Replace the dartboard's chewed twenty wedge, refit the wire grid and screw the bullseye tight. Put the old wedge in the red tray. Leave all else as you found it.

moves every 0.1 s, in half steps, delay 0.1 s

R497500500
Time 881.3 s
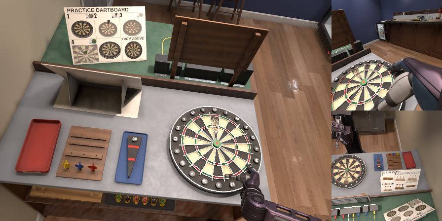C555 R594707329466570563591507541081t513490603i518589604m503590605r489590602l476588586e647670263

Rt506503501i500503499m500501500
Rt531522501i501508497m500508499r500503499
Rt548548489i503520488m500521494r499511496l498504498
Rt541569472i504526481m500528489r497523487l495508494
Rt508573461i504523481m500524486r496525483l492513489
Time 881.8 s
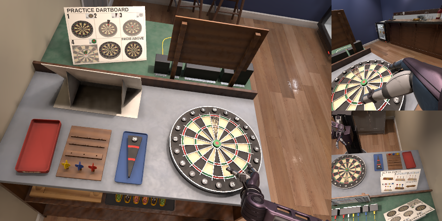C555 R594707329466570563591507541069t554522600i520602598m503605602r489598600l475589585e647670263

Rt487551470i502513487m500517487l492512488
Ri501504496m501508493l495505494
Rt490508496i499500500m500502499r500503497l498502498
Rt496496504i494480515m500477514r500493506l499499501
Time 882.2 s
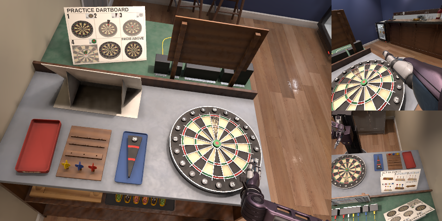C555 R594707329466570563591507541025t552584564i522617586m504627588r485619584l468599576e647670263

Rt494483510i492452522m499438514r502458518l502481510
Rt486471509i494435515m501418483r505424500l509447506
Rt476464500i498449504m502439460r506428466l513438480
Rt477470494i500473498m502474463r503460458l509458464
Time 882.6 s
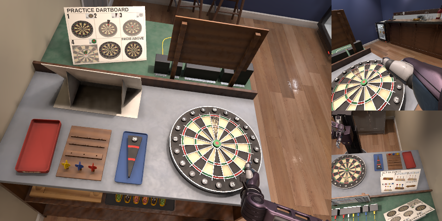C555 R594707329466570563591507541000t539564575i513560608m504548590r490556595l474559587e647670263

Rt485481495i501490498l507486472
Rt492490498i500496499
Rt498497499r500500495l501500496
R500496500t498498499i500496499m500500499l500501497
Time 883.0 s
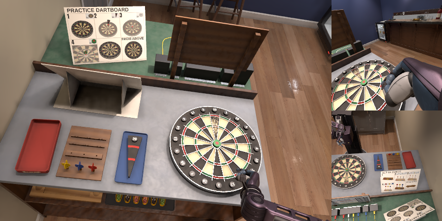C555 R594707329466570563591507541000t519538569i514543605m505536563r491533559l481532553e647670263

R500486500e500486500
R499472502i500498499e500472500
R497460500e500458500
R497448500e500454500
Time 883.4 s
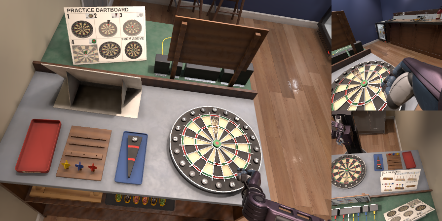C555 R594704329466570563591507541000t518537568i515539604m505536562r491534555l481533550e647666263

R497444500e500452500
R497444500i500501500e500452500
R497450500e500452500
R497454500i500501500e500452500
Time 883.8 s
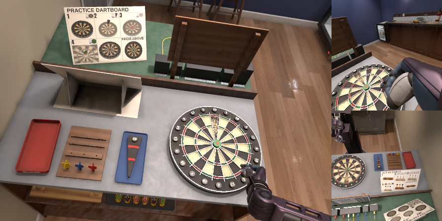C555 R594693329466570563591507541000t518537568i515538604m505536562r491534555l481533550e647656263

R500454500i500501500e500452500
R500456500i499502501e500452500
R499452502e500452500
R497452500i500501501e500452500
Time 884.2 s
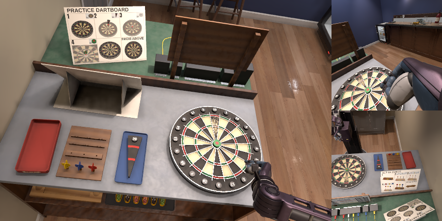C555 R594684329467570563591507541000t518537568i515538604m505536562r491534555l481533550e647647263

R497454500i500501500e500454500
R497454500e500454500
R497456500e500454500
R497460500e500454500
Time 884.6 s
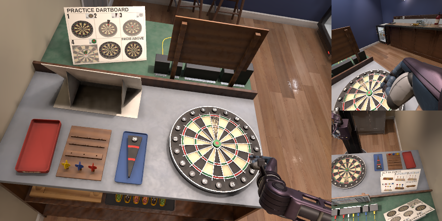C555 R594675329466570563591507541000t518537568i515539604m505536562r491534555l481533550e647638263

R497470500e499456502
hold
hold
hold
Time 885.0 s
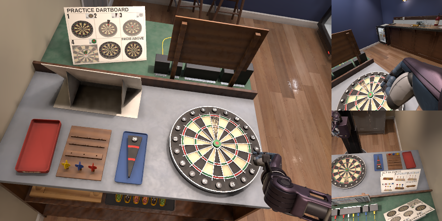C555 R594670329466570563591507541000t518537568i515540604m505536562r491534555l481533550e647632263

R500498500
hold
hold
B500500502
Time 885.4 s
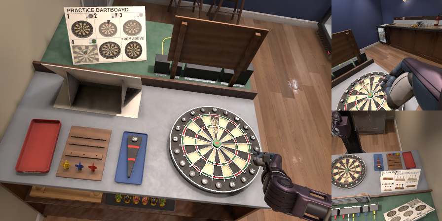C555 R594670329466570563591507541000t518537568i515540604m505536562r491534555l481533550e647633263

B501500511
B502501524
B504502538
B505502550
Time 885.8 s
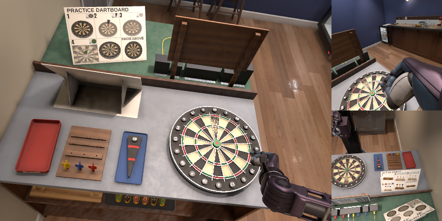C555 R589670330463570561588507546000t518537568i515540604m505536562r491534555l481533550e645633267

B506502561
B507503570
B508504575
B508504579
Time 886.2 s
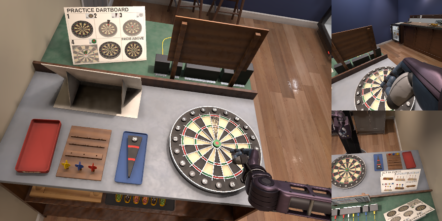C555 R570670330452570553578507562000t518537568i515540604m505536562r491534555l481533550e637633279

B508503580
B508503580
B507503575
B507503569
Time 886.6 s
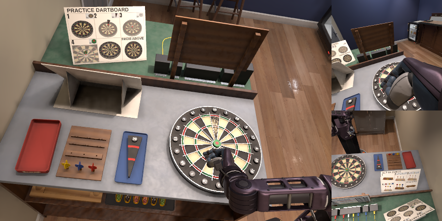C555 R549670326442570541562507578000t518537568i515540604m505536562r491534555l481533550e626633290

B506503560
B505502548
B503502537
B502501522
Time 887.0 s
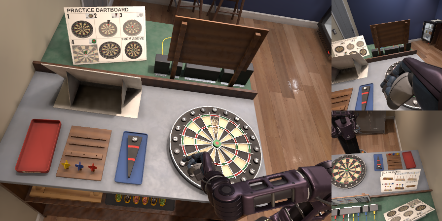C555 R535670320436570532550507586000t518537568i515540604m505536562r491534555l481533550e617633297

B501500510
hold
hold
hold
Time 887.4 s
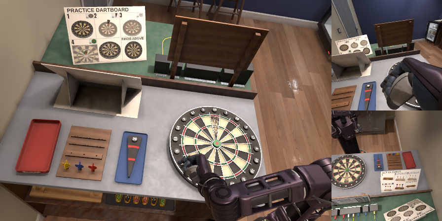C555 R534670319436570531549507587000t518537568i515540604m505536562r491534555l481533550e616633297

hold
hold
R498502499497500500500
R500508500489500504500
R499516502477502509500e513504519
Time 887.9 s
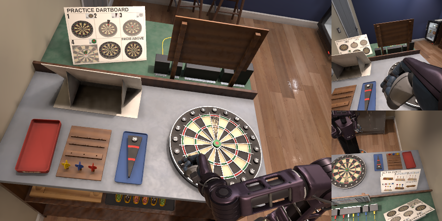C555 R534670319435570529549509587000t518537568i515540604m505536562r491534555l481533550e616633298

R500528503460502516500e521508531
R500534500443504525500e531514544
R500538497423508532500e539522559
R497532495407514542500e547530568
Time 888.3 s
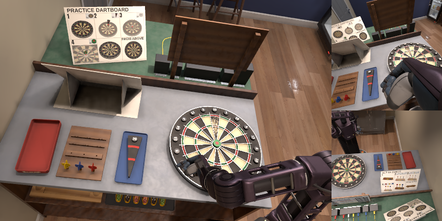C555 R534676318425566506547546575000t518537568i515540604m505536562r491534555l481533550e622635306

R494520495394522549500e555540577
R492502501379530558500e563554584
R492482519366540563500e570566585
R494462547358552567500e575578581
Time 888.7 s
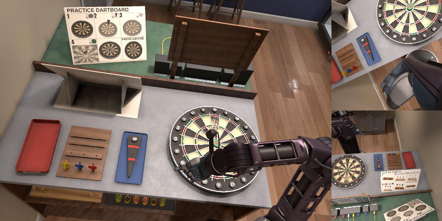C555 R532677318405528485527596509000t518537568i515540604m505536562r491534555l481533550e633644321

R505452585351566566500e579590577
R520456629345576564500e583600569
R543476674341586560500e586608556
R568514705343592554500e584612539
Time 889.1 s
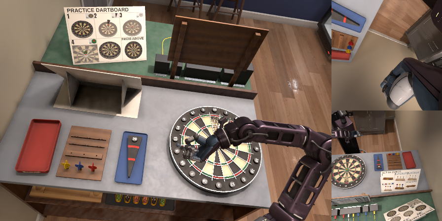C555 R535667342405490528471556423000t518537568i515540604m505536562r491534555l481533550e648662334

R595562720341596547500e583616525
R620614712343596538500
R637658685349594531500
R644688639359588523500e571600484
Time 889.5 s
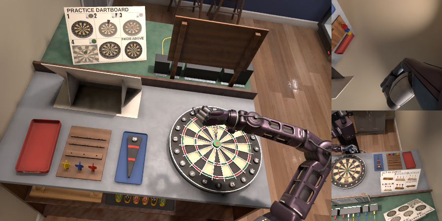C555 R558687384440527575421464450000t518537568i515540604m505536562r491534555l481533550e663683337

R643702594368582517500e562590476
R633700546379572511500e554578470
R616680511396560507500
R598656486411550504500
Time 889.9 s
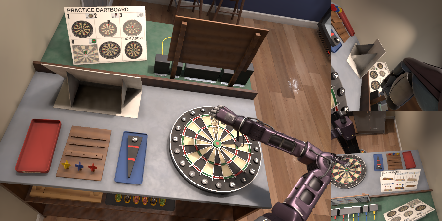C555 R585727396468579552421448532000t518537568i515540604m505536562r491534555l481533550e674699331

R574622473431538502500
R552588473449528502500
R529552480469518500500
R512522489486508498500
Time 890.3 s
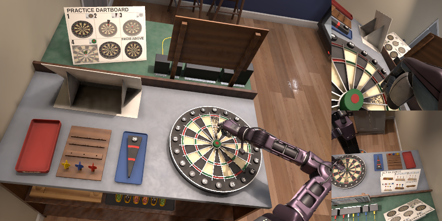C555 R597746391475593525432464564000t518537568i515540604m505536562r491534555l481533550e678705327

R501504496496502499500
hold
hold
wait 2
R496498499
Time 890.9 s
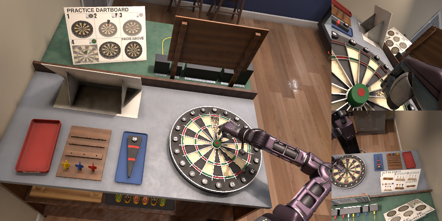C555 R597747390475594524432466565000t518537568i515540604m505536562r491534555l481533550e678705327

hold
hold
hold
R495516496
R493534496
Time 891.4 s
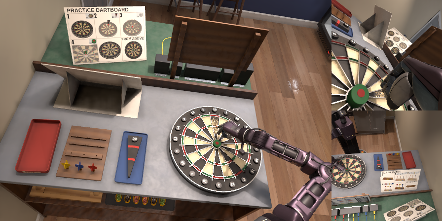C555 R597747390475594524432466565000t518537568i515540604m505536562r491534555l481533550e678705327

R493542496
R494536495e498510506
R488522474e504516498
R480510452e509516492
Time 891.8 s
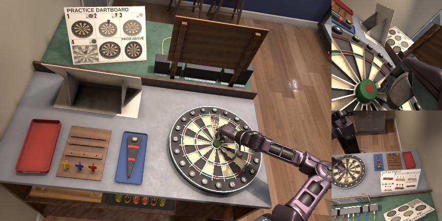C555 R596754390475594524432466565000t518537568i515540604m505536562r491534555l481533550e677707328

R479500444
R485498446i500501500
R498498449i501495499
R510498456i501491498
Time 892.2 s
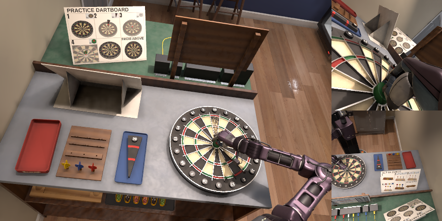C555 R593755380475594524432466565000t518537568i513551607m505536562r491534555l481533550e679709325

R518500463
R519500474i501489497e517510473
R520500504i501491497
R519500537i501496499
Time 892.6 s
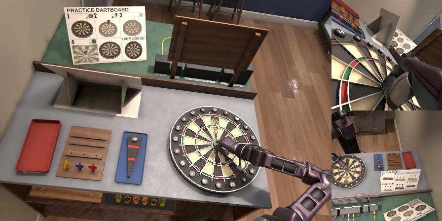C555 R596754374475594524432465565000t518537568i514541605m505536562r491534555l481533550e683711320

R516502553i500499500
R510502553i499505502
R499502548t500501500i498510504
R486502548i497514506
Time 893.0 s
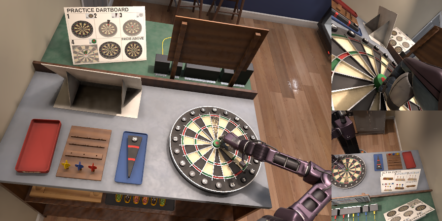C555 R600754382475594524432466565000t518535568i517527599m505536562r491534555l481533550e681709322

R474502541i497516507
R467500527i498512504
R474498491
R479498459i500499500
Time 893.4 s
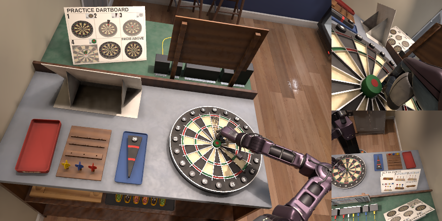C555 R595754389475594523432466565000t518537568i514544606m505536562r491534555l481533550e677707328

R484498445i501496499
R488498449
R499500452i502490497
R510500456i501488497
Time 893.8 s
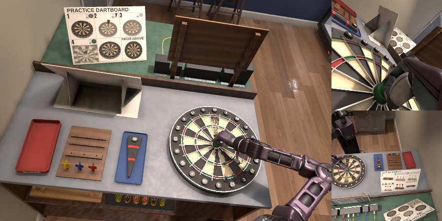C555 R592754381475594524432466565000t518537568i514550607m505536562r491534555l481533550e679708325

R518500463i501487496
R519500474i501489497
R520500504i501495498
R519500537i500501500
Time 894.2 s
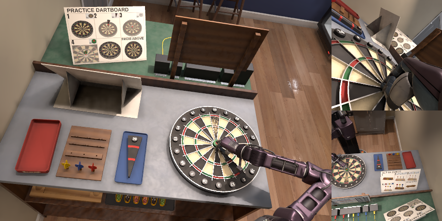C555 R596754374475594524432465565000t518537568i515538604m505536562r491534555l481533550e683710320

R516500553i500501500
R509500552
R496502551t500502500
R482502550i498510504
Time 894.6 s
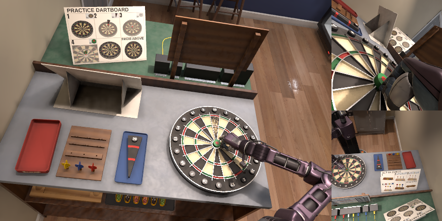C555 R600754382475594524432466565000t518535568i516529600m505536562r491534555l481533550e681709322

R471502541i498512505
R468500526i498509503
R475498489i499507502
R479498459i500502501
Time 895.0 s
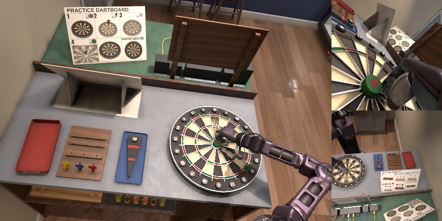C555 R595754389475594523432466565000t518537568i515540604m505536562r491534555l481533550e677707328

R484500445
R488500446
R499500452i501494498
R509500455i501490498
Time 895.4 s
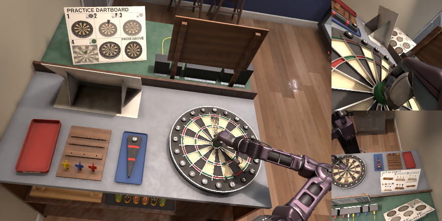C555 R592754380475594524432465565000t518537568i514551607m505536562r491534555l481533550e679708325

R518500463i501489497
R520500473i501489497
R520500504i500494498
R519500537i500499500
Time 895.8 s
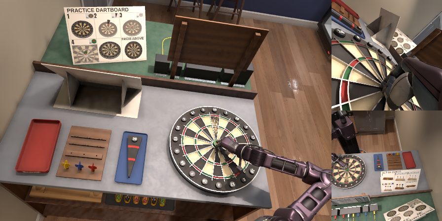C555 R596754374475594524432465565000t518537568i515540604m505536562r491534555l481533550e683710320

R515500554
R510500553i499505502
R503500537t500501500i499508503
Ri498511505
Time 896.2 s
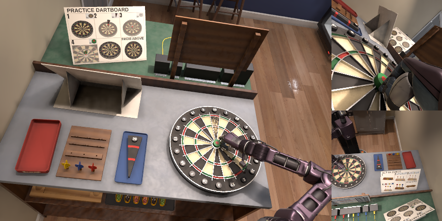C555 R600754382475594524432466565000t518536568i517528599m505536562r491534555l481533550e682709322

Ri498513506
R489500501i497515507
Ri497516507
R486500501i497516506
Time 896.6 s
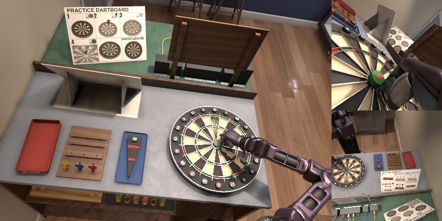C555 R601754384475594524432466565000t518536568i516530600m505536562r491534555l481533550e682709322

R480500512i497517506
R474500522i496519506
R470500527i497518504
R474500522
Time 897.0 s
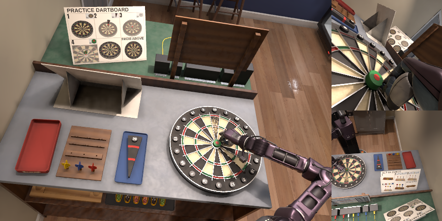C555 R598754387475594523432466565000t518537568i514546606m505536562r491534555l481533550e679708326

R480500496i500497499
R480500465500500500500i501492498
R481498445i501493498
R485498446
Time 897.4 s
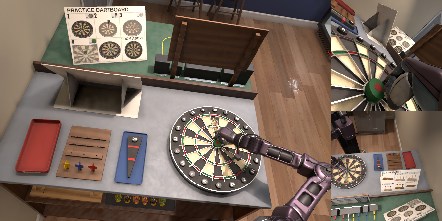C555 R594754385475594524432466565000t518537568i513546606m505536562r491534555l481533550e678708327

R498500449i501494499
R512500455i501492498
R521500463
R520500473i501491498
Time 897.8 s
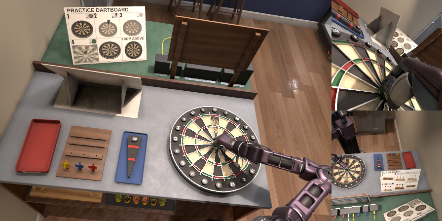C555 R593754376475594524432466565000t518537568i514546606m505536562r491534555l481533550e681709323

R522500502i501493498
R519500534
R515500551i500501500
R510500553i499503501
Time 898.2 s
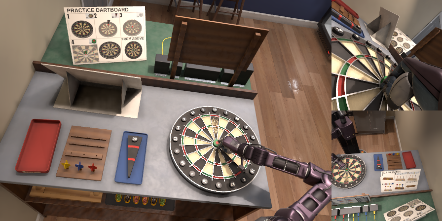C555 R598754378475594523432466565000t518537568i516533602m505536562r491534555l481533550e682710321

R499502551i498510504
R486502548i498513505
R471502541i497514506
R470500527i498513505
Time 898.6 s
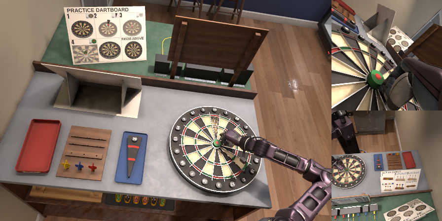C555 R600754387475594523432466565000t517536568i515536603m505536562r491534555l481533550e679709326

R473498495
R480498462i500501500
R484500445i500497499
R487498447i500498499
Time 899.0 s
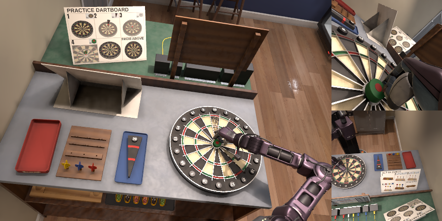C555 R594754385475594523432466565000t518537568i513547606m505536562r491534555l481533550e678709327

R496500452i501492498
R507500457i502489498
R516500462i502488497
R520500470
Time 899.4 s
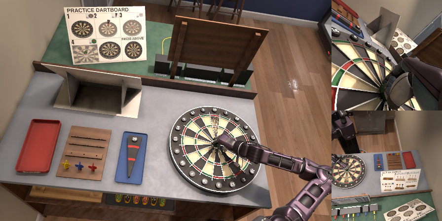C555 R593754377475594524432466565000t518537568i514547607m505536562r491534555l481533550e681709323

R520500501i501493498
R520500535i500501500
R516500553i500501500
R510500553i499505502
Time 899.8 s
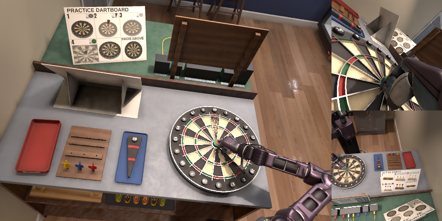C555 R598754378475594523432466565000t518537568i516532601m505536562r491534555l481533550e682710321

R500500550
R486500545i497516507
R472500539i497517507
R468502528i497514505
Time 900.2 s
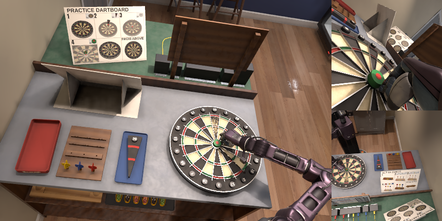C555 R600754387475594523432466565000t518536568i515537604m505536562r491534555l481533550e679709326

R474500497i498508502
R480498462i500499500
R482498443
R487498447
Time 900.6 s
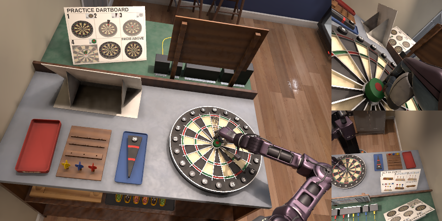C555 R594754385475594523432466565000t518537568i513546606m505536562r491534555l481533550e678709327

R497500453i501494498
R512500458i501492498
R520502464i501492498
R519502474i501493498
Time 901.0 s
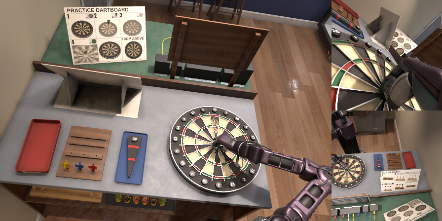C555 R594754376475594524432466565000t518537568i514543605m505536562r491534555l481533550e681709322

R516500503i501495498
R517498535i500499500
R515500551
R511500549i499502501
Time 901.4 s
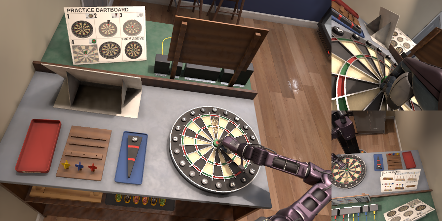C555 R598754378475594523432466565000t518537568i516532601m505536562r491534555l481533550e682709321

R503500537i498508504
R495502522i498510505
Ri498512505
Ri498513505
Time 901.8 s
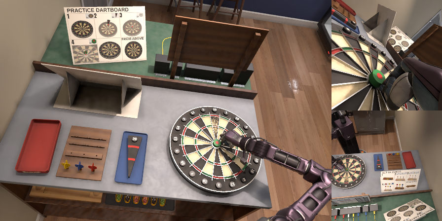C555 R601754384475594523432466565000t518536568i516531601m505536562r491534555l481533550e682709322

Ri497514505
R483500504i497516505
R476502516i497517505
R470502527i497516504
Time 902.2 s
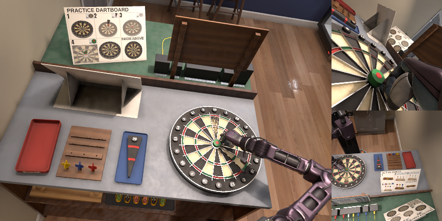C555 R601754385475594524432466565000t518536568i515537603m505536562r491534555l481533550e681709324

R471502528i498512503
R484490523i499505501
R495470512i501496499
R498460499495504496500
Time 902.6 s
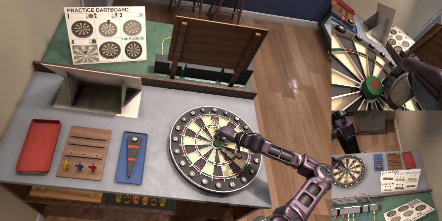C555 R596753390475594523432466565000t518537568i513549607m505536562r491534555l481533550e677709328

R496470486487510487500
R491486477480514481500i500496499
R491494474475516477500i500497499
R492496472474516478500
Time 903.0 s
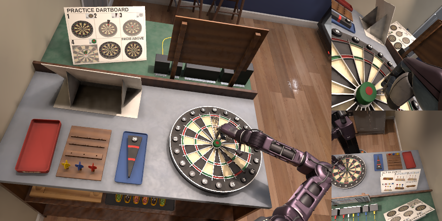C555 R596749387485598516434478572000t518537568i514542605m505536562r491534555l481533550e675707330

R493496471472516477500
R494496476478514479500
R496496486487508487500
hold
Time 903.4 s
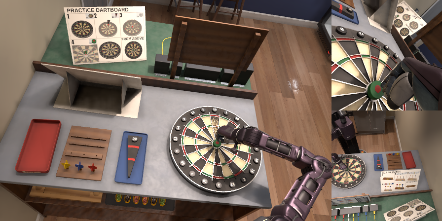C555 R595748382499600501440499580000t518537568i514540605m505536562r491534555l481533550e671705335

hold
hold
hold
Rt500500505i500506502m500500503
Rt499494523i500521504m499504517
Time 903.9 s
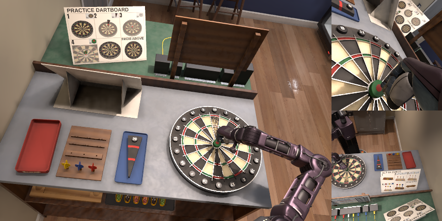C555 R596748382500600500440500580000t518537568i514541605m505536562r491534555l481533550e671705335

Rt496475535i502536502m499519534
Rt496459529i504534499m500540537l501500500
Rt497463514i505528496m501542524
Rt499476500i504517496m501535507
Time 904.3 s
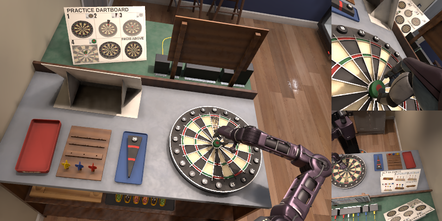C555 R596748382500600500440500580050t514507605i517576608m504564603r491534555l482533550e671705335

Rt499488497m501518500
hold
R498500499t500503501i500497500m500495500
R500508500t500513501i500489500m500488500
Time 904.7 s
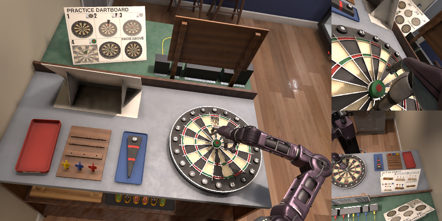C555 R596748382500600500440500580081t513490603i520586605m505589605r491534555l482533550e671705335

R500518500502502501500t500515501m500488500
R500524500t500511500i500494499m500488500
R498520499t500503500i500494499m500495500
R498512499t500504500i500496500m500495500
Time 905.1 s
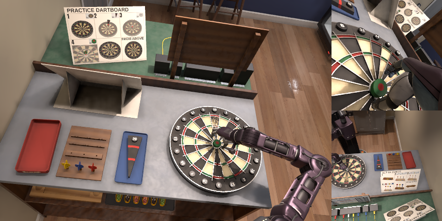C555 R596752382500600500441500581056t513505605i519575606m505573605r491534555l482533550e671706335

Ri500496500
Rt500510499i500497500m500495499l500500499
Rt500501500i500499500m500499500l501500500
Rt500499500
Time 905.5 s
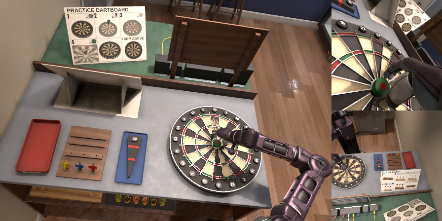C555 R596753382500600500441500581045t513512604i519569605m505569605r491534555l482533550e671706335

R498500499t500504500i501495500m500496500
R498504499t500504500i500495500m500495500
R498508499t500504500i500495500m500495500
Rt500504500i500495500m500495500
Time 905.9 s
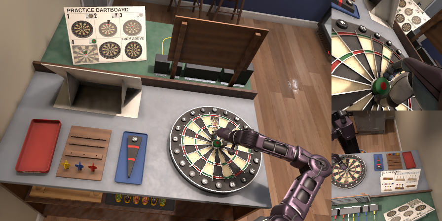C555 R596753382500600500441500581038t513514605i520565605m505565605r491534555l482533550e671706335

Rt500504500i500495500m500495500
Rt500499500i500494500m500495500
Rt500503500i500498500m500499500
Rt501511498i500496499m500497499r500500499l500500499
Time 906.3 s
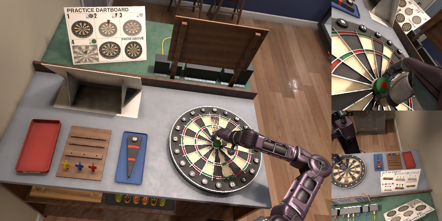C555 R596754382500600500441500581034t513514605i520561606m505561605r491534555l482533550e671707335

Rt501519496i499494498m500495498r500500497l500500498
Rt502519496i499492498m500493498
Rt502519496i499489498m500491498l501500498
Rr500500498l501500498
Rr500500498
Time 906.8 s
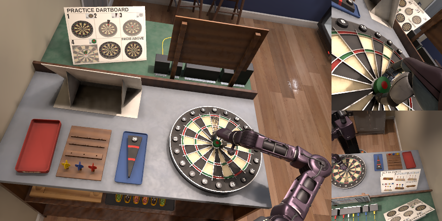C555 R596754382500600500441500581031t512517604i520561605m505560605r491534552l482533548e671707335

R498498499500498500500t502519495m500492497r500500498l500500498
R498498499500486500500
R498498499500472500500i498491498r500500498l500500498
R498498499500462500500
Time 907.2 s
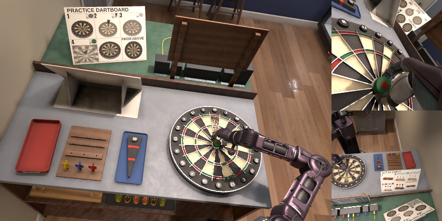C555 R596754382500600500437500577030t512517604i521560605m506560605r492533550l482533546e671707334

R498496499500458500500
R498492499500458500500
R498488499500460500500r500501499l500501499
R498490499500472500500
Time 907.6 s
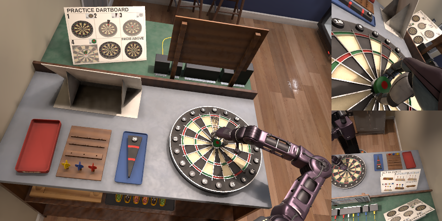C555 R596753382500600500418500557030t513517604i520560605m506560605r492533549l482533544e672707334

hold
R497498497
Rr500501499l500501499
hold
R498494499
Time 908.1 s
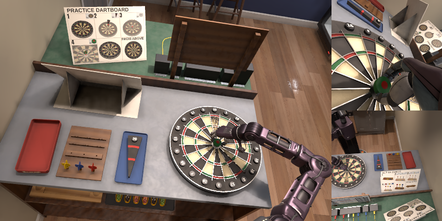C555 R595752382500600500413500550030t513517604i520560605m506560605r492535547l482535543e671707335

R498482499
R483470502504500501500t503519496r500501500e493488505
R450462510513502506500e479484519
R415466518521502510500e461484535
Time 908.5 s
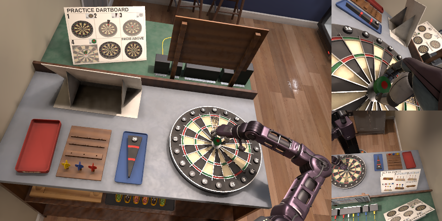C555 R592747383498600503414497550031t514517605i520560605m506559605r492536547l482535543e670705336

R393476522525502513500e444486545
R384486526525502513500e432492550
R382492526524504512500
R382496526515504507500
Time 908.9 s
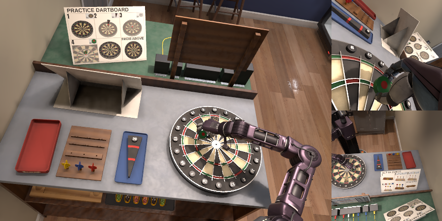C555 R571744389491598519415482550031t514517605i520560605m506559605r492536547l482535543e657703345

R380498528503504503500t500519495
R381502531493504496500
R379506532484504492500
R379512532478504489500
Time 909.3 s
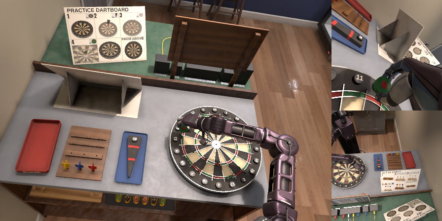C555 R548744395493598516416485553030t513517605i520560605m506560605r492536547l482535543e635702355

R381520531473504488500
R401544524478504489500e363518505
R436576514485502493500e409538497
R471588507e453542497
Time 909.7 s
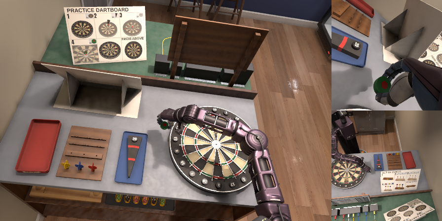C555 R529752399500600501417500555030t513517605i520560605m506560605r492536547l482535543e609705357

R492570501
R498540499
R500528497
R500522497
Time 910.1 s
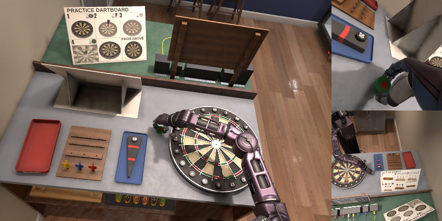C555 R528763400500600500417500556030t513517605i520560605m506560605r492536547l482535543e607710356

hold
hold
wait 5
R501498496
hold
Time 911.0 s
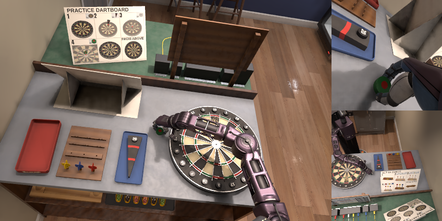C555 R528764400500600500417500556030t513517605i520560605m506560605r492536547l482535543e607711356

hold
hold
Rt501515497i499492499m499494499
Rt500506499i500497499m500498499
Rt500499500i500501500m500501500
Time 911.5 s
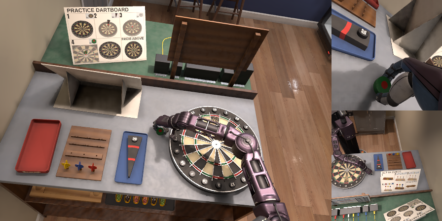C555 R528764400500600500417500556031t513517605i520561606m505560605r492536547l482535543e607711356

Rt500497500i500503500m501503500
Rt500496500i500505500m500504500
Rt500492500i500508500m500509500r500499503l500500501
Rt500495500m500507500l501498505
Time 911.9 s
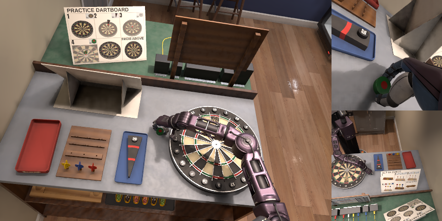C555 R528764400500600500417500556039t513513605i520565606m506564605r492536547l482535543e607711356

Ri500503500m500504500r500497504l500499503
Rr500499505l501498503
R498492499l501499502
R498482499r500501503l501499502
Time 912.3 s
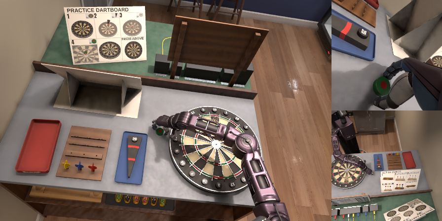C555 R528764400500600500417500556048t513509605i520570606m505569605r492533553l482533547e607711356

R500462497
R500446497l500500501
R500454497l500500501
hold
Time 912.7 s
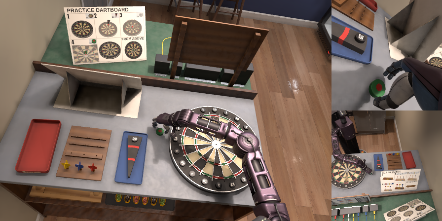C555 R528757400500600500417500556048t513508605i520570606m505569605r492534555l482532549e607707356

hold
Rl500501501
hold
R504482495502498501500t500489500i500511500m500511500
R516448493504494501500t500484499i500514500m500517500
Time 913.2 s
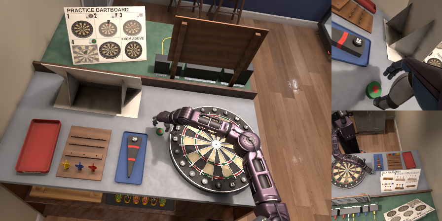C555 R528756400500600500417500556049t513508605i520570606m505570605r492534555l482533550e608706356

R540430486509488502500t500486499
R568444478516480503500i500507499e591468500
R586472472522474505500
R594486472523470506500
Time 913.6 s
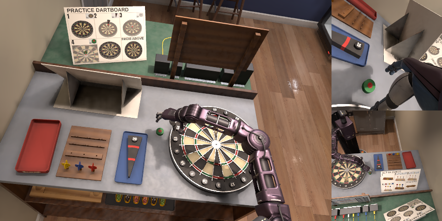C555 R537745397498600508412494547081t512492604i520585605m506586605r492534555l482533550e623701356

R595492470520470507500
R598494470519468505500
R601496470514468502500
R605498471505466497500
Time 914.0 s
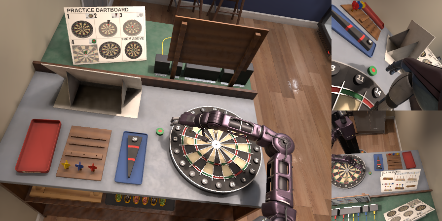C555 R556743393490597521405485527081t513492604i520586605m506586605r492534555l482533550e646704351

R604502472495466493500
R597506474486466488500
R593506476482468487500
R592506478479470485500
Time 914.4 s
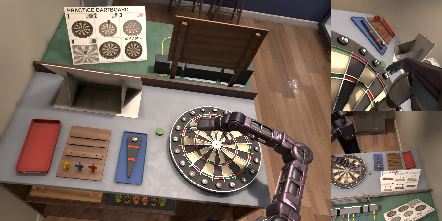C555 R575744387491598516401490506081t513492604i520586605m505586605r492534555l482533550e659706345

R590512476479470485500
R583524478480472486500
R564528483483478489500
R536520491
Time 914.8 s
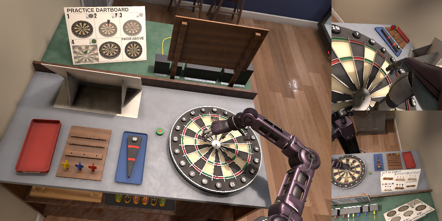C555 R592747383498600503401498488081t513492604i520586605m506586605r492534555l482533550e663707341

R511506496
hold
hold
R498518499500498497500
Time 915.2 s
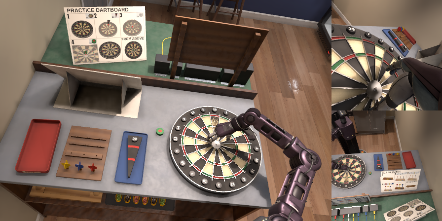C555 R595749382500600500401500485081t513492604i520586605m506586605r492534555l482533550e664707341

R500534500e499502502
R500538500
R498524499
R500518497
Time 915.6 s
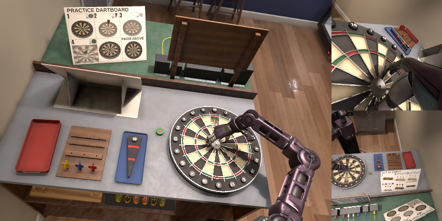C555 R595754383501600499401501484081t513492604i520586605m506586605r492534555l482533550e663708342

R500512497
hold
R498502499
hold
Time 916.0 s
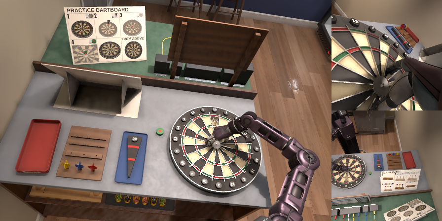C555 R596756383500600500401500484081t512492604i520586605m506586605r492534555l482533550e663709342

hold
Rt500507500i500494500m500494500
hold
Rt500506500i500494500
Rt500507500i500494500m500494500
Rt500508501i500494501m500493501
Rt500508501i500493501
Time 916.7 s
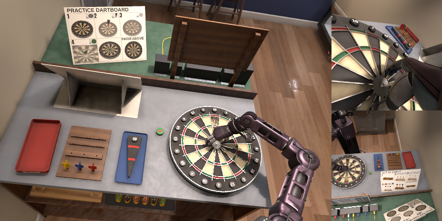C555 R595756383500600500401500484067t513500604i519578605m506581604r492534555l482533550e663709342

Rt500507500m500494500
Rt500506500i501496500m500494500
R500502497t500506500
Rt500507501i501496500m499494501
Ri501495500
hold
Rt500505500
Ri501495500
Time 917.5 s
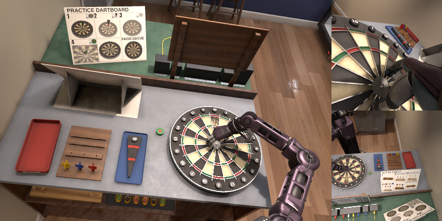C555 R595756382500600500401500484062t513502604i519575605m506577605r492534555l482533550e663709342

hold
Rt500502500i501499500m499499500
Rt500512500i500494500m499494499r500500499l500500499
Rt501523499i500489500m499489499r500500497l500500498
Rt502531496i500484499m499485498
Rt502529495i500484499m499485498r500500498l501500498
Rt501527494i500484498m499485498r500500498l501500498
Rt501527494i500484498m498485498r500500498
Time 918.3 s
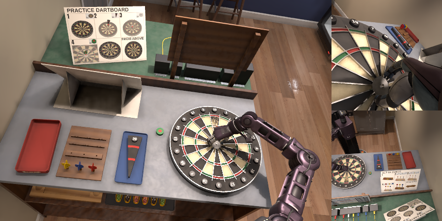C555 R596756382500600500401500484045t513512605i518568605m507572605r492534552l483533548e663708342

Rt501527493m498484497r500500498l500500498
Rt502528493i501485498m498484497r499500498l500500498
hold
R500504500t502529492i501485497m498484497r500501498l500500498
R500494500
R498482499
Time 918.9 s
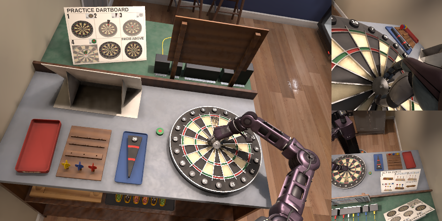C555 R595755382500600499401500484043t513512605i518566605m507570605r492535548l482533544e663709342

R498470499
R498464493t502530492i501484497m498484496r499501499l500501499
R494460469
R495462441
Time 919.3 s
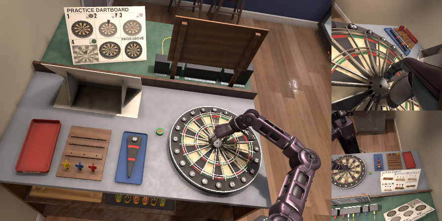C555 R595750381501600500401501484042t514512605i518565605m508569605r491536547l482534543e664707341

R492470415
R493484403
R492494397
R492500397
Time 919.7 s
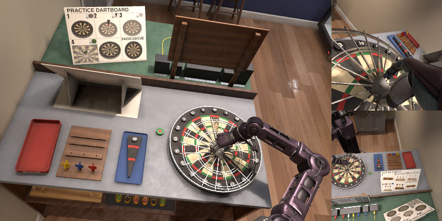C555 R594746364501600500401501484042t513512605i518565605m508568605r491536547l482534543e671706335

R491500396
R490502400
R491512414
R493522434
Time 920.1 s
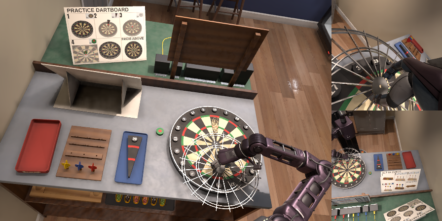C555 R593747345501600500401501484042t513512605i518565605m508568605r491536547l482534543e677707329

R496524461
R498520483
R498518496
R498516499
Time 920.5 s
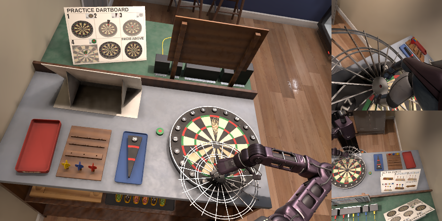C555 R592752340501600500401501484042t513512605i518565605m508568605r491536547l482534543e678707328

hold
hold
R498502499
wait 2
R498502499t501527493i500486498m497486497l500501500
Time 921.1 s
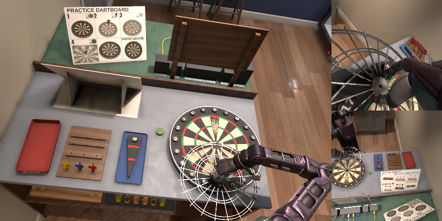C555 R592752340499600499401499484042t513512605i518565605m508568605r491536547l482535543e678708327

Rt500512499i501498501m497496500r500500501l500500501
Rt499493501i502511501m498508501r500498506l500499504
Rt500486500i502516500m498512500r500498507l501498506
Rt499483499i503518499m498513500
Rt499483498i502513498m498509499r500500503l500500503
Rt500489498i501504499m499502500
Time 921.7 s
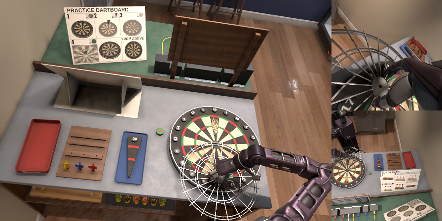C555 R592753340500600499401500484068t512500605i520581606m506581605r491534554l482533549e678708327

Rt500497499i500499500l500500501
Rt501511501i499494501m500494500r500500499l501500500
Rt501521502i499490502m500491500r500500497l501500498
R498496499t501523500i499488501m500490499
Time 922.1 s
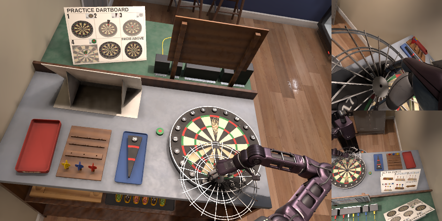C555 R592753340501600499401501484067t513500605i520581605m505579605r491534555l482533550e678708328

R498488499t500511500i500494500m500495500l501500498
R498476499t500501500i500499500m500500501r500500498l501500498
R497458500t500495500i501503500m500502500r500500498
R497458500t500493500i501504500m500503500r500500498l500500498
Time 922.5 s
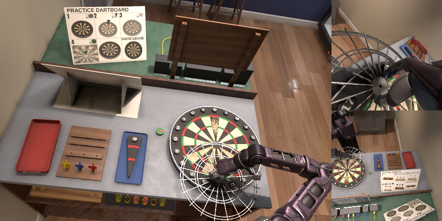C555 R592750340501600499401500484050t513512605i519574606m505574606r492534552l483533547e678707328

R498474499t500487499i501506499m500506500r500501503l500500503
Rm500505500
Rl500500503
Rt500498500r500500502
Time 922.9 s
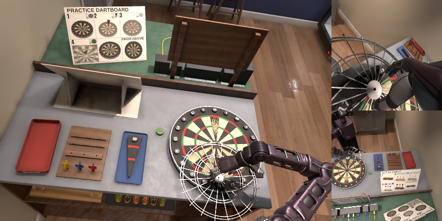C555 R593745340501600500401501484068t513499605i520580605m505580605r492534554l482533549e678706328

Rl500500501
hold
R496500499
R494502501
hold
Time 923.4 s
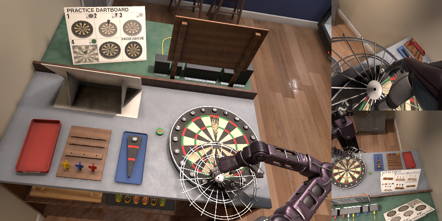C555 R592745340501600500401501484070t513498605i520580605m505581605r492534555l482533550e677706328

hold
hold
R501496527506512502500t500505500i500494500m500494500
R505494556512526507500t500503500i500498500m500499500
R508494575515536510500t500511501i499495501m500495500r500500499l500500499
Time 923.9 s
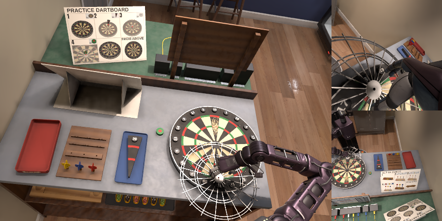C555 R592745344500600502401500488064t513501605i520577605m505578605r492534555l482533550e678706327

R507494576515538510500t500504500i500495500m500495500r500499500l501500500
R505494575516536508500i500496500l500500501
R505494575518536510500t500500499i500497499m500495500r500500501l500500501
R505496575518536510500t500502500i500497500
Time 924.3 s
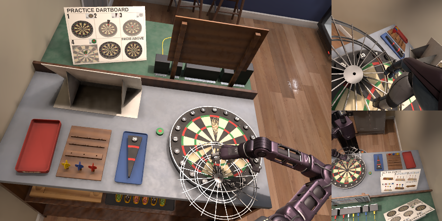C555 R594744359495599512401493512054t513506605i520572606m505573605r492533555l482533550e679707325

R505496575515536510500i500499500m500498500
R504494573515536510500t500513499i500493500m500493499r500500498l500500498
R505494575516536508500t500501500i500499500m500499500r500500499l500500499
R504496576514538509500
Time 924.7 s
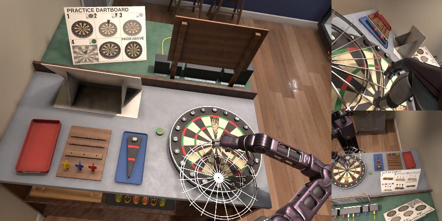C555 R595743374492597524407484534041t513513605i520568605m505567605r492534555l482533549e679707326

R504498579509538508500r500500501l500500501
R503500581502538507500t500498500
R503500583495538503500
R503502583487538503500
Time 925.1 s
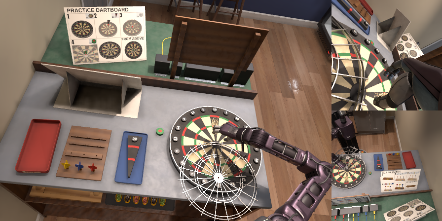C555 R596743390494596529420479555048t513509605i520569605m505569605r492534555l482533550e674708332

R503504581486538501500e457498545
R503504578485538503500e456494544
R503502578485538503500
R504502579483538502500
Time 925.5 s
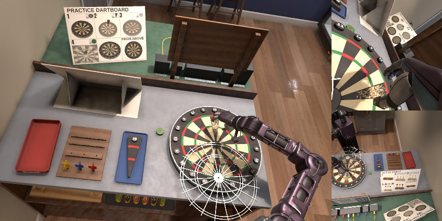C555 R597744405499598520436484576048t513509605i520569605m505569605r492534555l482533550e665707340

R504504579483536502500
R504504579483536502500
R504508579483536502500
R504518573485534503500
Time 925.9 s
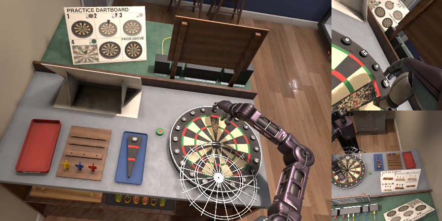C555 R599745421501600508457493590048t513509605i520569605m505569605r492534555l482533550e653707348

R503528562487530503500
R500524537492520501500
hold
R498500499
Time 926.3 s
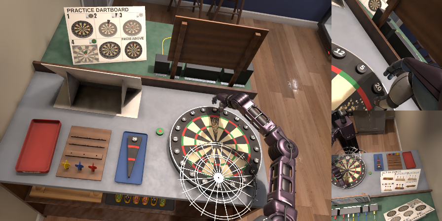C555 R599749431500600499473501596048t513509605i520569605m505569605r492534555l482533550e643708352

hold
hold
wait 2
R498496499
hold
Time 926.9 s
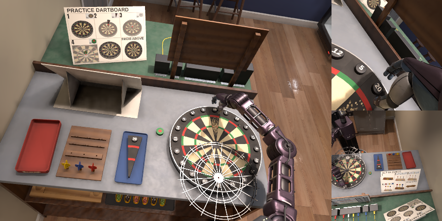C555 R599749431500600499473501596048t513509605i520569605m505569605r492534555l482533550e643708352

hold
hold
R498512496503500500500t500504500i500495500m500495500
R498526496
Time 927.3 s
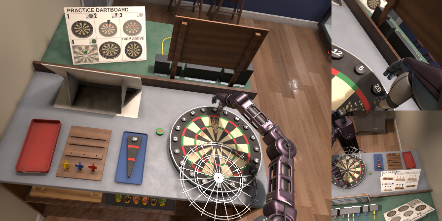C555 R599750431500600500473500596046t513510605i520568605m505568605r492534555l482533550e643708352

R498532496t500505500i500495500m500495500
R500524497t500504500i500495500m500495500
R498518496t500504500i500495500m500495500
R500512497t500505500i500495500m500495500
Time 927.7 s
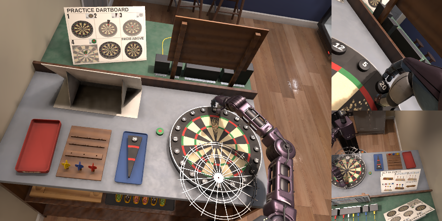C555 R599755431500600500473500596033t513515605i520561605m505561605r492534555l482533550e643711352

Rt500505500i500495500m500495500
Rt500505500i500495500m500494500
R498500496t500506500i500499500m500500499
Rt500506500
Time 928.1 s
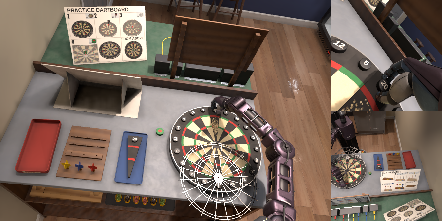C555 R599756431500600501473499596025t513520605i520557606m505558606r492534555l482533550e643711352

Rt500506500
Rt500507499
Rt500507499
Rt500507498i500496499m500498500
Rt501514496i499491498m500494498r500500498l501500498
Rt502521493i498488497m499490497
Rt502522492i498488497m499490497r500500497l501500498
R498496499l500500498
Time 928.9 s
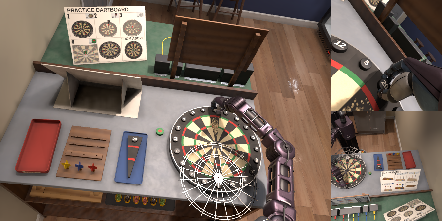C555 R599756431500600500473500596020t513525605i520557605m505558605r492534553l483533548e643711352

R500488500r500500498
R500476500r500500498l500500498
R500464497r500500498
R498442496e500472503
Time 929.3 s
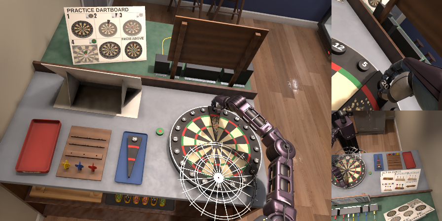C555 R599753431500600500473500596020t513525605i520557605m504558605r492533551l482533546e643710352

R498412496t501515495i499491498m501494498r500500498l500501498e496456502
R498414496r500500498
R498446496t501516495m500493498r500501498l500501498
hold
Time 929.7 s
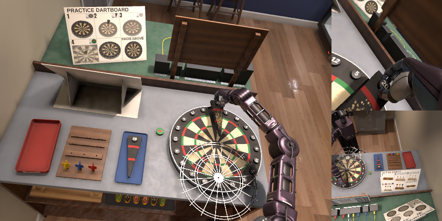C555 R599739431500600501473499596020t512525605i520557606m505558605r492534549l482534544e643703352

Rl500501499
Rr500501499
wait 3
R501498496r499501499
hold
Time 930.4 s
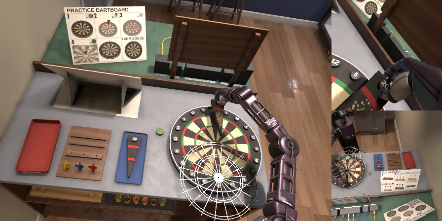C555 R599739431500600501473499596020t512525605i520557606m505558605r492535547l482535543e643703352

hold
hold
B500501501
B501508508
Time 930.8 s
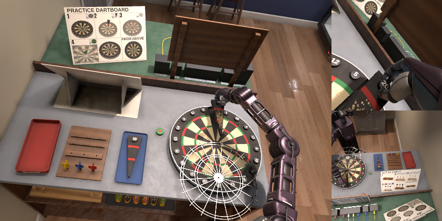C555 R599739431500600501473499596020t512525605i520557606m505558605r491536547l482535543e643703352

B503521521
B504536536
B505549549
B505559558
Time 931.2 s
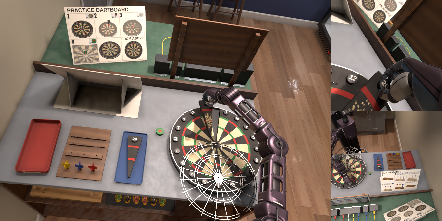C555 R571739426500600500464499593020t512525605i520557606m505558605r491536547l482535543e621703352

B505562561
B505560559
B505554554
R506498499 B505544544
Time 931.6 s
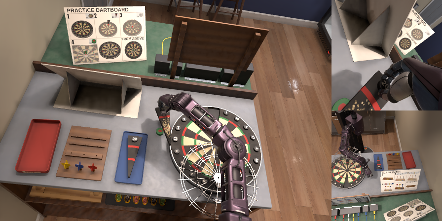C555 R518739409500600501449500586020t512525605i520557606m505558605r491536547l482535543e581703345

B503531531
B502515516
B507504511
B521500520
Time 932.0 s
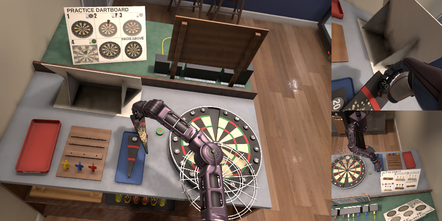C555 R500738402500600501444499583020t512525605i520557606m505558605r491536547l482535543e566703342

B536501534
Rt503516495m500493497 B546502545
B546503546
B539503539
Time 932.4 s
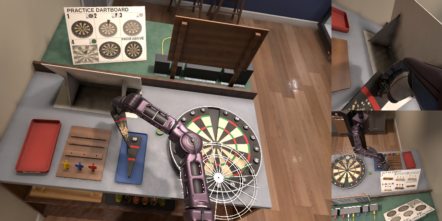C555 R467739406500600500435500576020t513525605i520557606m505558604r491536547l482535543e540703353

B523501523
B512500512
B516498516
B530497529
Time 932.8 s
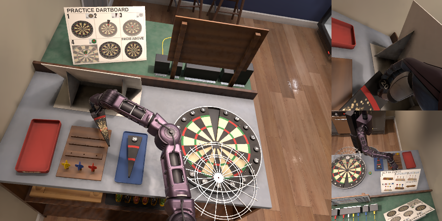C555 R453738406499600501431499572020t513525605i520557606m505558604r491536547l482535543e527703358

B542495542
B546496546
B542496542
Rt501515495m501494498 B529497528
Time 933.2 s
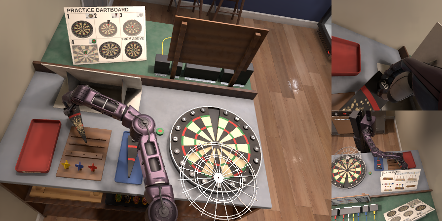C555 R417740407500600500423500563020t513525605i520557606m505558604r491536547l482535543e498703367

hold
hold
hold
hold
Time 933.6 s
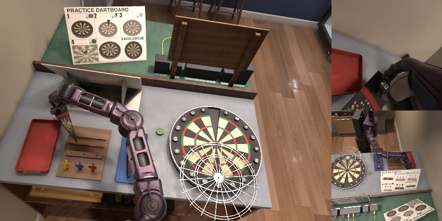C555 R413738406499600501422499562020t513524605i520557606m506558604r491536547l482535543e495703369

hold
hold
hold
hold
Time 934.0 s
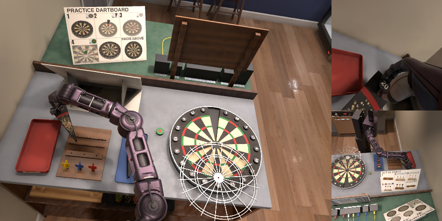C555 R412739406500600500421500562020t513524605i520557606m506558604r491536547l482535543e494703368

hold
hold
R481498479500514500500
R460498461500528500500
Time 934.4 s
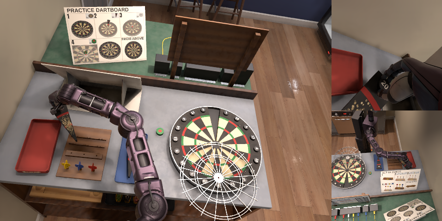C555 R412739406500600500423500564020t512524605i520557606m506558604r491536547l482535543e493703368

R446498447500538500500t502517495i498491497
R444498448500538500500t503519494i498490497m499493498
R447500448500538500500t503521493i498489496m499492497
R449506449500536500500t503522492m500491497e433486465
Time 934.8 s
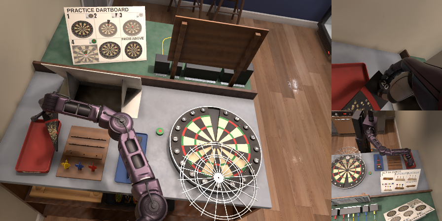C555 R401739396500600500441500581020t513525605i519557605m505558604r491536547l482535543e481702364

R458530457500530500500t502519494i499489497m500492498e443492468
R470552470500522500500t503521493i499488497m500491498
R486546483500512500500t502515496i499491498m500494499
R495520493m500494498
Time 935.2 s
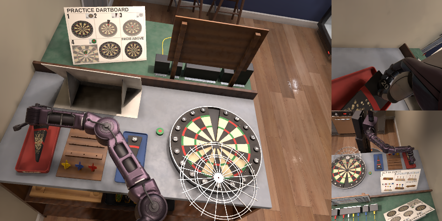C555 R394747390500600500455500589020t513525605i520557605m505558605r491536547l482535543e473703359

hold
R501498496500500500500t502516495
hold
R500504500496502502500
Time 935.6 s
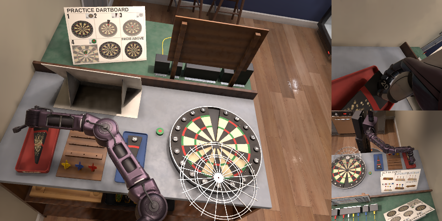C555 R394747390500600500456500590020t513524605i520557605m505558605r491536547l482535543e473703358

R500516503489504504500
R500528503486506504500
R501538498
R501540496
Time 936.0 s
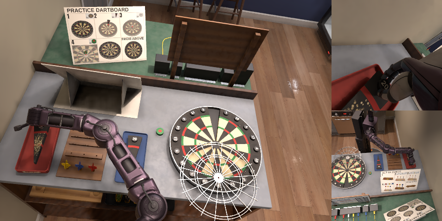C555 R394752390498600493458506591020t513524605i520557605m505558605r491536547l482535543e472706358

R503536497
R501528498
R501520498
R500512497
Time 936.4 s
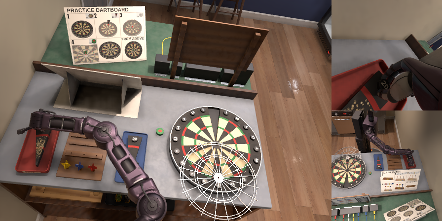C555 R394758390498600493458505591020t513524605i520557605m505558605r491536547l482535543e472709358

hold
hold
hold
Rt501508498i499496499m500497499
Rt500499500i500499500m500499500
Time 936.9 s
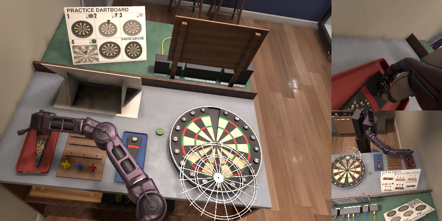C555 R394759390498600493458505591021t513524605i520557605m505558605r491536547l482535543e472709358

Rt500498500i500502500m500502500
Rt500497500i500504500m500504500
R503498497t500489499i500510500m500511500r500500501l500500501
Rt500490499i500508500m500509500r500498505l500500503
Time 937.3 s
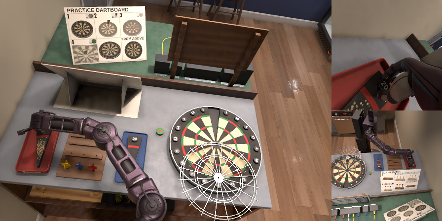C555 R394759390498600493458505591031t513519605i520562606m505563605r491536547l482535543e472709358

Rt500494500i500504500m500503501r500499504l500499503
Rt500499500m500498500r500498503l501498505
R500494497r500500504l501498503
R500486497m500499500l501499502
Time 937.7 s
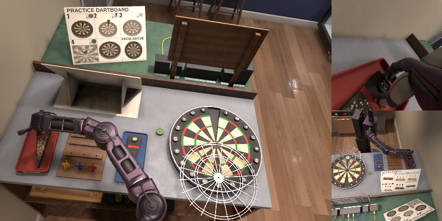C555 R394759390498600493458505591040t513513605i520566606m505566605r491534552l482533548e472709358

R500462497r500501503l500500501
R501428498r500500502l500500501
R503422497l500500501
R503450497
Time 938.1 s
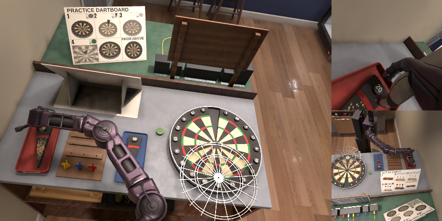C555 R394748390498600493458505591040t513513605i520566606m505566605r491534555l482533549e472705358

hold
hold
hold
B499500499
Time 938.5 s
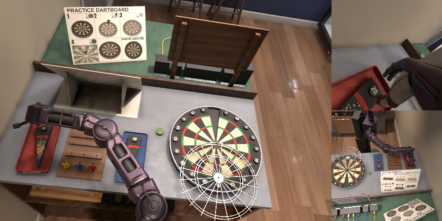C555 R394747390498600493458505591040t513513605i520566606m505566605r491534555l482533550e472704358

B492501492
B479502479
B463503463
B450505450
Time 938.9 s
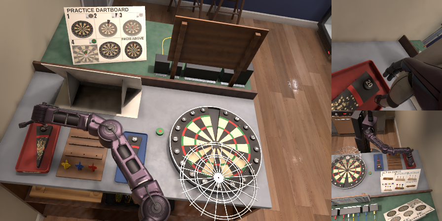C555 R407747393498600493463506593040t513513605i520566606m505566605r491534555l482533550e485704357

B441507441
B439507438
B440507440
B447506446
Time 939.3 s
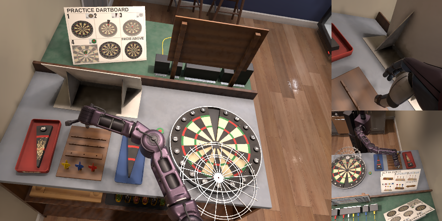C555 R455746395496600494479505598040t513513605i520566606m505566605r491534555l482533550e524704346

B457505456
R496500499 B471503470
B485501485
B495493489
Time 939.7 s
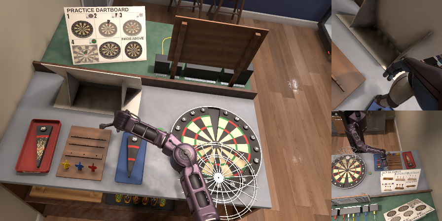C555 R480746392495600494489505599040t513513605i520566606m505566605r491534555l482533550e544704338

B496479480
B492465466
R513498503499500502500 B488456456
B488456455
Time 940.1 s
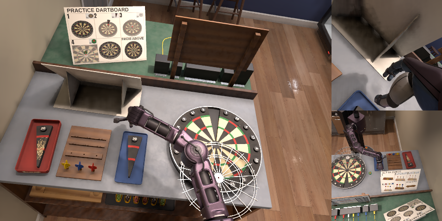C555 R504747405495600494497506600040t513513605i520566606m505566605r491534555l482533550e564704345

B490464464
B494478478
B497489489
B499486485
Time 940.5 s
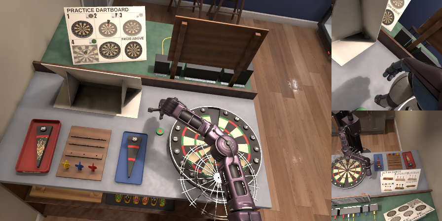C555 R528747413494600494504506600040t513513605i520566606m505566605r491534555l482533550e582704349

B498473472
B496460459
B494455455
B495458459
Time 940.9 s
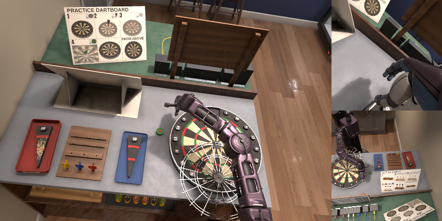C555 R558747424494600495514506599040t513513605i520566606m505566605r491534555l482533550e606704354

B497469470
B499485484
hold
hold
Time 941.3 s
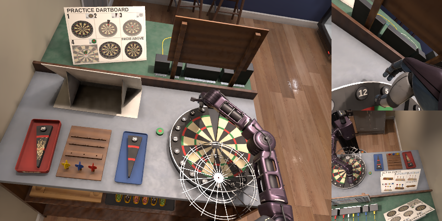C555 R576747429494600495520506598040t513513605i520566606m505566605r491534555l482533550e619704356

hold
hold
hold
hold
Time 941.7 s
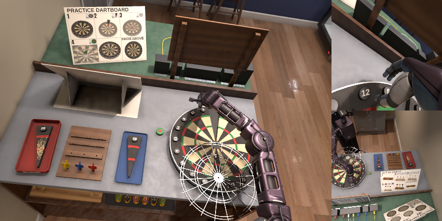C555 R575747429494600495520506598040t513513605i520566606m505566605r491534555l482533550e619704356

hold
R464490475512490502500t500496500i500504500m500504500
R428484453520478504500
R403482435529470506500
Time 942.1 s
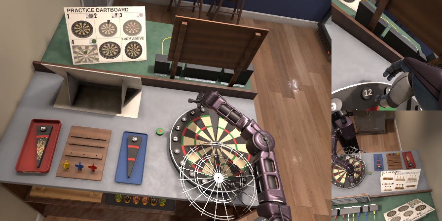C555 R569746425493600501513500599046t512510605i520569606m505569605r491534555l482533550e621704356

R399486434529470506500
R399492434529470506500e492498501
R396494434529470506500
R396494434523468504500
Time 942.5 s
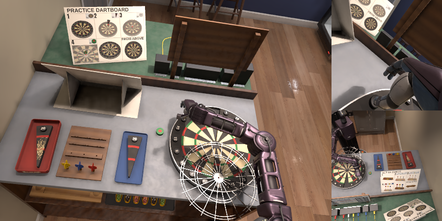C555 R549744413487597519494480598048t512509605i520570606m505570605r491534555l482533550e620704356

R395494433516468500500
R392498436505468494500
R391502437496468489500e421492494
R392504439487466487500e415486489
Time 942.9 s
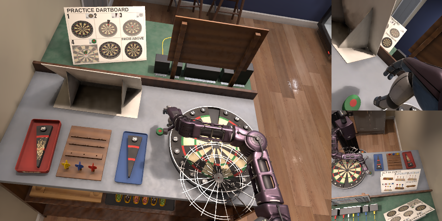C555 R529744401486597521472476593048t512509605i520570606m505570605r491534555l482533550e608704356

R392504439483466483500
R394506437480468481500
R394510440480468481500
R409534447483472486500
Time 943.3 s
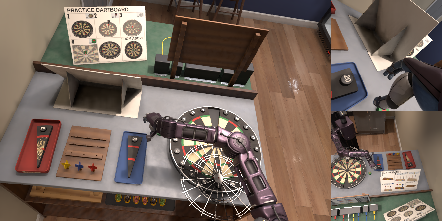C555 R508745389495600506450492586048t512509605i520570606m505570605r491534555l482533550e589703351

R430552459488478490500
R458544475492488494500
R483520489
hold
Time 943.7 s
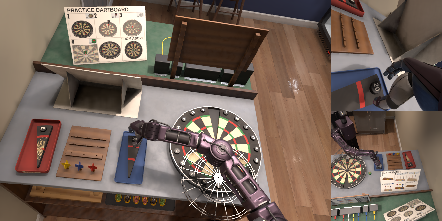C555 R499753384500600500442501581048t512509605i520570606m505570605r491534555l482533550e578708346

hold
hold
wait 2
R500498500
hold
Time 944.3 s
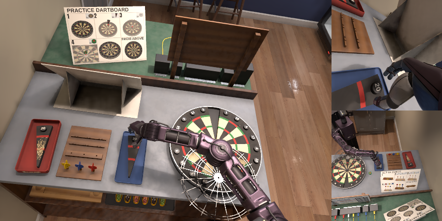C555 R499753384500600500442500581048t512509605i520570606m505570605r491534555l482533550e578708346

hold
hold
R498514496t500506500i500495500m500495500
R495528493
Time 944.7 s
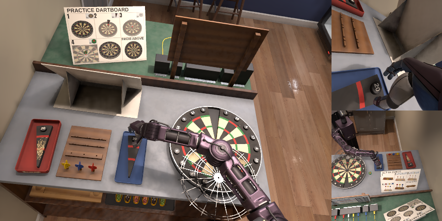C555 R499753384500600500442500581046t513510605i520569606m505568605r491534555l482533550e578708346

R495534493i500495500m500495500
R497526495t500504500i500495500m500495500
R500518497t500504500i500494500m500495500
R501512498t500504500i500494500m500495500
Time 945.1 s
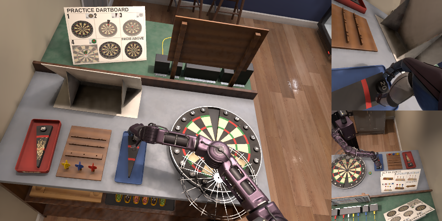C555 R498759383500600500442500581032t513516605i520561606m505561605r491534555l482533550e577711346

R501508498t500504500i500494500m500495500
Rt500504500i500494500m500495500e497496500
Rt500505500i500493500m500499500
Rt500505500i500499500m500501500
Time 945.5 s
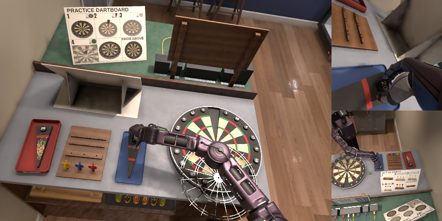C555 R498759384500600500442500581024t513520605i520556606m505557606r491534555l482533550e577711346

Rt500504499i499496499m500498499
Rt501511497i499492498m500493498r500500498l501500499
Rt502518494i498488496m500490496l501500498
Rt502521493i498487496m499490496r500500497
Rt502521493i498487496l500500498
Rr500500498l500500498
Rm500491497r500500498
R500498497r500500498l501501498
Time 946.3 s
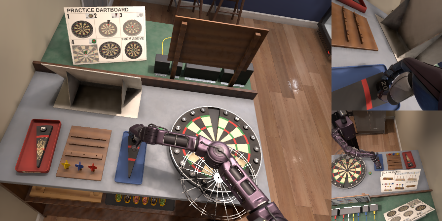C555 R498760384500600500442500581020t512522604i520554606m504555605r492534552l482533546e577711346

R500490497
R500478497r500500498l500500498
R500464497
R501448496
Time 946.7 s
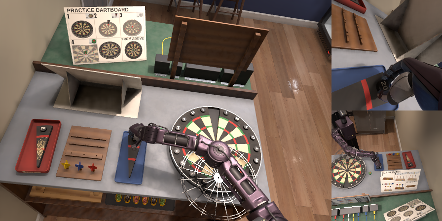C555 R498756384500600500442500581020t512522604i520554606m505555605r492534549l482533544e578709346

R500434497r500501498l500501499
R500440497
R500464497
hold
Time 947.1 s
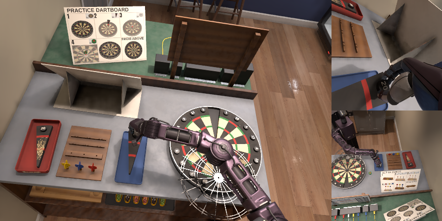C555 R498746383500600500442500581020t512522604i520554606m505555605r492534548l482534543e578704346

hold
hold
R522468508503500500500
R547442521506500499500
R580438538507500501500e578462534
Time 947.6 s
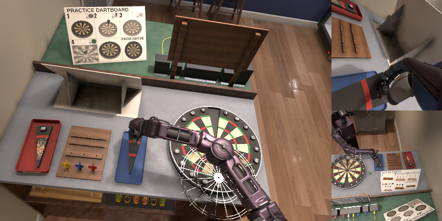C555 R500743385500600501442499581020t512522604i520554606m505555605r492535548l482534543e582701348

R599460546509500502500e596476538
R608476551510500501500e608484533
R610482553510500501500
R610482553510500501500
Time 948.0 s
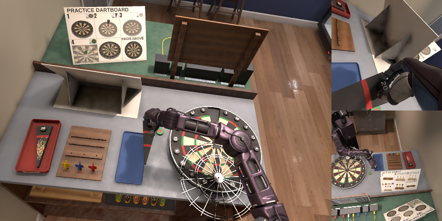C555 R519735394499600507442493581020t512522604i520554606m505555605r492535548l482534543e601698354

R608480551510500501500
R608480551510500501500
R608480551510500501500e592496499
R608482551510500501500
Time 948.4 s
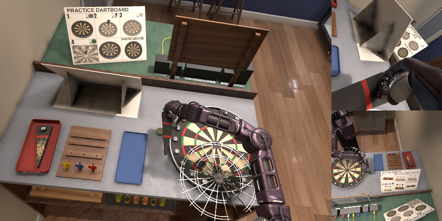C555 R540732405498599514442487580020t512522604i520554606m505555605r492535548l482534543e620698356

R610480553510500501500
R608480551510500501500
R608480551511500499500
R608482551513500500500e571502481
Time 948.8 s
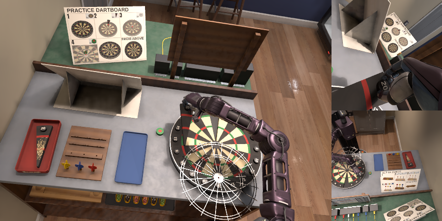C555 R562728416498598521442481579020t512522604i520554606m505555605r492535548l482534543e636699353

R608482551512500502500
R610480553512500502500
R610480553510500501500
R607482553510500501500
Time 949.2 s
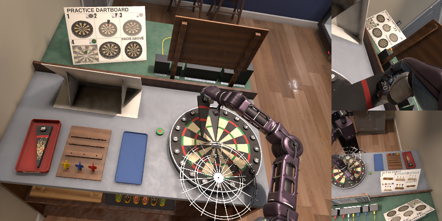C555 R583725427497596528442475577020t512522604i520554606m505555605r492535548l482534543e647700350

R601482548510502501500
R567488530507502501500
R529492512
R501496498503500500500
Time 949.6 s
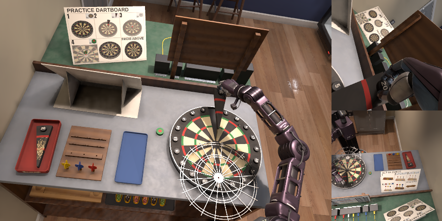C555 R600723435496594533443471576020t512522604i520554606m505555605r492535548l482534543e651701348

hold
hold
hold
hold
hold
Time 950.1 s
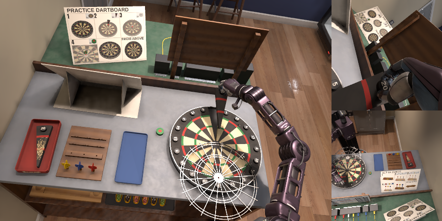C555 R600722435497594534442470576020t512522604i520554606m505555605r492535548l482534543e651701348

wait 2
R497476497494500501500
R498462499487500500500
R496488499478498498500
R498540499473500495500
R499580502470500493500e462512515
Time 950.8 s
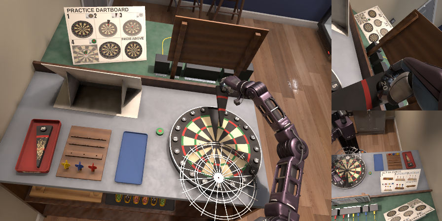C555 R599720435497597525442478578020t512522604i520554606m505555605r492535548l482534543e645699350

R499592502474500494500e465518517
R498596499481500495500
R498590496
R501560496497500500500
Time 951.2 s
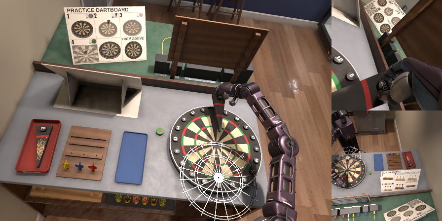C555 R599738435501600509441493581020t512522604i520554606m505555605r492535548l482534543e641704352

R501526496
R500500497500500500500
hold
hold
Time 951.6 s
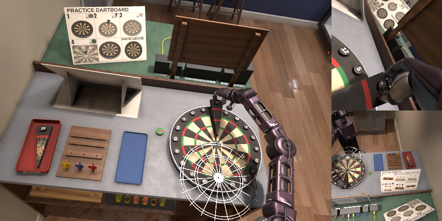C555 R600744435501600508441493581020t512522604i520554606m505555605r492535548l482534543e641706353

hold
R501498506506500505500
R501500514512500510500t502521493i498486495m501492497r500501499l500501499
R503506515518502510500
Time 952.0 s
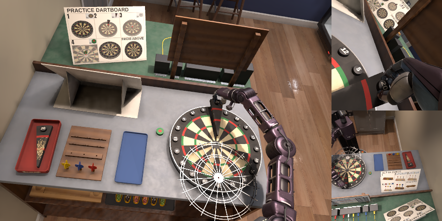C555 R599744436499599511442491581020t512522604i520554606m505555605r492535548l482534543e641707352

R501508506520502504500
R498506483516500500500
R497502466
R496500461500500500500
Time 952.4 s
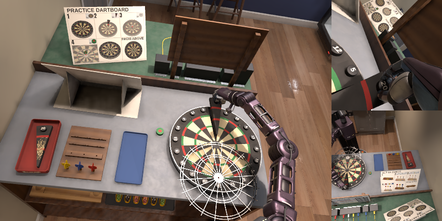C555 R599745436496598521442480579020t512522604i521554605m506555605r492535547l481535542e648708350

R497502463497500500500
R498512475490500499500
R499522486483500502500
R500526497480500502500
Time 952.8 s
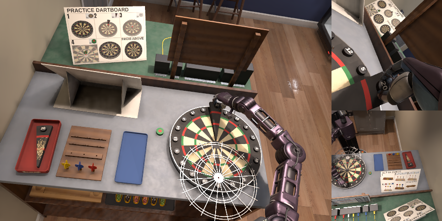C555 R599747431496598518443483580020t513522604i521554605m506555605r492535547l482535542e650709349

R497526500480498502500
R499522502483498502500
R497518500486500501500
R498516499489500501500
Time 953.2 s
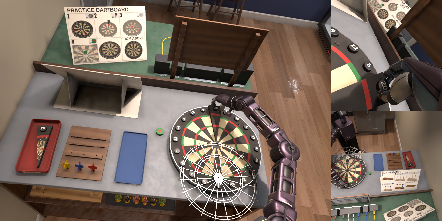C555 R599752431495600506442492581020t513522604i521554606m506555605r492535547l482535542e645710351

R497518500490500499500
R497516500492498501500
R497510500494500501500
R498504499497500500500
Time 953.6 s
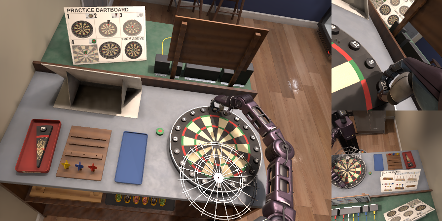C555 R599755432494600499442497582020t513522604i521554605m506555605r492535547l482535542e641712352

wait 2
Rt502516495i497490496m499494498r500501500
Rt501506499i499497499m500498499r500501500
Rt500499500i500501500m500501500r500499500
Rt500497500i501503500m501503500r500499500
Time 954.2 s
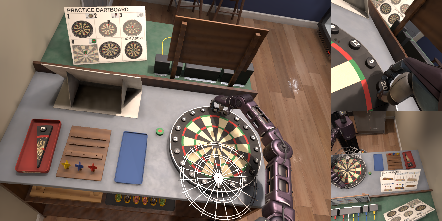C555 R599756432494600498443498582021t512521604i520555605m506555605r492536547l482535542e641712352

Rt500495500i501505500m500505500
Rt500490500i500512500m500512500r500499503l500499503
Rt500490500i499510500m499509500l501497503
Ri499506500r500499506l500499504
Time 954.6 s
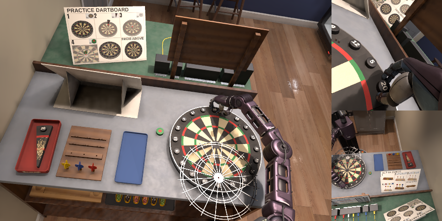C555 R599756432494600498442498582038t512514605i521564606m506564605r492534548l482535544e641712352

Rt500498500i499501500
Rt500501500r500500502l500500501
Rr500500503l501499503
R500492497t500502500
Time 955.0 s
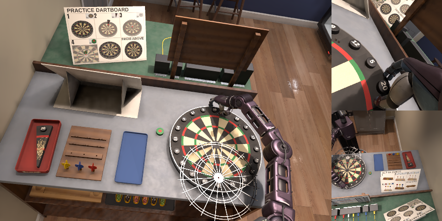C555 R599756432494600498442498582044t512510604i520567606m505567605r492534553l482533547e641712352

R500482497
R500464497t500502500l500500501
R498452496t500501500
R498462496
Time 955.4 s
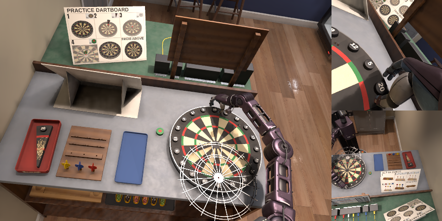C555 R599751432494600498443498582042t512512605i520567606m505567605r492534555l482533550e641709352

R498482496
Re496490502
hold
hold
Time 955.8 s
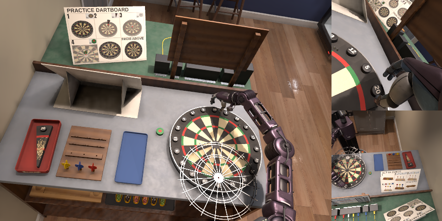C555 R599749432494600498442498582042t512512605i520567606m505567605r492534555l482533550e641708353

R500498497
R498490480504494498500t500488500i500512500m500512501
R497478448513482497500t500480499i500517500m500520500
R494472414518472497500t500483499
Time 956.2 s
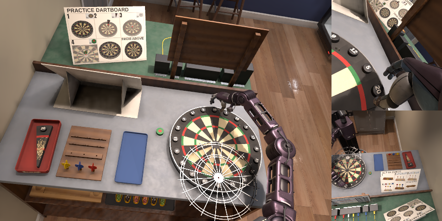C555 R599747429495600501439496579064t512501605i520578606m505578606r492534555l482533550e646708351

R493476396522466495500i500509499
R490486390524466496500
R490492390524464496500
R491494389524464496500
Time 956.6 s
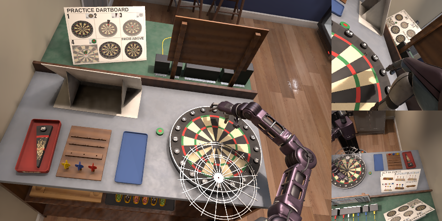C555 R597744409496599517423487562081t512492604i520587605m505587605r492534555l482533550e664708341

R491494389524462494500
R491494386521462494500
R490496384512460495500
R489500382501458493500
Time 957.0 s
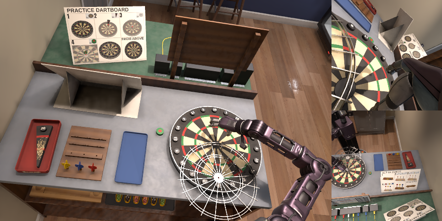C555 R596743388494595529410483539081t512492604i520587605m505587605r492534555l482533550e675708330

R490506384491458492500
R490508390482460490500
R489508394478462489500
R488508396478462489500
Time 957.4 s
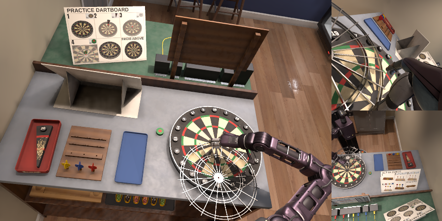C555 R594744367493598520402490515081t512492604i520587605m505587605r492534555l482533550e678707326

R489508394478462489500
R488508396478462489500
R489508397478462489500
R490508416482468490500
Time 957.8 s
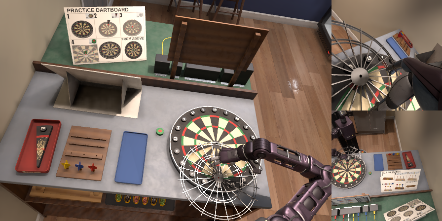C555 R593746346497600505400498491081t512492604i520587605m505587605r492534555l482533550e678707326

R494504451490482494500
hold
hold
hold
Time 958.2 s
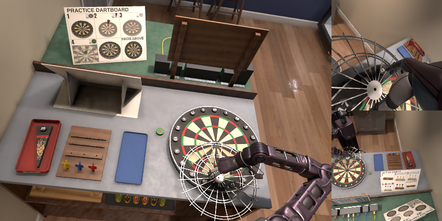C555 R592746340500600501401500484081t512492604i520587605m505587605r492534555l482533550e677708327

hold
hold
R497500500
hold
R497502500
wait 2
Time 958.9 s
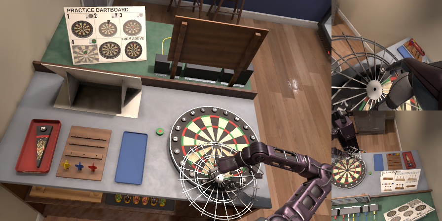C555 R592747340500600500401500484081t512492604i520587605m505587605r492534555l482533550e677708327

hold
R500514500498500499500
R500528500
R500532500
R498524499
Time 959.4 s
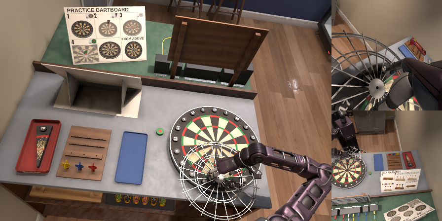C555 R592751341500600499401500484081t512492604i520587605m505587605r492534555l482533550e677708327

R498516499
R498512499
R498508499
hold
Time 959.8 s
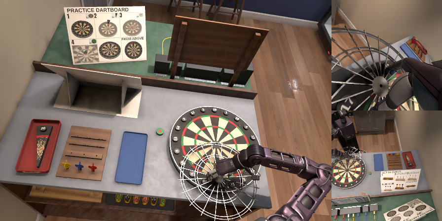C555 R592753341500600499401500484081t512492604i520587605m505587605r492534555l482533550e677709327

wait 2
Rt500508501i500494500m500494500
hold
Ri500495500m500494500
Rt500505500i500495500m500494500
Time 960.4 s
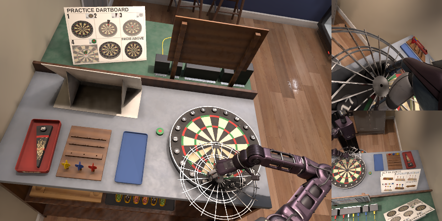C555 R592754341500600500401500484071t512498604i520581605m505582605r492534555l482533550e677709327

Rt500505500i500494500
Rt500506500i500494500m500494500
Rt500506500i500494500
Rt500507500i501494500m499495500
Rt500507500i501494500m499495500
Rt500507500i501493500m499495500
Rt500507500
Rt500507500i500493500m499495500
Rt500503500m499500500
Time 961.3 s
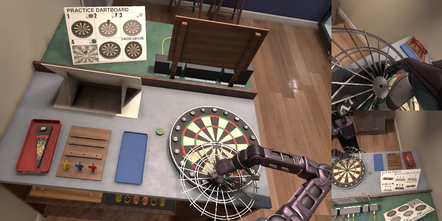C555 R592753341500600500401500484059t513503604i519572605m506577605r492534555l482533550e677709327

Ri501493500
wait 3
Ri500499500
Rt500514500i500494500m499494500r500500499l500500499
Rt501524498i500488500m499489499r500500497l500500498
Rt502531496i500484499m499485498l501500498
Rt502529495i500484499m499485498r500500497l501500498
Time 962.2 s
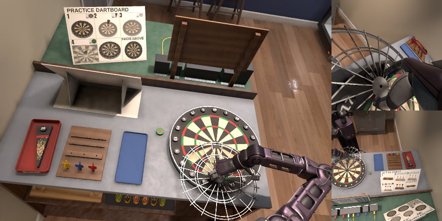C555 R592753340500600500401500484047t513511604i519568605m506573605r492534553l482533548e677709327

Rt501528494i500484498m499486498l501500498
Rt502528493m498486498r500500498l500500498
Rt502529492i500485497m498486497r500500498l500500498
hold
Rt502530492i501484497m498486497r500500498l500501498
R497504500
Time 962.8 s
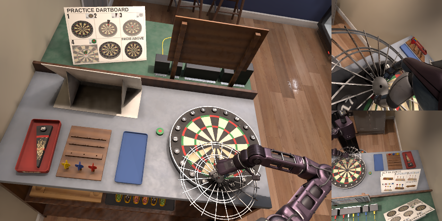C555 R592753340500600500401500484043t513511605i518565605m508569604r492533549l482533544e678709327

R497494500
R499482504t502531492i500483497m497486498r499501499l500501499
R500474531
R502474559
R501482579t502531491i501482496m497485496r500501499
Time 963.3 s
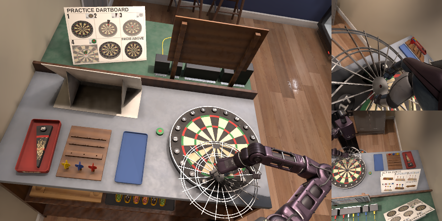C555 R593750344500600499401500484042t513512605i518565606m507569605r491534548l482534543e676709328

R503490586
R502496588
R505498588
R503500586
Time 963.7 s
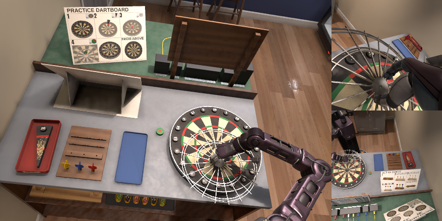C555 R594748361500600499401500484042t513512605i518565606m507569605r492535547l482535543e671709334

R505500585500502500500
R505500585
R504498579e463496532
R500498552e472496521
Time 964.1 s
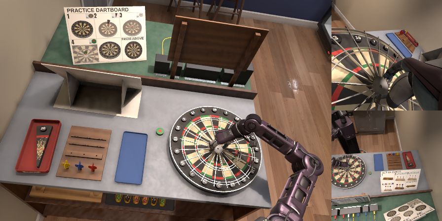C555 R595748378500600498401499484042t513512605i518565606m507569605r492535547l482535543e664710340

hold
R500498500
hold
hold
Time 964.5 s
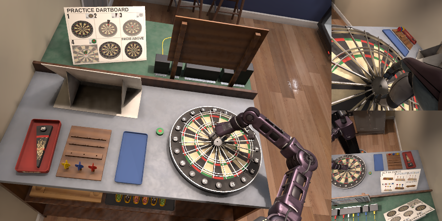C555 R595749383500600499401500484042t513512605i518565606m507569605r492535547l482535543e662710341

hold
R500504497503500503500
R500508497505500504500
R501514496505500504500
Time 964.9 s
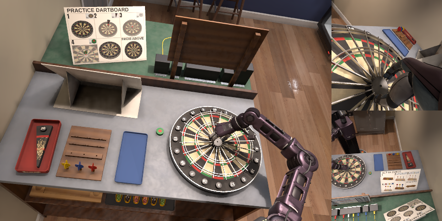C555 R595750383499600500401499484042t513512605i518565606m507569605r492535547l482535543e663710341

R500512497
R500512497
R498510499
R500512497
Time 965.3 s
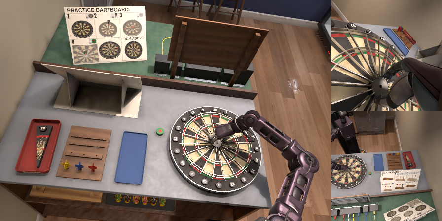C555 R595752383498600501401498484042t513512605i518565606m507569605r492535547l482535543e664711340

R500512497
R500512497
R498508499
R498504499
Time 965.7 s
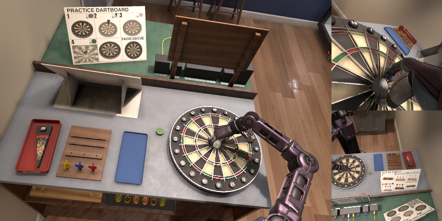C555 R595755383498600501401498484042t513512605i518565606m508568605r492535547l482535543e664712340

R497502497
hold
R498500499
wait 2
R498500499m498485496r500501500l500501500
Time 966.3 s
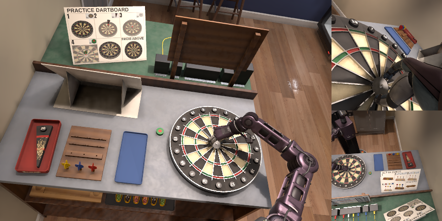C555 R595755383498600501401498484042t513512605i518565606m508568605r492535548l482535543e664712340

Rt501521496i501490499m498491498r500500501l500500501
Rt500502501i502504501m499503500r500499503l501499504
Rt499488500i502514500m498511500r500499506l500499504
Rt499485499i502517499m497513500r500499504l500499505
Rt499482498i502516498
Rt499486498i501506499r500500502l500499502
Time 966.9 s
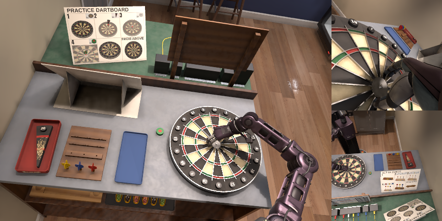C555 R595755383498600501401498484068t512500604i520581605m505580605r492534553l482533549e664712340

Rt500491499i501500500m500501500
R500496497t500499500i500498500m500499500r500500502l500500501
R498490496t500504501
R498480499t500506501
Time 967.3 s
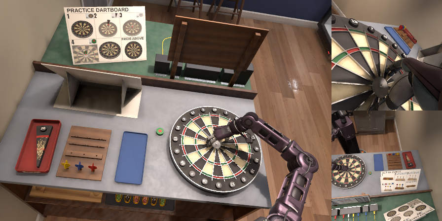C555 R595755382498600501401498484074t512494604i520581605m505581605r492534555l482533550e664712340

R498466499
R498456499
R498464496
hold
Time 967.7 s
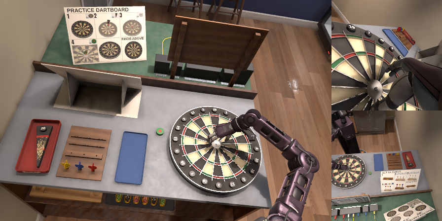C555 R595748382498600501401498484070t512498604i520581605m505580605r492534555l482533550e664710340

R498496499
hold
hold
R464488506506510505500t500503501i500497501m500499500
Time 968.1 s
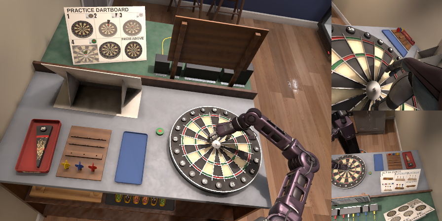C555 R595748383498600501401498484070t512498604i520581605m505580605r492534555l482533550e664710340

R429476513514522512500t501512501i499493501m500495500r500500499l501500499
R401476519520532514500t500502500i500497500m500499500r500500501l501500500
R397484521521536515500t500510500i499494500m500495500r500500499l500500499e469496521
R394492521520536514500t500498499i500500499m500498500r500500501l500500501e461496525
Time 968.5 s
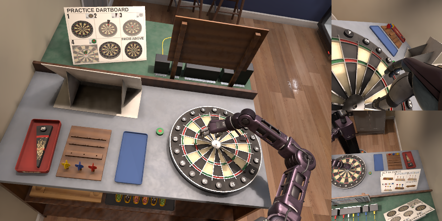C555 R580744386492599512400492502059t513505605i520575605m505577605r492534555l482533550e659710344

R390492523517538514500t500507500i500496500m500494500r500500499l500500499e449494530
R384496523508538509500t500496499i500502500m501500500r500500501l500500501
R379498526499540504500m500501500
R380502528488538498500i500502500
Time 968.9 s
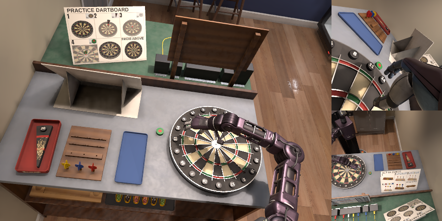C555 R558744392490597520404485526057t513505605i520575605m506575605r492534555l482533550e645709351

R389504527483538496500
R394506526478536495500
R399512525477534494500
R411536522480530493500
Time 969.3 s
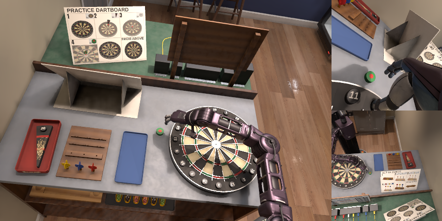C555 R538745397497600507413494549059t512503604i520575605m505575605r492534556l482533551e620708356

R429556516484524494500
R460548508490516497500
R485522503
hold
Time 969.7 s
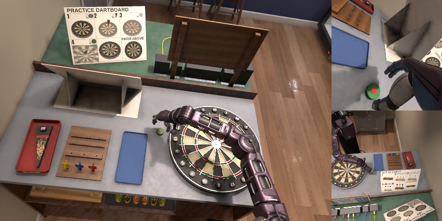C555 R528753399500600499419501559059t512503604i520575605m505575605r492534556l482533551e607711356

hold
hold
R498532499503500500500t500507500i500495500m500495500e500512500
R500558497e500520500
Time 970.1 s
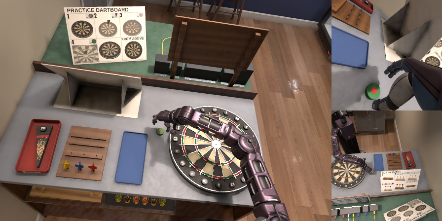C555 R528755399500600500419500559057t513505604i520574605m505574605r492534556l482533551e607711356

R500558497t500506500i500495500m500495500e503526497
R500534497t500505500i500495500m500495500e498520499
R500518497t500505500i500495500m500495500e497510500
R500512497i500495500m500495500
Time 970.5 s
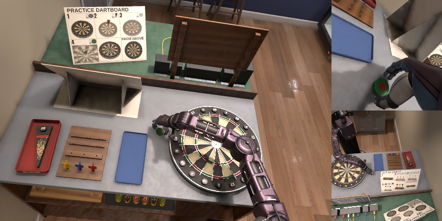C555 R528763399500600500419500559042t513512604i520567605m505567605r492534556l482533551e607715355

Rt500504500i500495500m500495500
Rt500504500i500495500m500495500
Ri500495500m500495500
Rt500499500i500499500m500494500
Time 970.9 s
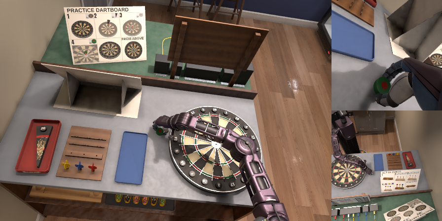C555 R528764399500600500419500559034t513515604i520562606m505562606r492534556l482533551e607716355

Rt500506499i500498499m500497499r500500499l500500499
Rt501514498i500495499m500496498r500500497l500500498
Rt501517497i499493499m500495498l501500498
Rm500494498r500500497l501500498
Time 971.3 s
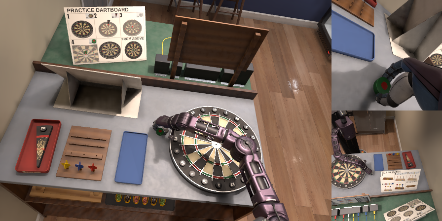C555 R528764399500600500419500559032t513517604i520562605m505561605r492534553l482533549e607716355

Rt501516496i499491498m500491497l501500498
R500498497i499490498r500500498
Rr500500498l500500498
hold
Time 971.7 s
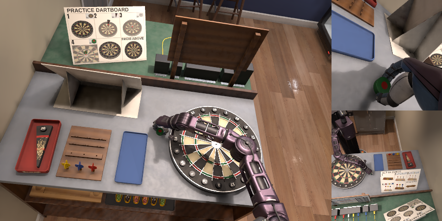C555 R528764399500600500419500559031t513517604i520561605m505561605r492534551l482533546e607716355

R500498497t501517496r500500498l500500498
Rt502518496r500500498
Rl500501498
R500488497r500501499
R500470497
R504440495
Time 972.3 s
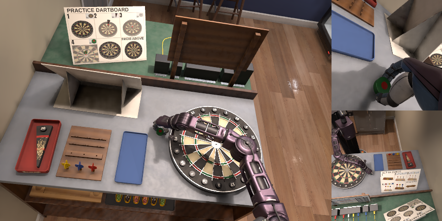C555 R528763399500600500419500559031t513517604i520561605m505561605r492534548l482534544e607714356

R511410493503498500500r499501499l500501499
R536406485510494503500
R573428478518488507500
R605460468525482511500
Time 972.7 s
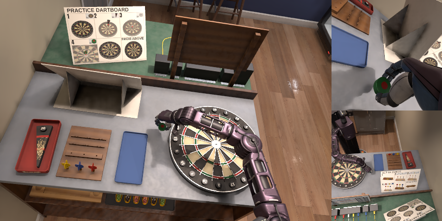C555 R533748398499600505418496557031t513517604i520561605m505561605r491535547l482535543e618708356

R619478464528480510500
R620490462525480508500e649500465
R619496464516480506500
R620500465506480499500
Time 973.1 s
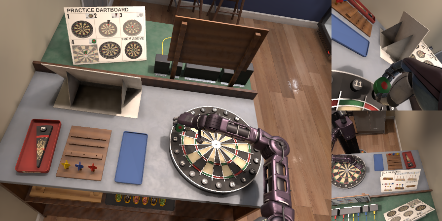C555 R555743392491597521412482544031t513517604i520561605m505561605r491535547l482535543e646708351

R621504468492478494500
R619506469482478487500
R617508470476480485500
R610518472474482484500
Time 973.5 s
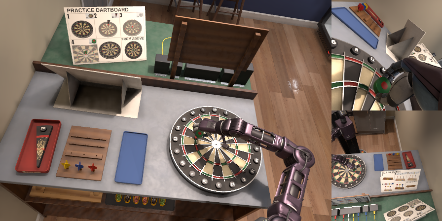C555 R578744386492599515406488532031t513517604i520561605m505561605r491535547l482535543e663708341

R599536476476482485500
R571540484481486489500
R537526490
R509508495
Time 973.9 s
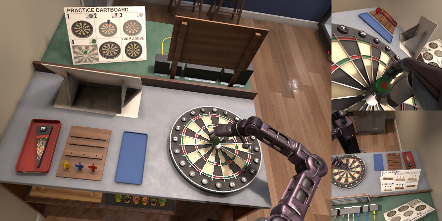C555 R595750382499600501403499523031t513517604i520561605m505561605r491535547l482535543e669709336

hold
hold
hold
hold
R497500500
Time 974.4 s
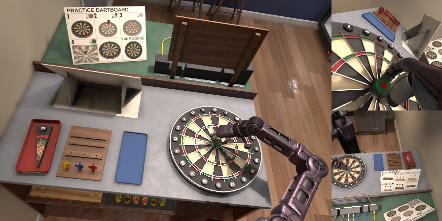C555 R596750382500600500403500523031t513517604i520561605m505561605r491535547l482535543e669709336

hold
hold
hold
R500504500
R499510502
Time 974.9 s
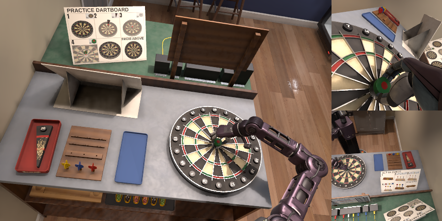C555 R596751382500600501403500523031t513517604i520561605m505561605r491535547l482535543e669709336

R497512500498500499500
R497512497
R500510497
R500508497500504500500
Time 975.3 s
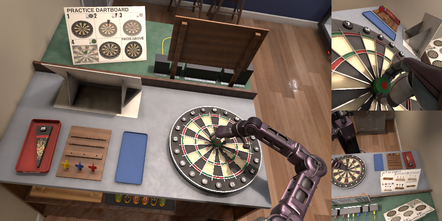C555 R596753382500600500403500523031t513517604i520561605m505561605r491535547l482535543e669709336

R498504499502516501500
R498500499502530501500
R500500500500538500500
R500500500500542500500
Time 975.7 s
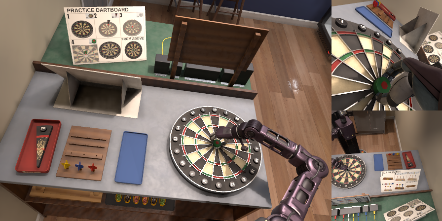C555 R596754382500600500408500539031t513517604i520561605m505561605r491535547l482535543e670709335

R500500500500542500500
R498500499500542500500
R498500499500542500500
R500500497500540500500
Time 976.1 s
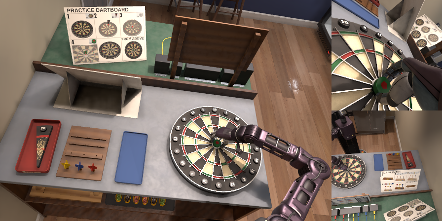C555 R596754382500600500422500563031t513517604i520561605m505561605r491535547l482535543e671709334

R500500500500526500500
hold
hold
hold
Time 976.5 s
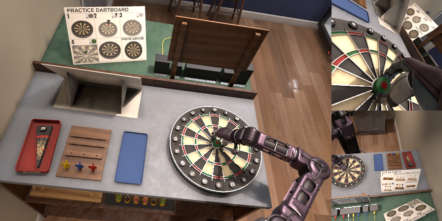C555 R596754382500600500430500571033t513516604i520562605m505561605r491535547l482535543e671709334

Rt500509498i499495499m500496499
Rt499500500i500499500m500499500
Rt500498500i500502500m500502500
Rt500496500i500504500m500504500
R500500497t500492500i500509500m500509500r500500501l500500501
Rl500500503
Rt500496500r500499505l500499503
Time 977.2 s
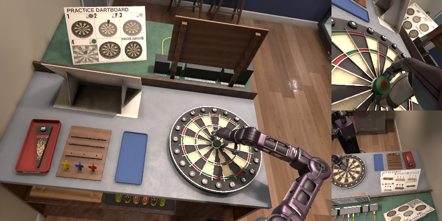C555 R596754382500600500430500571048t513509604i520570606m505569605r491535548l482535544e672709334

Ri500501500r500499504l501498504
R498494499l500499503
R498488499r500500502
R498478499l500500501
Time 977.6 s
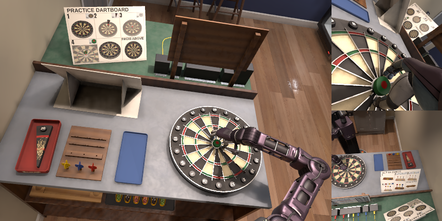C555 R596753382500600500430500571050t513508604i520571606m505570605r491534552l481534548e672709334

R497470497r500500502l501500501
R498472499
Rr500500502l500500501
R498494499
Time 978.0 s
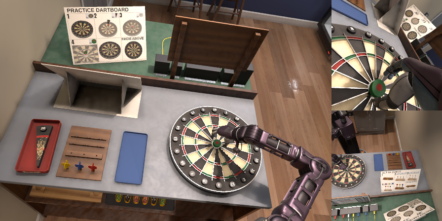C555 R596748382500600500430500571050t513508604i520571606m505570605r491534554l482534549e671708334

hold
hold
R511496499509500508500
R523494498519498518500
R534490497525498523500
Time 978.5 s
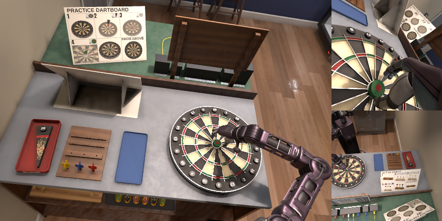C555 R597748382497600503430496571050t513508604i520571606m505570605r491534555l482533550e675708330

R535490495525496526500
R532490496524496525500
R528492497522496524500
R518494500516498516500
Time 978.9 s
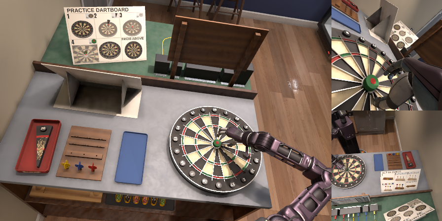C555 R603746382480596519431472567050t513508604i520571606m505571605r491534555l482533550e683708319

hold
R498500499
hold
hold
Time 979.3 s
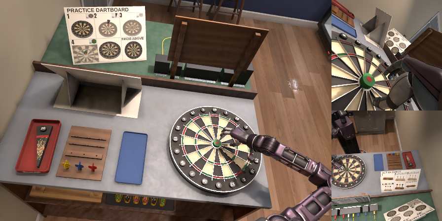C555 R605746383475594523432466565050t513508604i520571606m505571605r491534555l482533550e684707317

Rt503502501i500503500m500501500
Rt524514499i501516498m500510501r500499506l501500501
Rt542534489i501529492m500530499r499506527l500500514
Rt541552474i501537483m499542492r495540544l494518534
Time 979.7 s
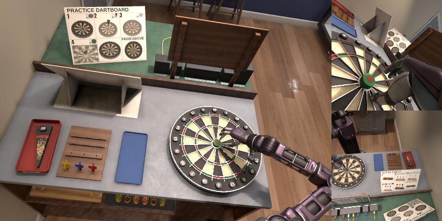C555 R605745382475594523432466565051t538521603i521587603m505584607r491533566l482532554e684707317

Rt516559463i501532479m498539485r494577527l485553531
Rt491548468i501518486r495575500l482567506
Rt486527481i501509491m499510492l487548488
Rt496509492i499501500m500503497
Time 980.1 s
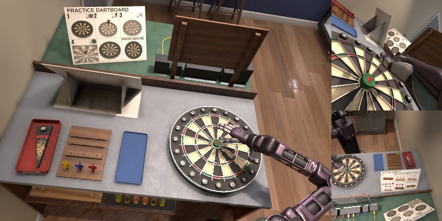C555 R605745383475594523432466565025t552583565i522618583m504622592r485613589l465597578e684707317

Rt498495504i494481515m500484509r501496503l499502497
Rt494482510i491454525m500444512r502462514l503484510
Rt483471510i494433518m501421486r505427497l511449509
Rt474464500i498443506m502437463r505430465l516438486
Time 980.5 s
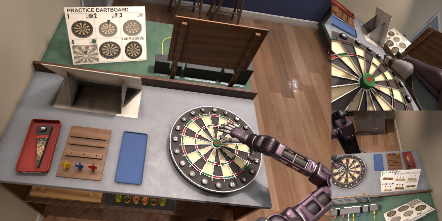C555 R605746383475594523432466565000t542568574i514575607m503565601r488573600l469578586e684707317

Rt477469496i500469498m502471464r504460459l513454467
Rt485482495
Rt492491497m500498494
Ri501494498m500500496r500500495l501499495
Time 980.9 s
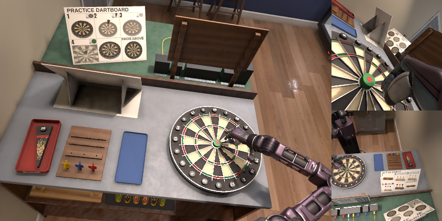C555 R605745382475594523432466565000t520539569i514544605m505536565r492533560l481532554e684707317

R498512499t498498499i501495499l500500496
R497532497t499499499i500497500r500501497l500501497
R497546497i500499500
R496544499i500501500
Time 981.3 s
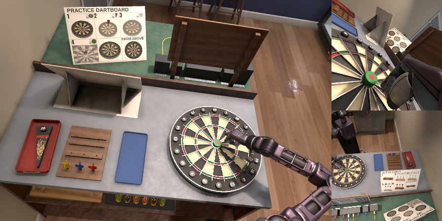C555 R605750382475594523432466565000t518537568i515539604m505537563r492534556l481532550e684708317

R484530494i500501500
R462516484
R447504476
R444500479i500501500
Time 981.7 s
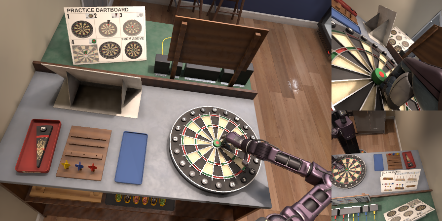C555 R601755380476594523432466565000t518536568i516533602m505537563r492534555l481532550e682709320

R442498491i499505502
R447500508i499507503
R456500518i498508503
R468500520i498509503
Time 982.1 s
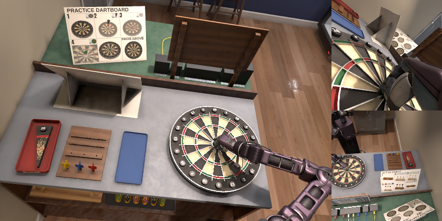C555 R591755379475594523432466565000t518536568i515537603m505537563r492534555l481532550e678711326

R487498518i499506502
R522496521i500503501
R546496520
R554498516
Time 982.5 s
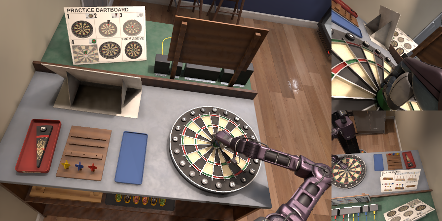C555 R592754383475594523432466564000t518537568i514545606m505537563r492534555l481533550e678710327

R550500508i500496499
R546502494i500491498
R539500481i501489497
R532500477i502488496
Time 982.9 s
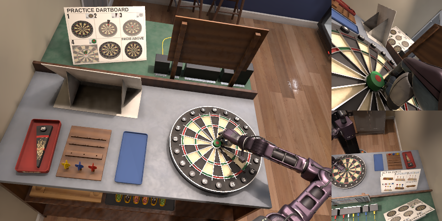C555 R601755385475594524432466565000t518537568i513546606m505537563r492534555l481533550e682709321

R509498476i502489497
R475500477i500498499
R451502477
R443500481i500503501
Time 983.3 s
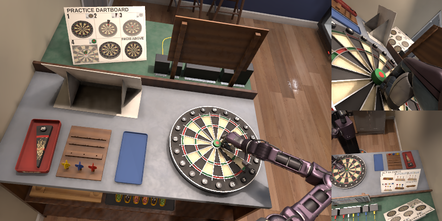C555 R600754380475594524432466565000t518537568i516531600m505537563r492534555l481533550e682709320

R446500489i498509504
R452500504
R459502515i497513506
R465502520i497514506
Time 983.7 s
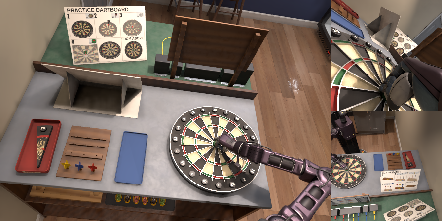C555 R591754379475594523432466565000t518537567i516534602m505537563r492534555l481533550e678710326

R486502520i498511504
R520498522i500502501
R546498520i500498499
R551498517i501496499
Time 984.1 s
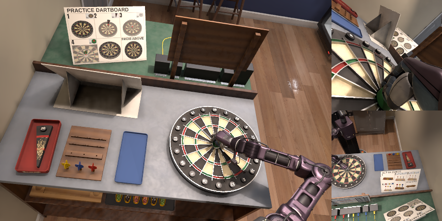C555 R593755384475594523432466565000t518537567i514547606m505537563r492534555l481533550e678710326

R548500509i501493498
R544500495i502489497
R540500484i502487496
R532498477i502487496
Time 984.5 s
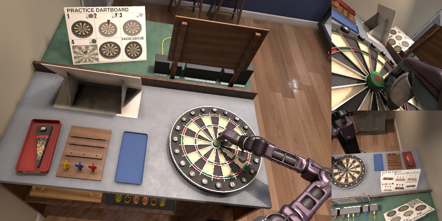C555 R602755385475594524432466565000t518537567i514545606m505537563r492534555l481533550e682709321

R509498476i502488496
R474500475i500497499
R451502477i499502501
R443500481
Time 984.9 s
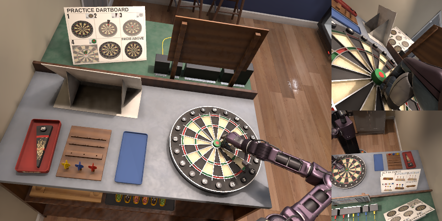C555 R600755380476594523432466565000t518537567i516531601m505537563r492534555l481533550e682709320

R445498491i499507503
R451498506i498509504
R457498517i498511505e476502535
R465500520i498512505e476498532
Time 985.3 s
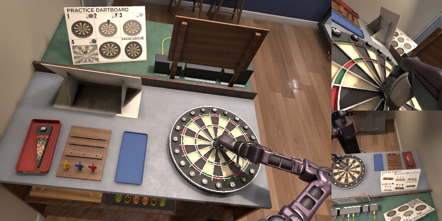C555 R591754379475594523432466565000t518537568i515534602m505537563r492534555l481533550e678710326

R486500520i498510503
R520500522i499503501
R546498520i500502501
R552498515i500499500
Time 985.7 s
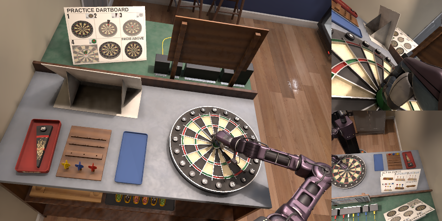C555 R593755384475594523432466565000t518537567i514546606m505537563r492534555l481533550e677709327

R542498509i500496499
R524500502i501492498
Ri501491498
Ri502490497
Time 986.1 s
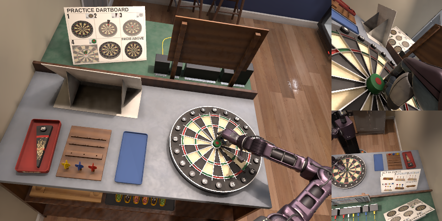C555 R598755386475594524432466565000t518537567i513549607m505537563r492534555l481533550e680709324

R498498493i502489497
Ri502488497
Ri502488496
Ri502488496
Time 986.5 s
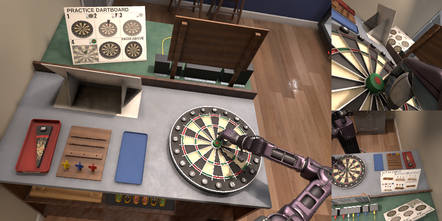C555 R599754386475594524432466565000t518537567i513546606m505537563r492534555l481533550e680709324

R503500487i502486495
R514500480i502487495
R523500475i502488495
R526500475i502490496e521502468
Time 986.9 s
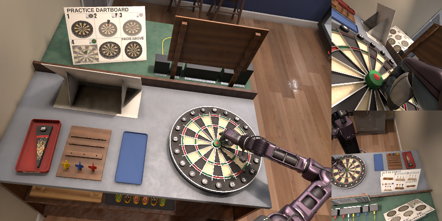C555 R602755384475594523432466565000t518536568i516535603m505537563r492534555l481533550e682708321

R510498479i500496498e512504479
R477500478i498504501
R451500477i499503501
R443500481i499504502
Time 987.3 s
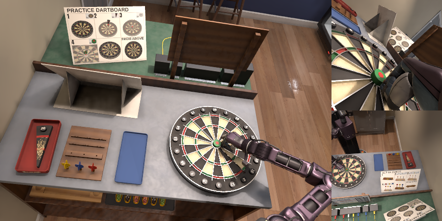C555 R600755380475594523432466565000t518537568i516531600m505537563r492534555l481533550e682709320

R448500490i498508504
R452500504
R457500517e476500535
R464500522i498511504e476498535
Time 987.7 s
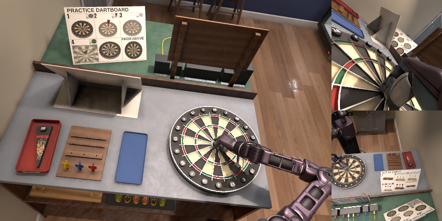C555 R591754379475594523432466565000t518536568i515535603m505537563r492534555l481533550e678710326

R486500520i498510503e489496517
R522500521i499503501
R546498520i500502501
R552498515i500500501
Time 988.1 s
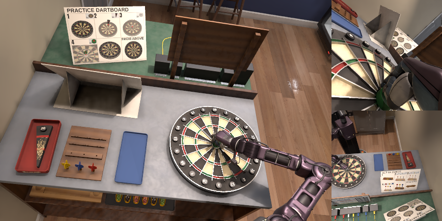C555 R592755384475594523432466565000t518537567i514546606m505537563r492534555l481533550e677710327

R549500507i501496499
R545500496i501492498
R538498485i501489497
R532498480i501488497
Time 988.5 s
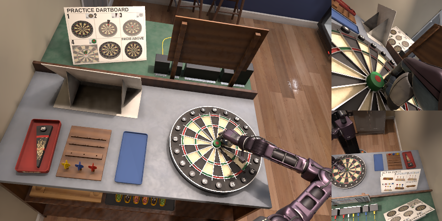C555 R601755385475594523432466565000t518537567i513547606m505537563r492534555l481533550e682709321

R509498476i501491497
R474500475i501497499
R451500477i500501500
R444500482i500499500
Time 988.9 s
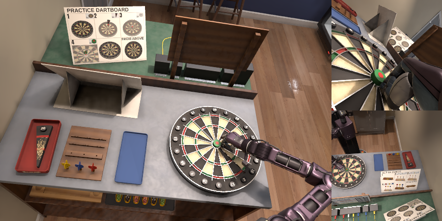C555 R600754380475594524432466565000t518537567i516532601m505537563r492534555l481533550e682709320

R445500491i499507503
R451500503i498508504
R457500517i498512505
R465500523i498512504
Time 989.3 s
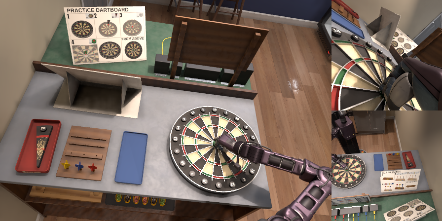C555 R591754379475594523432466565000t518536568i515535603m505537563r492534555l481533550e678710326

R486500520i498510503
R520498519i499503501
R546498520
R554498516i500499500
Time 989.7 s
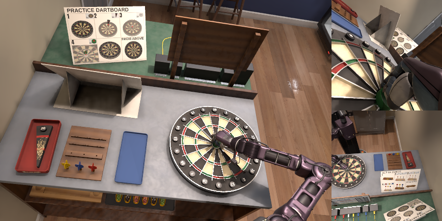C555 R592754383475594523432466565000t518537567i514546606m505537563r492534555l481533550e677710327

R550500508i501496499
R546500494i501493498
R538500482i501491498
R531500479i502491497
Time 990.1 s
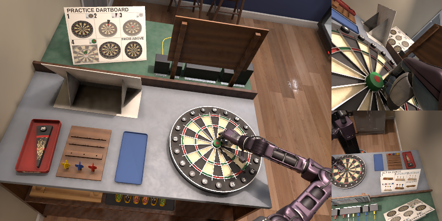C555 R602755384475594524432466565000t518537567i513546606m505537563r492534555l481533550e682709321

R508498478i501492498
R475500477
R451500477i500500501
R444500479
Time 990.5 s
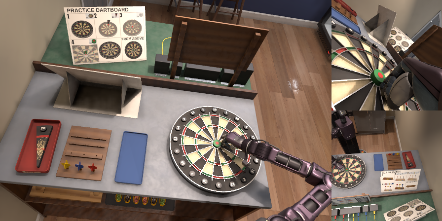C555 R601755380476594524432466565000t518537567i516532601m505537563r492534555l481533550e682709320

R442500488i499506502
R446500505
R453504516i498510504
R464504525i498509503
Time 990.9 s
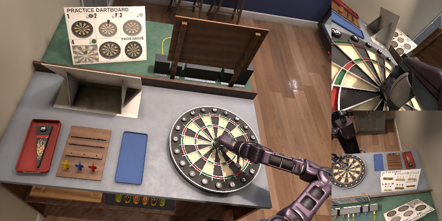C555 R591754379475594523432466565000t517536568i515536603m505537563r492534555l481533550e678710327

R489502519i499507502
R522498521i500503501
R546496520i500501500
R551498517i500502501
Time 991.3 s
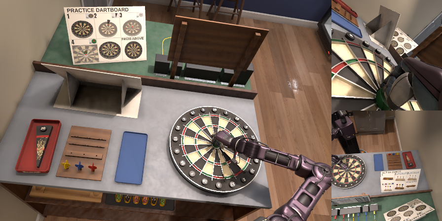C555 R592754383475594523432466564000t518537568i515544606m505537563r492534555l481533550e677710327

R545500512i500496499
R531502503i500494499
hold
Ri501491498
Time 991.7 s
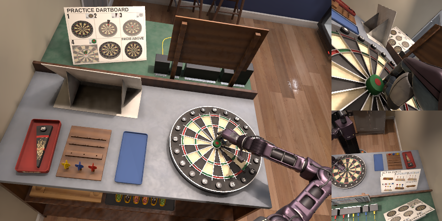C555 R598754386475594524432466565000t518537568i513549607m505537563r492534555l481533550e680709324

Ri501491498
R501500493i501490497
R512500489i502488497
R524500484i502487496
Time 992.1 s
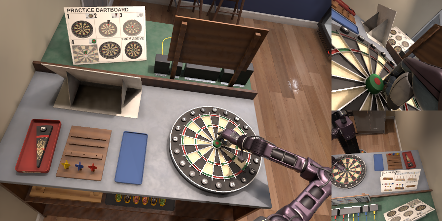C555 R599754386475594524432466565000t518537568i513548607m505537563r492534555l481533550e680709323

R531502479i502487496
R528496479i502487496
R516478487i501496498
R504462495500498497500i500501500
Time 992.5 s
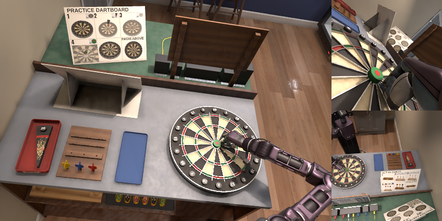C555 R605753382475594524432466565000t518537568i515536603m505537563r492534555l481533550e684709318

R490468499495488491500i499504502
R480482502490476484500i499505502
R473494501487470478500
R472496500487468478500i500501500
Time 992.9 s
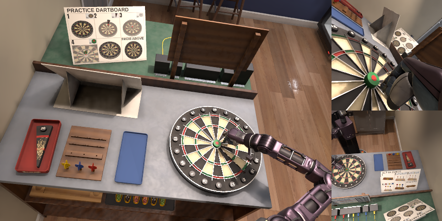C555 R602749382481597516422475557000t518537567i514540605m505537563r492534555l481533550e681708322

R472496500485468477500i500501500
R472496500485466477500i500501500
R472496500486468476500i500501500
R474498499490470478500
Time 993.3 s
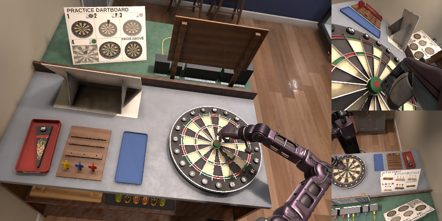C555 R597749382494600504409493540000t518537567i515541604m505537563r492534555l481533550e673708332

R483496499493480486500
hold
hold
hold
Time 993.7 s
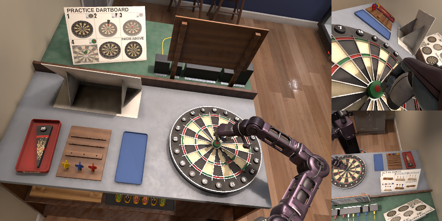C555 R596748382500600500405500532000t518537567i515541604m505537563r492534555l481533550e670707335

hold
Rt500500502i499503502
Rt499499515i499515504m500501510
Rt497484532i500531503m499509527
Rt496465533i503535500m499533539
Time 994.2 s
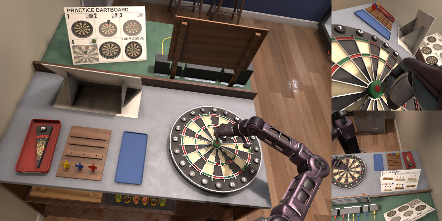C555 R596748382500600500405500532000t517537577i514551607m505536569r492534555l481533550e670707335

Rt496456519i506529497m500550530l501500500
Rt498470505i505522496m501539514
Rt499484499m502523502
Rt500493499
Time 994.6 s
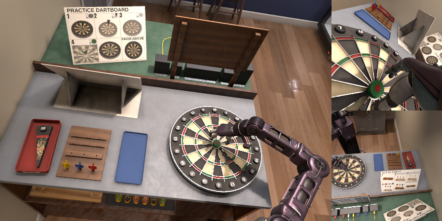C555 R596748382500600500405500532077t513494604i519585606m505584606r492534555l482533550e670707335

hold
R497500497t500506501i501496501m500496499
R497512497t500516501i500488501m500489499
R497524497498500499500i500487501m500489500
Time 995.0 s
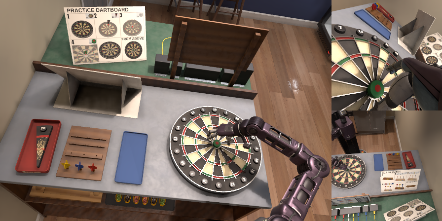C555 R596748382500600500405500532079t513494604i520586605m506586605r492534555l482533550e670708335

R500528497t500511500i500489500m500488500
R498522499i500497500m500495500
R500512497t500503500i500497500m500495500
R498504499i500497500m500496500
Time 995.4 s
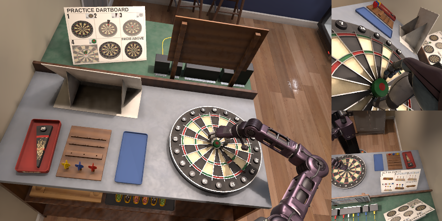C555 R596753382500600499405501532053t513508605i520574606m506574605r492534555l482533550e670709335

Rt500501500
Rt500502500i500501500m500499500
Rt500511499i500497500m500496499r500500499l500500499
R498500499t500504500m500495500r499500500l500501500
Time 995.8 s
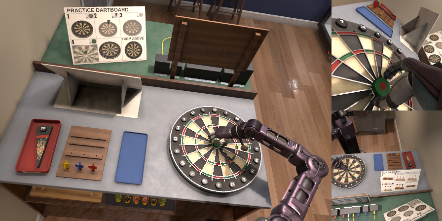C555 R596754382500600499405500532049t513510605i520572606m505570605r492534555l482533550e670709335

R498506499t500504500m500495500l500500501
R498508499t500498500i500496499m500496500r500500501l500500501
Ri500495499m500495500
Ri500495500m500495500
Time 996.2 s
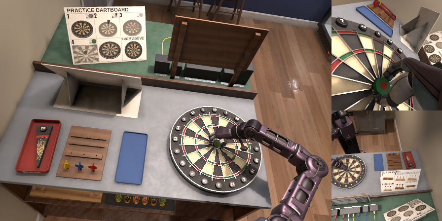C555 R596755382500600500405500532039t513514604i520566605m505564605r491534556l482533550e670709335

R500500497i500495500m500496500
Ri500496500m500495500
Ri500495500m500501500
Rt500504500i500499500m500498500
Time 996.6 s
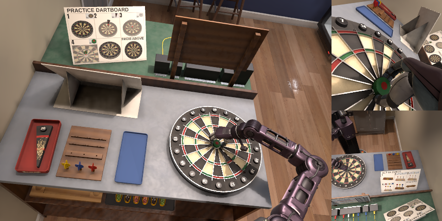C555 R595755382500600500405500532035t513513604i520561605m505561605r492534556l482533550e670709335

Rt501519496i499492498m500492497r500500498l501500498
Rt503535488i498484495m499483493
Rt505544479i498477492m499477489r500500497l501500498
Rt505542480i498477492l501500498
Rt505543479i497475491m499476489r500500498
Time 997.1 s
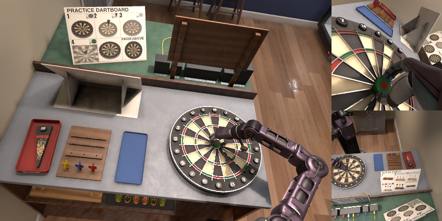C555 R596755382500600499405500532030t514518604i521560605m506560605r492534553l483533548e670709335

R498500496500514500500r500500498l500500498
R498500496501528498500t504543478r500500498l500500498
R498500496501538498500
R500500497500540500500i498477492r500500498l500500498
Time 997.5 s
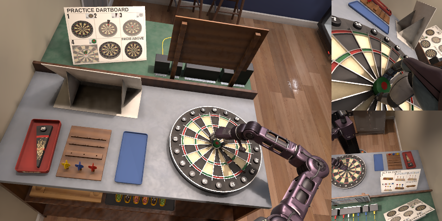C555 R595755382501600500411501546030t510517604i519559605m509560605r492534551l483533546e671709335

R501500498502542501500
R501500498500544500500t511544478m495475489r500500498l500501498
R501500498500544500500
R502500501500544500500t516543478m496474488r500501499
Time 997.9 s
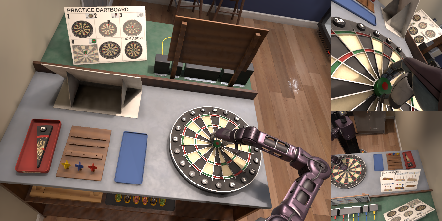C555 R595755381500600499427500568028t502519603i522557605m504561605r492534549l482534544e671709334

R503500503501544498500t520543478l500501499e495494506
R505500504501544498500
R507498504501546498500t525543477m499473487r499501499
R507498504501546498500
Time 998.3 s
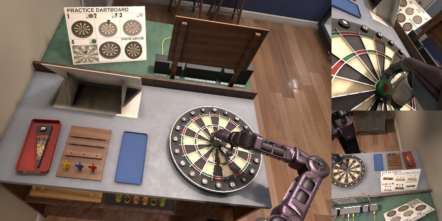C555 R594755381499600500447499584025t497520602i522555604m507561605r492535548l482535543e670708335

R509498505500534497500t528543477m497474488l500501500
Ri494480492m498473487r500501499
Rt522543476i494476490m498475487
hold
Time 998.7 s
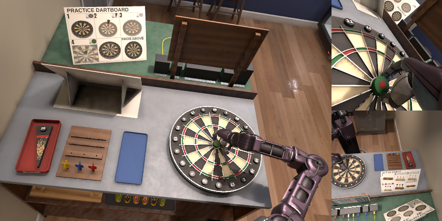C555 R597755383500600500459500591025t508520603i519560605m505554604r491536547l482535543e669708336

Rt518542476m499482491
Rt511526491i498485496m502493497
R488500493498498499500t500502500i499498500m503503502
R488500493498494499500t499497500i499501500m503506502
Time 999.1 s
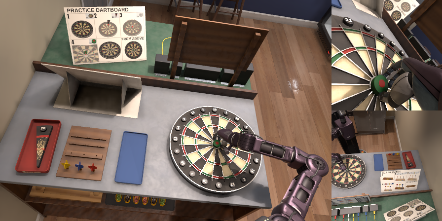C555 R597755383500600500460500591024t508520603i520561605m502552603r491536547l482535543e669708336

R488500493498492499500t500496500i499503500m501506501
R488500493499492502500t502490500i499508500m501511501r500500501l500500501
R488500493499492502500t503482500i500519499m502524501r500499503l500499503
Rt503487501m502525500l501498504
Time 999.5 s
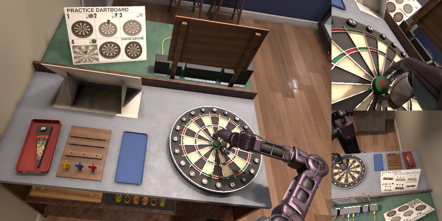C555 R596755382500600500456500590047t510509604i519572606m503566605r491536548l481535544e669708336

R498500499500496500500i501510499m503514499r500498505l501498505
Rt502499500i500497500m502501500r500500503
Rt501501500m501496501r500500503l500499503
Rt501501500i500495501
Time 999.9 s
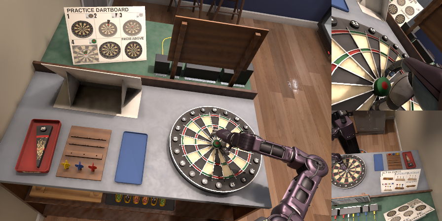C555 R596755382500600500454500589062t512502604i519578605m505578605r492535553l482533549e669708336

R498498499r500500502
R498482499m500498500
R498466499500498500500
R498464499500488500500r500499501
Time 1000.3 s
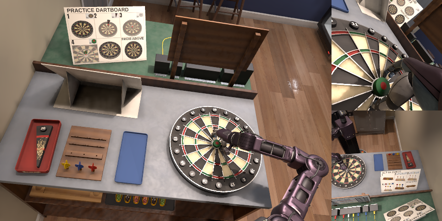C555 R596752382500600500454500589060t512503604i520575606m505575605r492534555l482532550e670708336

R498476499500474500500
R498488499500466500500
R498492499500466500500
R498494499500476500500
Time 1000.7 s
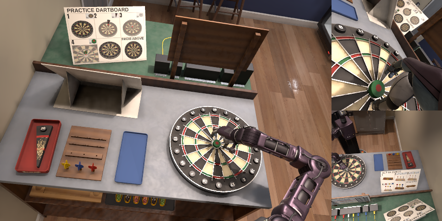C555 R596748382500600500438500578060t512503604i520575606m505575605r492534555l482532550e671707334

hold
Rm500501500
hold
R498500499
R498506499t500506500i500497499m500495500
R498520499
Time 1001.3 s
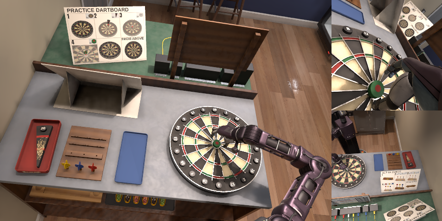C555 R596748382500600500434500575060t512503604i520575606m505576605r492534555l482532550e671707334

R498528499t500506500i500496500m500495500
R498526499t500505500i500494500m500495500
R498518499t500505500m500495500
R498516499t500504500i500495500m500495500
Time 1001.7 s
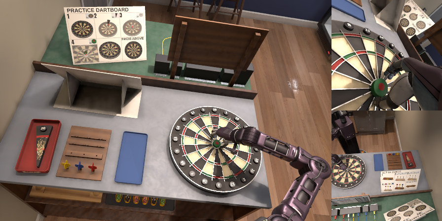C555 R596753382500600500434500575045t513511604i520569605m505569605r492534555l482532550e671708334

R498512499t500504500i500495500m500495500
Rt500504500i500495500m500495500
Rt500504500i500496500m500495500
Rt500499500i500496500m500495500
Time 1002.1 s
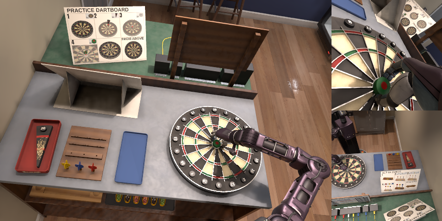C555 R596755382500600500434500575036t513514604i520563605m505563605r492534555l482532550e671709334

Ri500498500m500495500
Rt501516497i500493499m500493498r500500499
Rt503534489i499485496m499486494r500500498l501501498
Rt505546478i498478492m499479490r500500497
R497500497500514500500t505544479i497478492l501500498
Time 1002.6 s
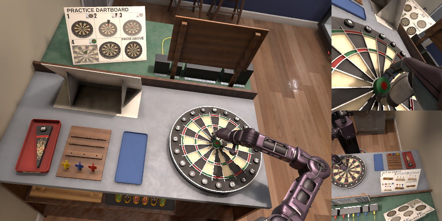C555 R596755382500600500434500575030t513517604i521560605m504559604r492534553l482533548e671709334

R497500497501528498500t505544478i496475491m500477490r500500498l500500498
R498500499501540498500r500500498l500500498
R500500500500542500500t508544477r500500498l500500498e490496512
R500500500500542500500
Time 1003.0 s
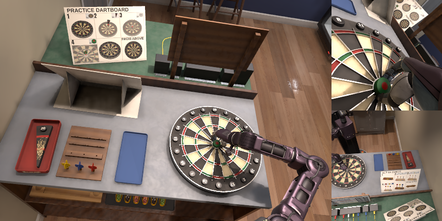C555 R595755382500600500452500588029t507517604i519559605m506560605r492533551l482533546e669709336

R501500498500542500500t512545477i498477492r500500498l500501498
R503500500500542500500
R503500500498544499500t515544477m497476489r500501498
R501500498498544499500e476492522
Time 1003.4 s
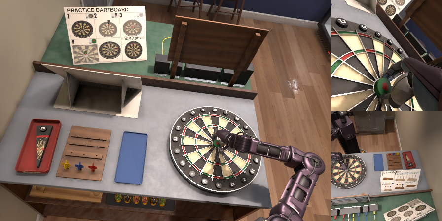C555 R595755382500600500477500597029t505518604i519559605m504560605r492534549l482534544e666709339

R501500498498544499500
R500500497500544500500t517544477i497476491m506480491r500501499l500501499e469462521
R497500497500542497500e464424522
R498500499500530497500e466430516
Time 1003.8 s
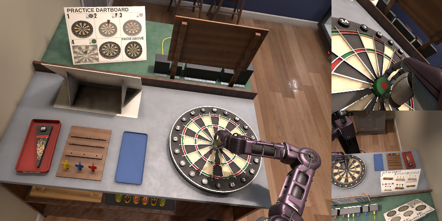C555 R596755382500600500505500600026t504520603i519560605m500556604r492535548l482535543e661702342

R497500497
Rt519543476i498475490m504482491r499501499
hold
hold
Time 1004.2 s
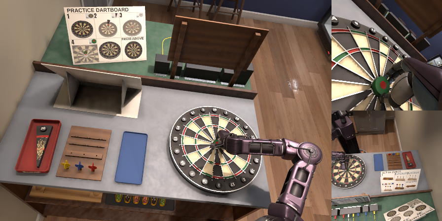C555 R597755382500600500512500599026t508520604i515559605m506556604r491536547l482535543e659697343

R487500497500496500500t509526491i502485496m499489496
R487500497500494500500t499502499i501499500m499498499e501494498
R487500497499492502500t498498500i500502500m498502500e500488497
R488500498497492500500t499496500i499504500m498503500e503488497
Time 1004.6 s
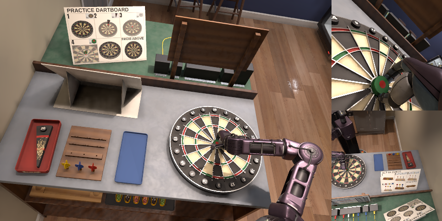C555 R597755382500600501510499600030t506517603i516562605m505558605r491536547l482535543e659696343

R491500498497490500500t501490500i500509500m499508500r500500501l500500501e503494497
R494500498500492500500t505481500i502520500m500519500r500500503l500498502
Rt505487501i503521499m501521500r501497504l501497503
Rt504495500i506517498m502517499r500498505l500499503
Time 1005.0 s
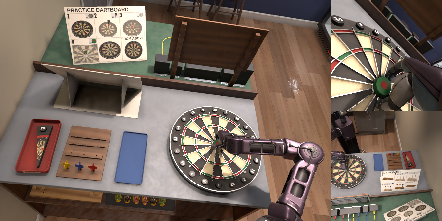C555 R596755382500600500506500600063t510502604i516581605m503574605r491535550l482533545e659695343

Rt503501500i505505499r500500503l500500502
Ri502493501r500500503l500500502
Ri500489501m502498500r500500503
R498488499t500491500i499502501m500503501r500500502l501500501
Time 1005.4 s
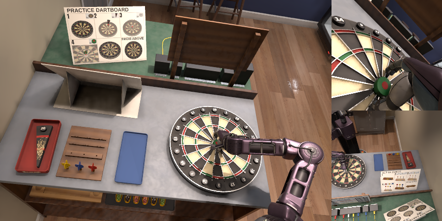C555 R595755382500600500505500600066t512503604i520579605m506583604r492534554l482533548e659695343

R500470497i500506500m500503501l501500501
R500444497503496500500t500493500r500500501l501500501
R498422496508492499500l500500502
R498414496517488501500e522470477
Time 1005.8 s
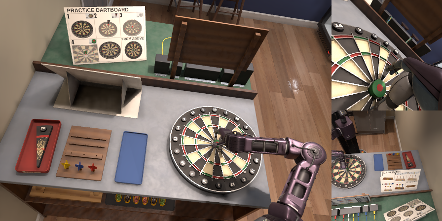C555 R596746382500600502503498600080t512493604i520585605m506586605r492534555l482533549e661693341

R498422496524484502500e523476475
R499432494527480502500e530490473
R499436494527480502500e531504476
R499438494529480503500e531510476
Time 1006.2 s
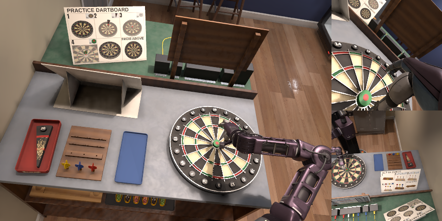C555 R596732382498598519491481598080t512493604i520585605m506586605r492534556l482533550e666690336

R499440494529480503500e531514476
R498452496524484502500e524510481
R498474496513490500500
hold
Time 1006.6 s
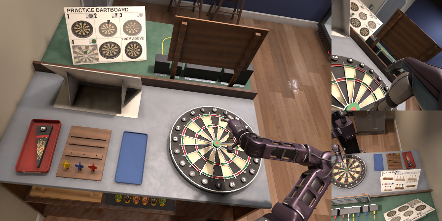C555 R596722381493594534481466592080t512493604i520585605m506586605r492534556l482533550e670692333

hold
hold
hold
hold
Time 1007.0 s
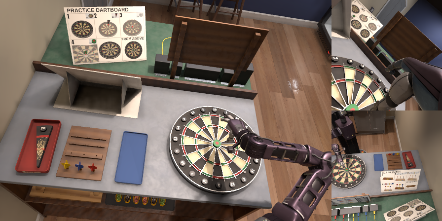C555 R596722381493594533481466592080t512493604i520585605m506586605r492534556l482533550e670692333

hold
hold
hold
hold
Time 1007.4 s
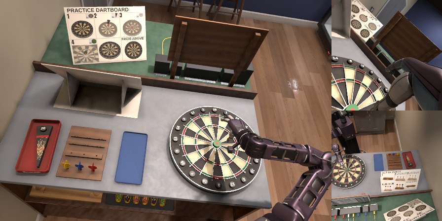C555 R596722381493594533481466592080t512493604i520585605m506586605r492534556l482533550e670692333

done
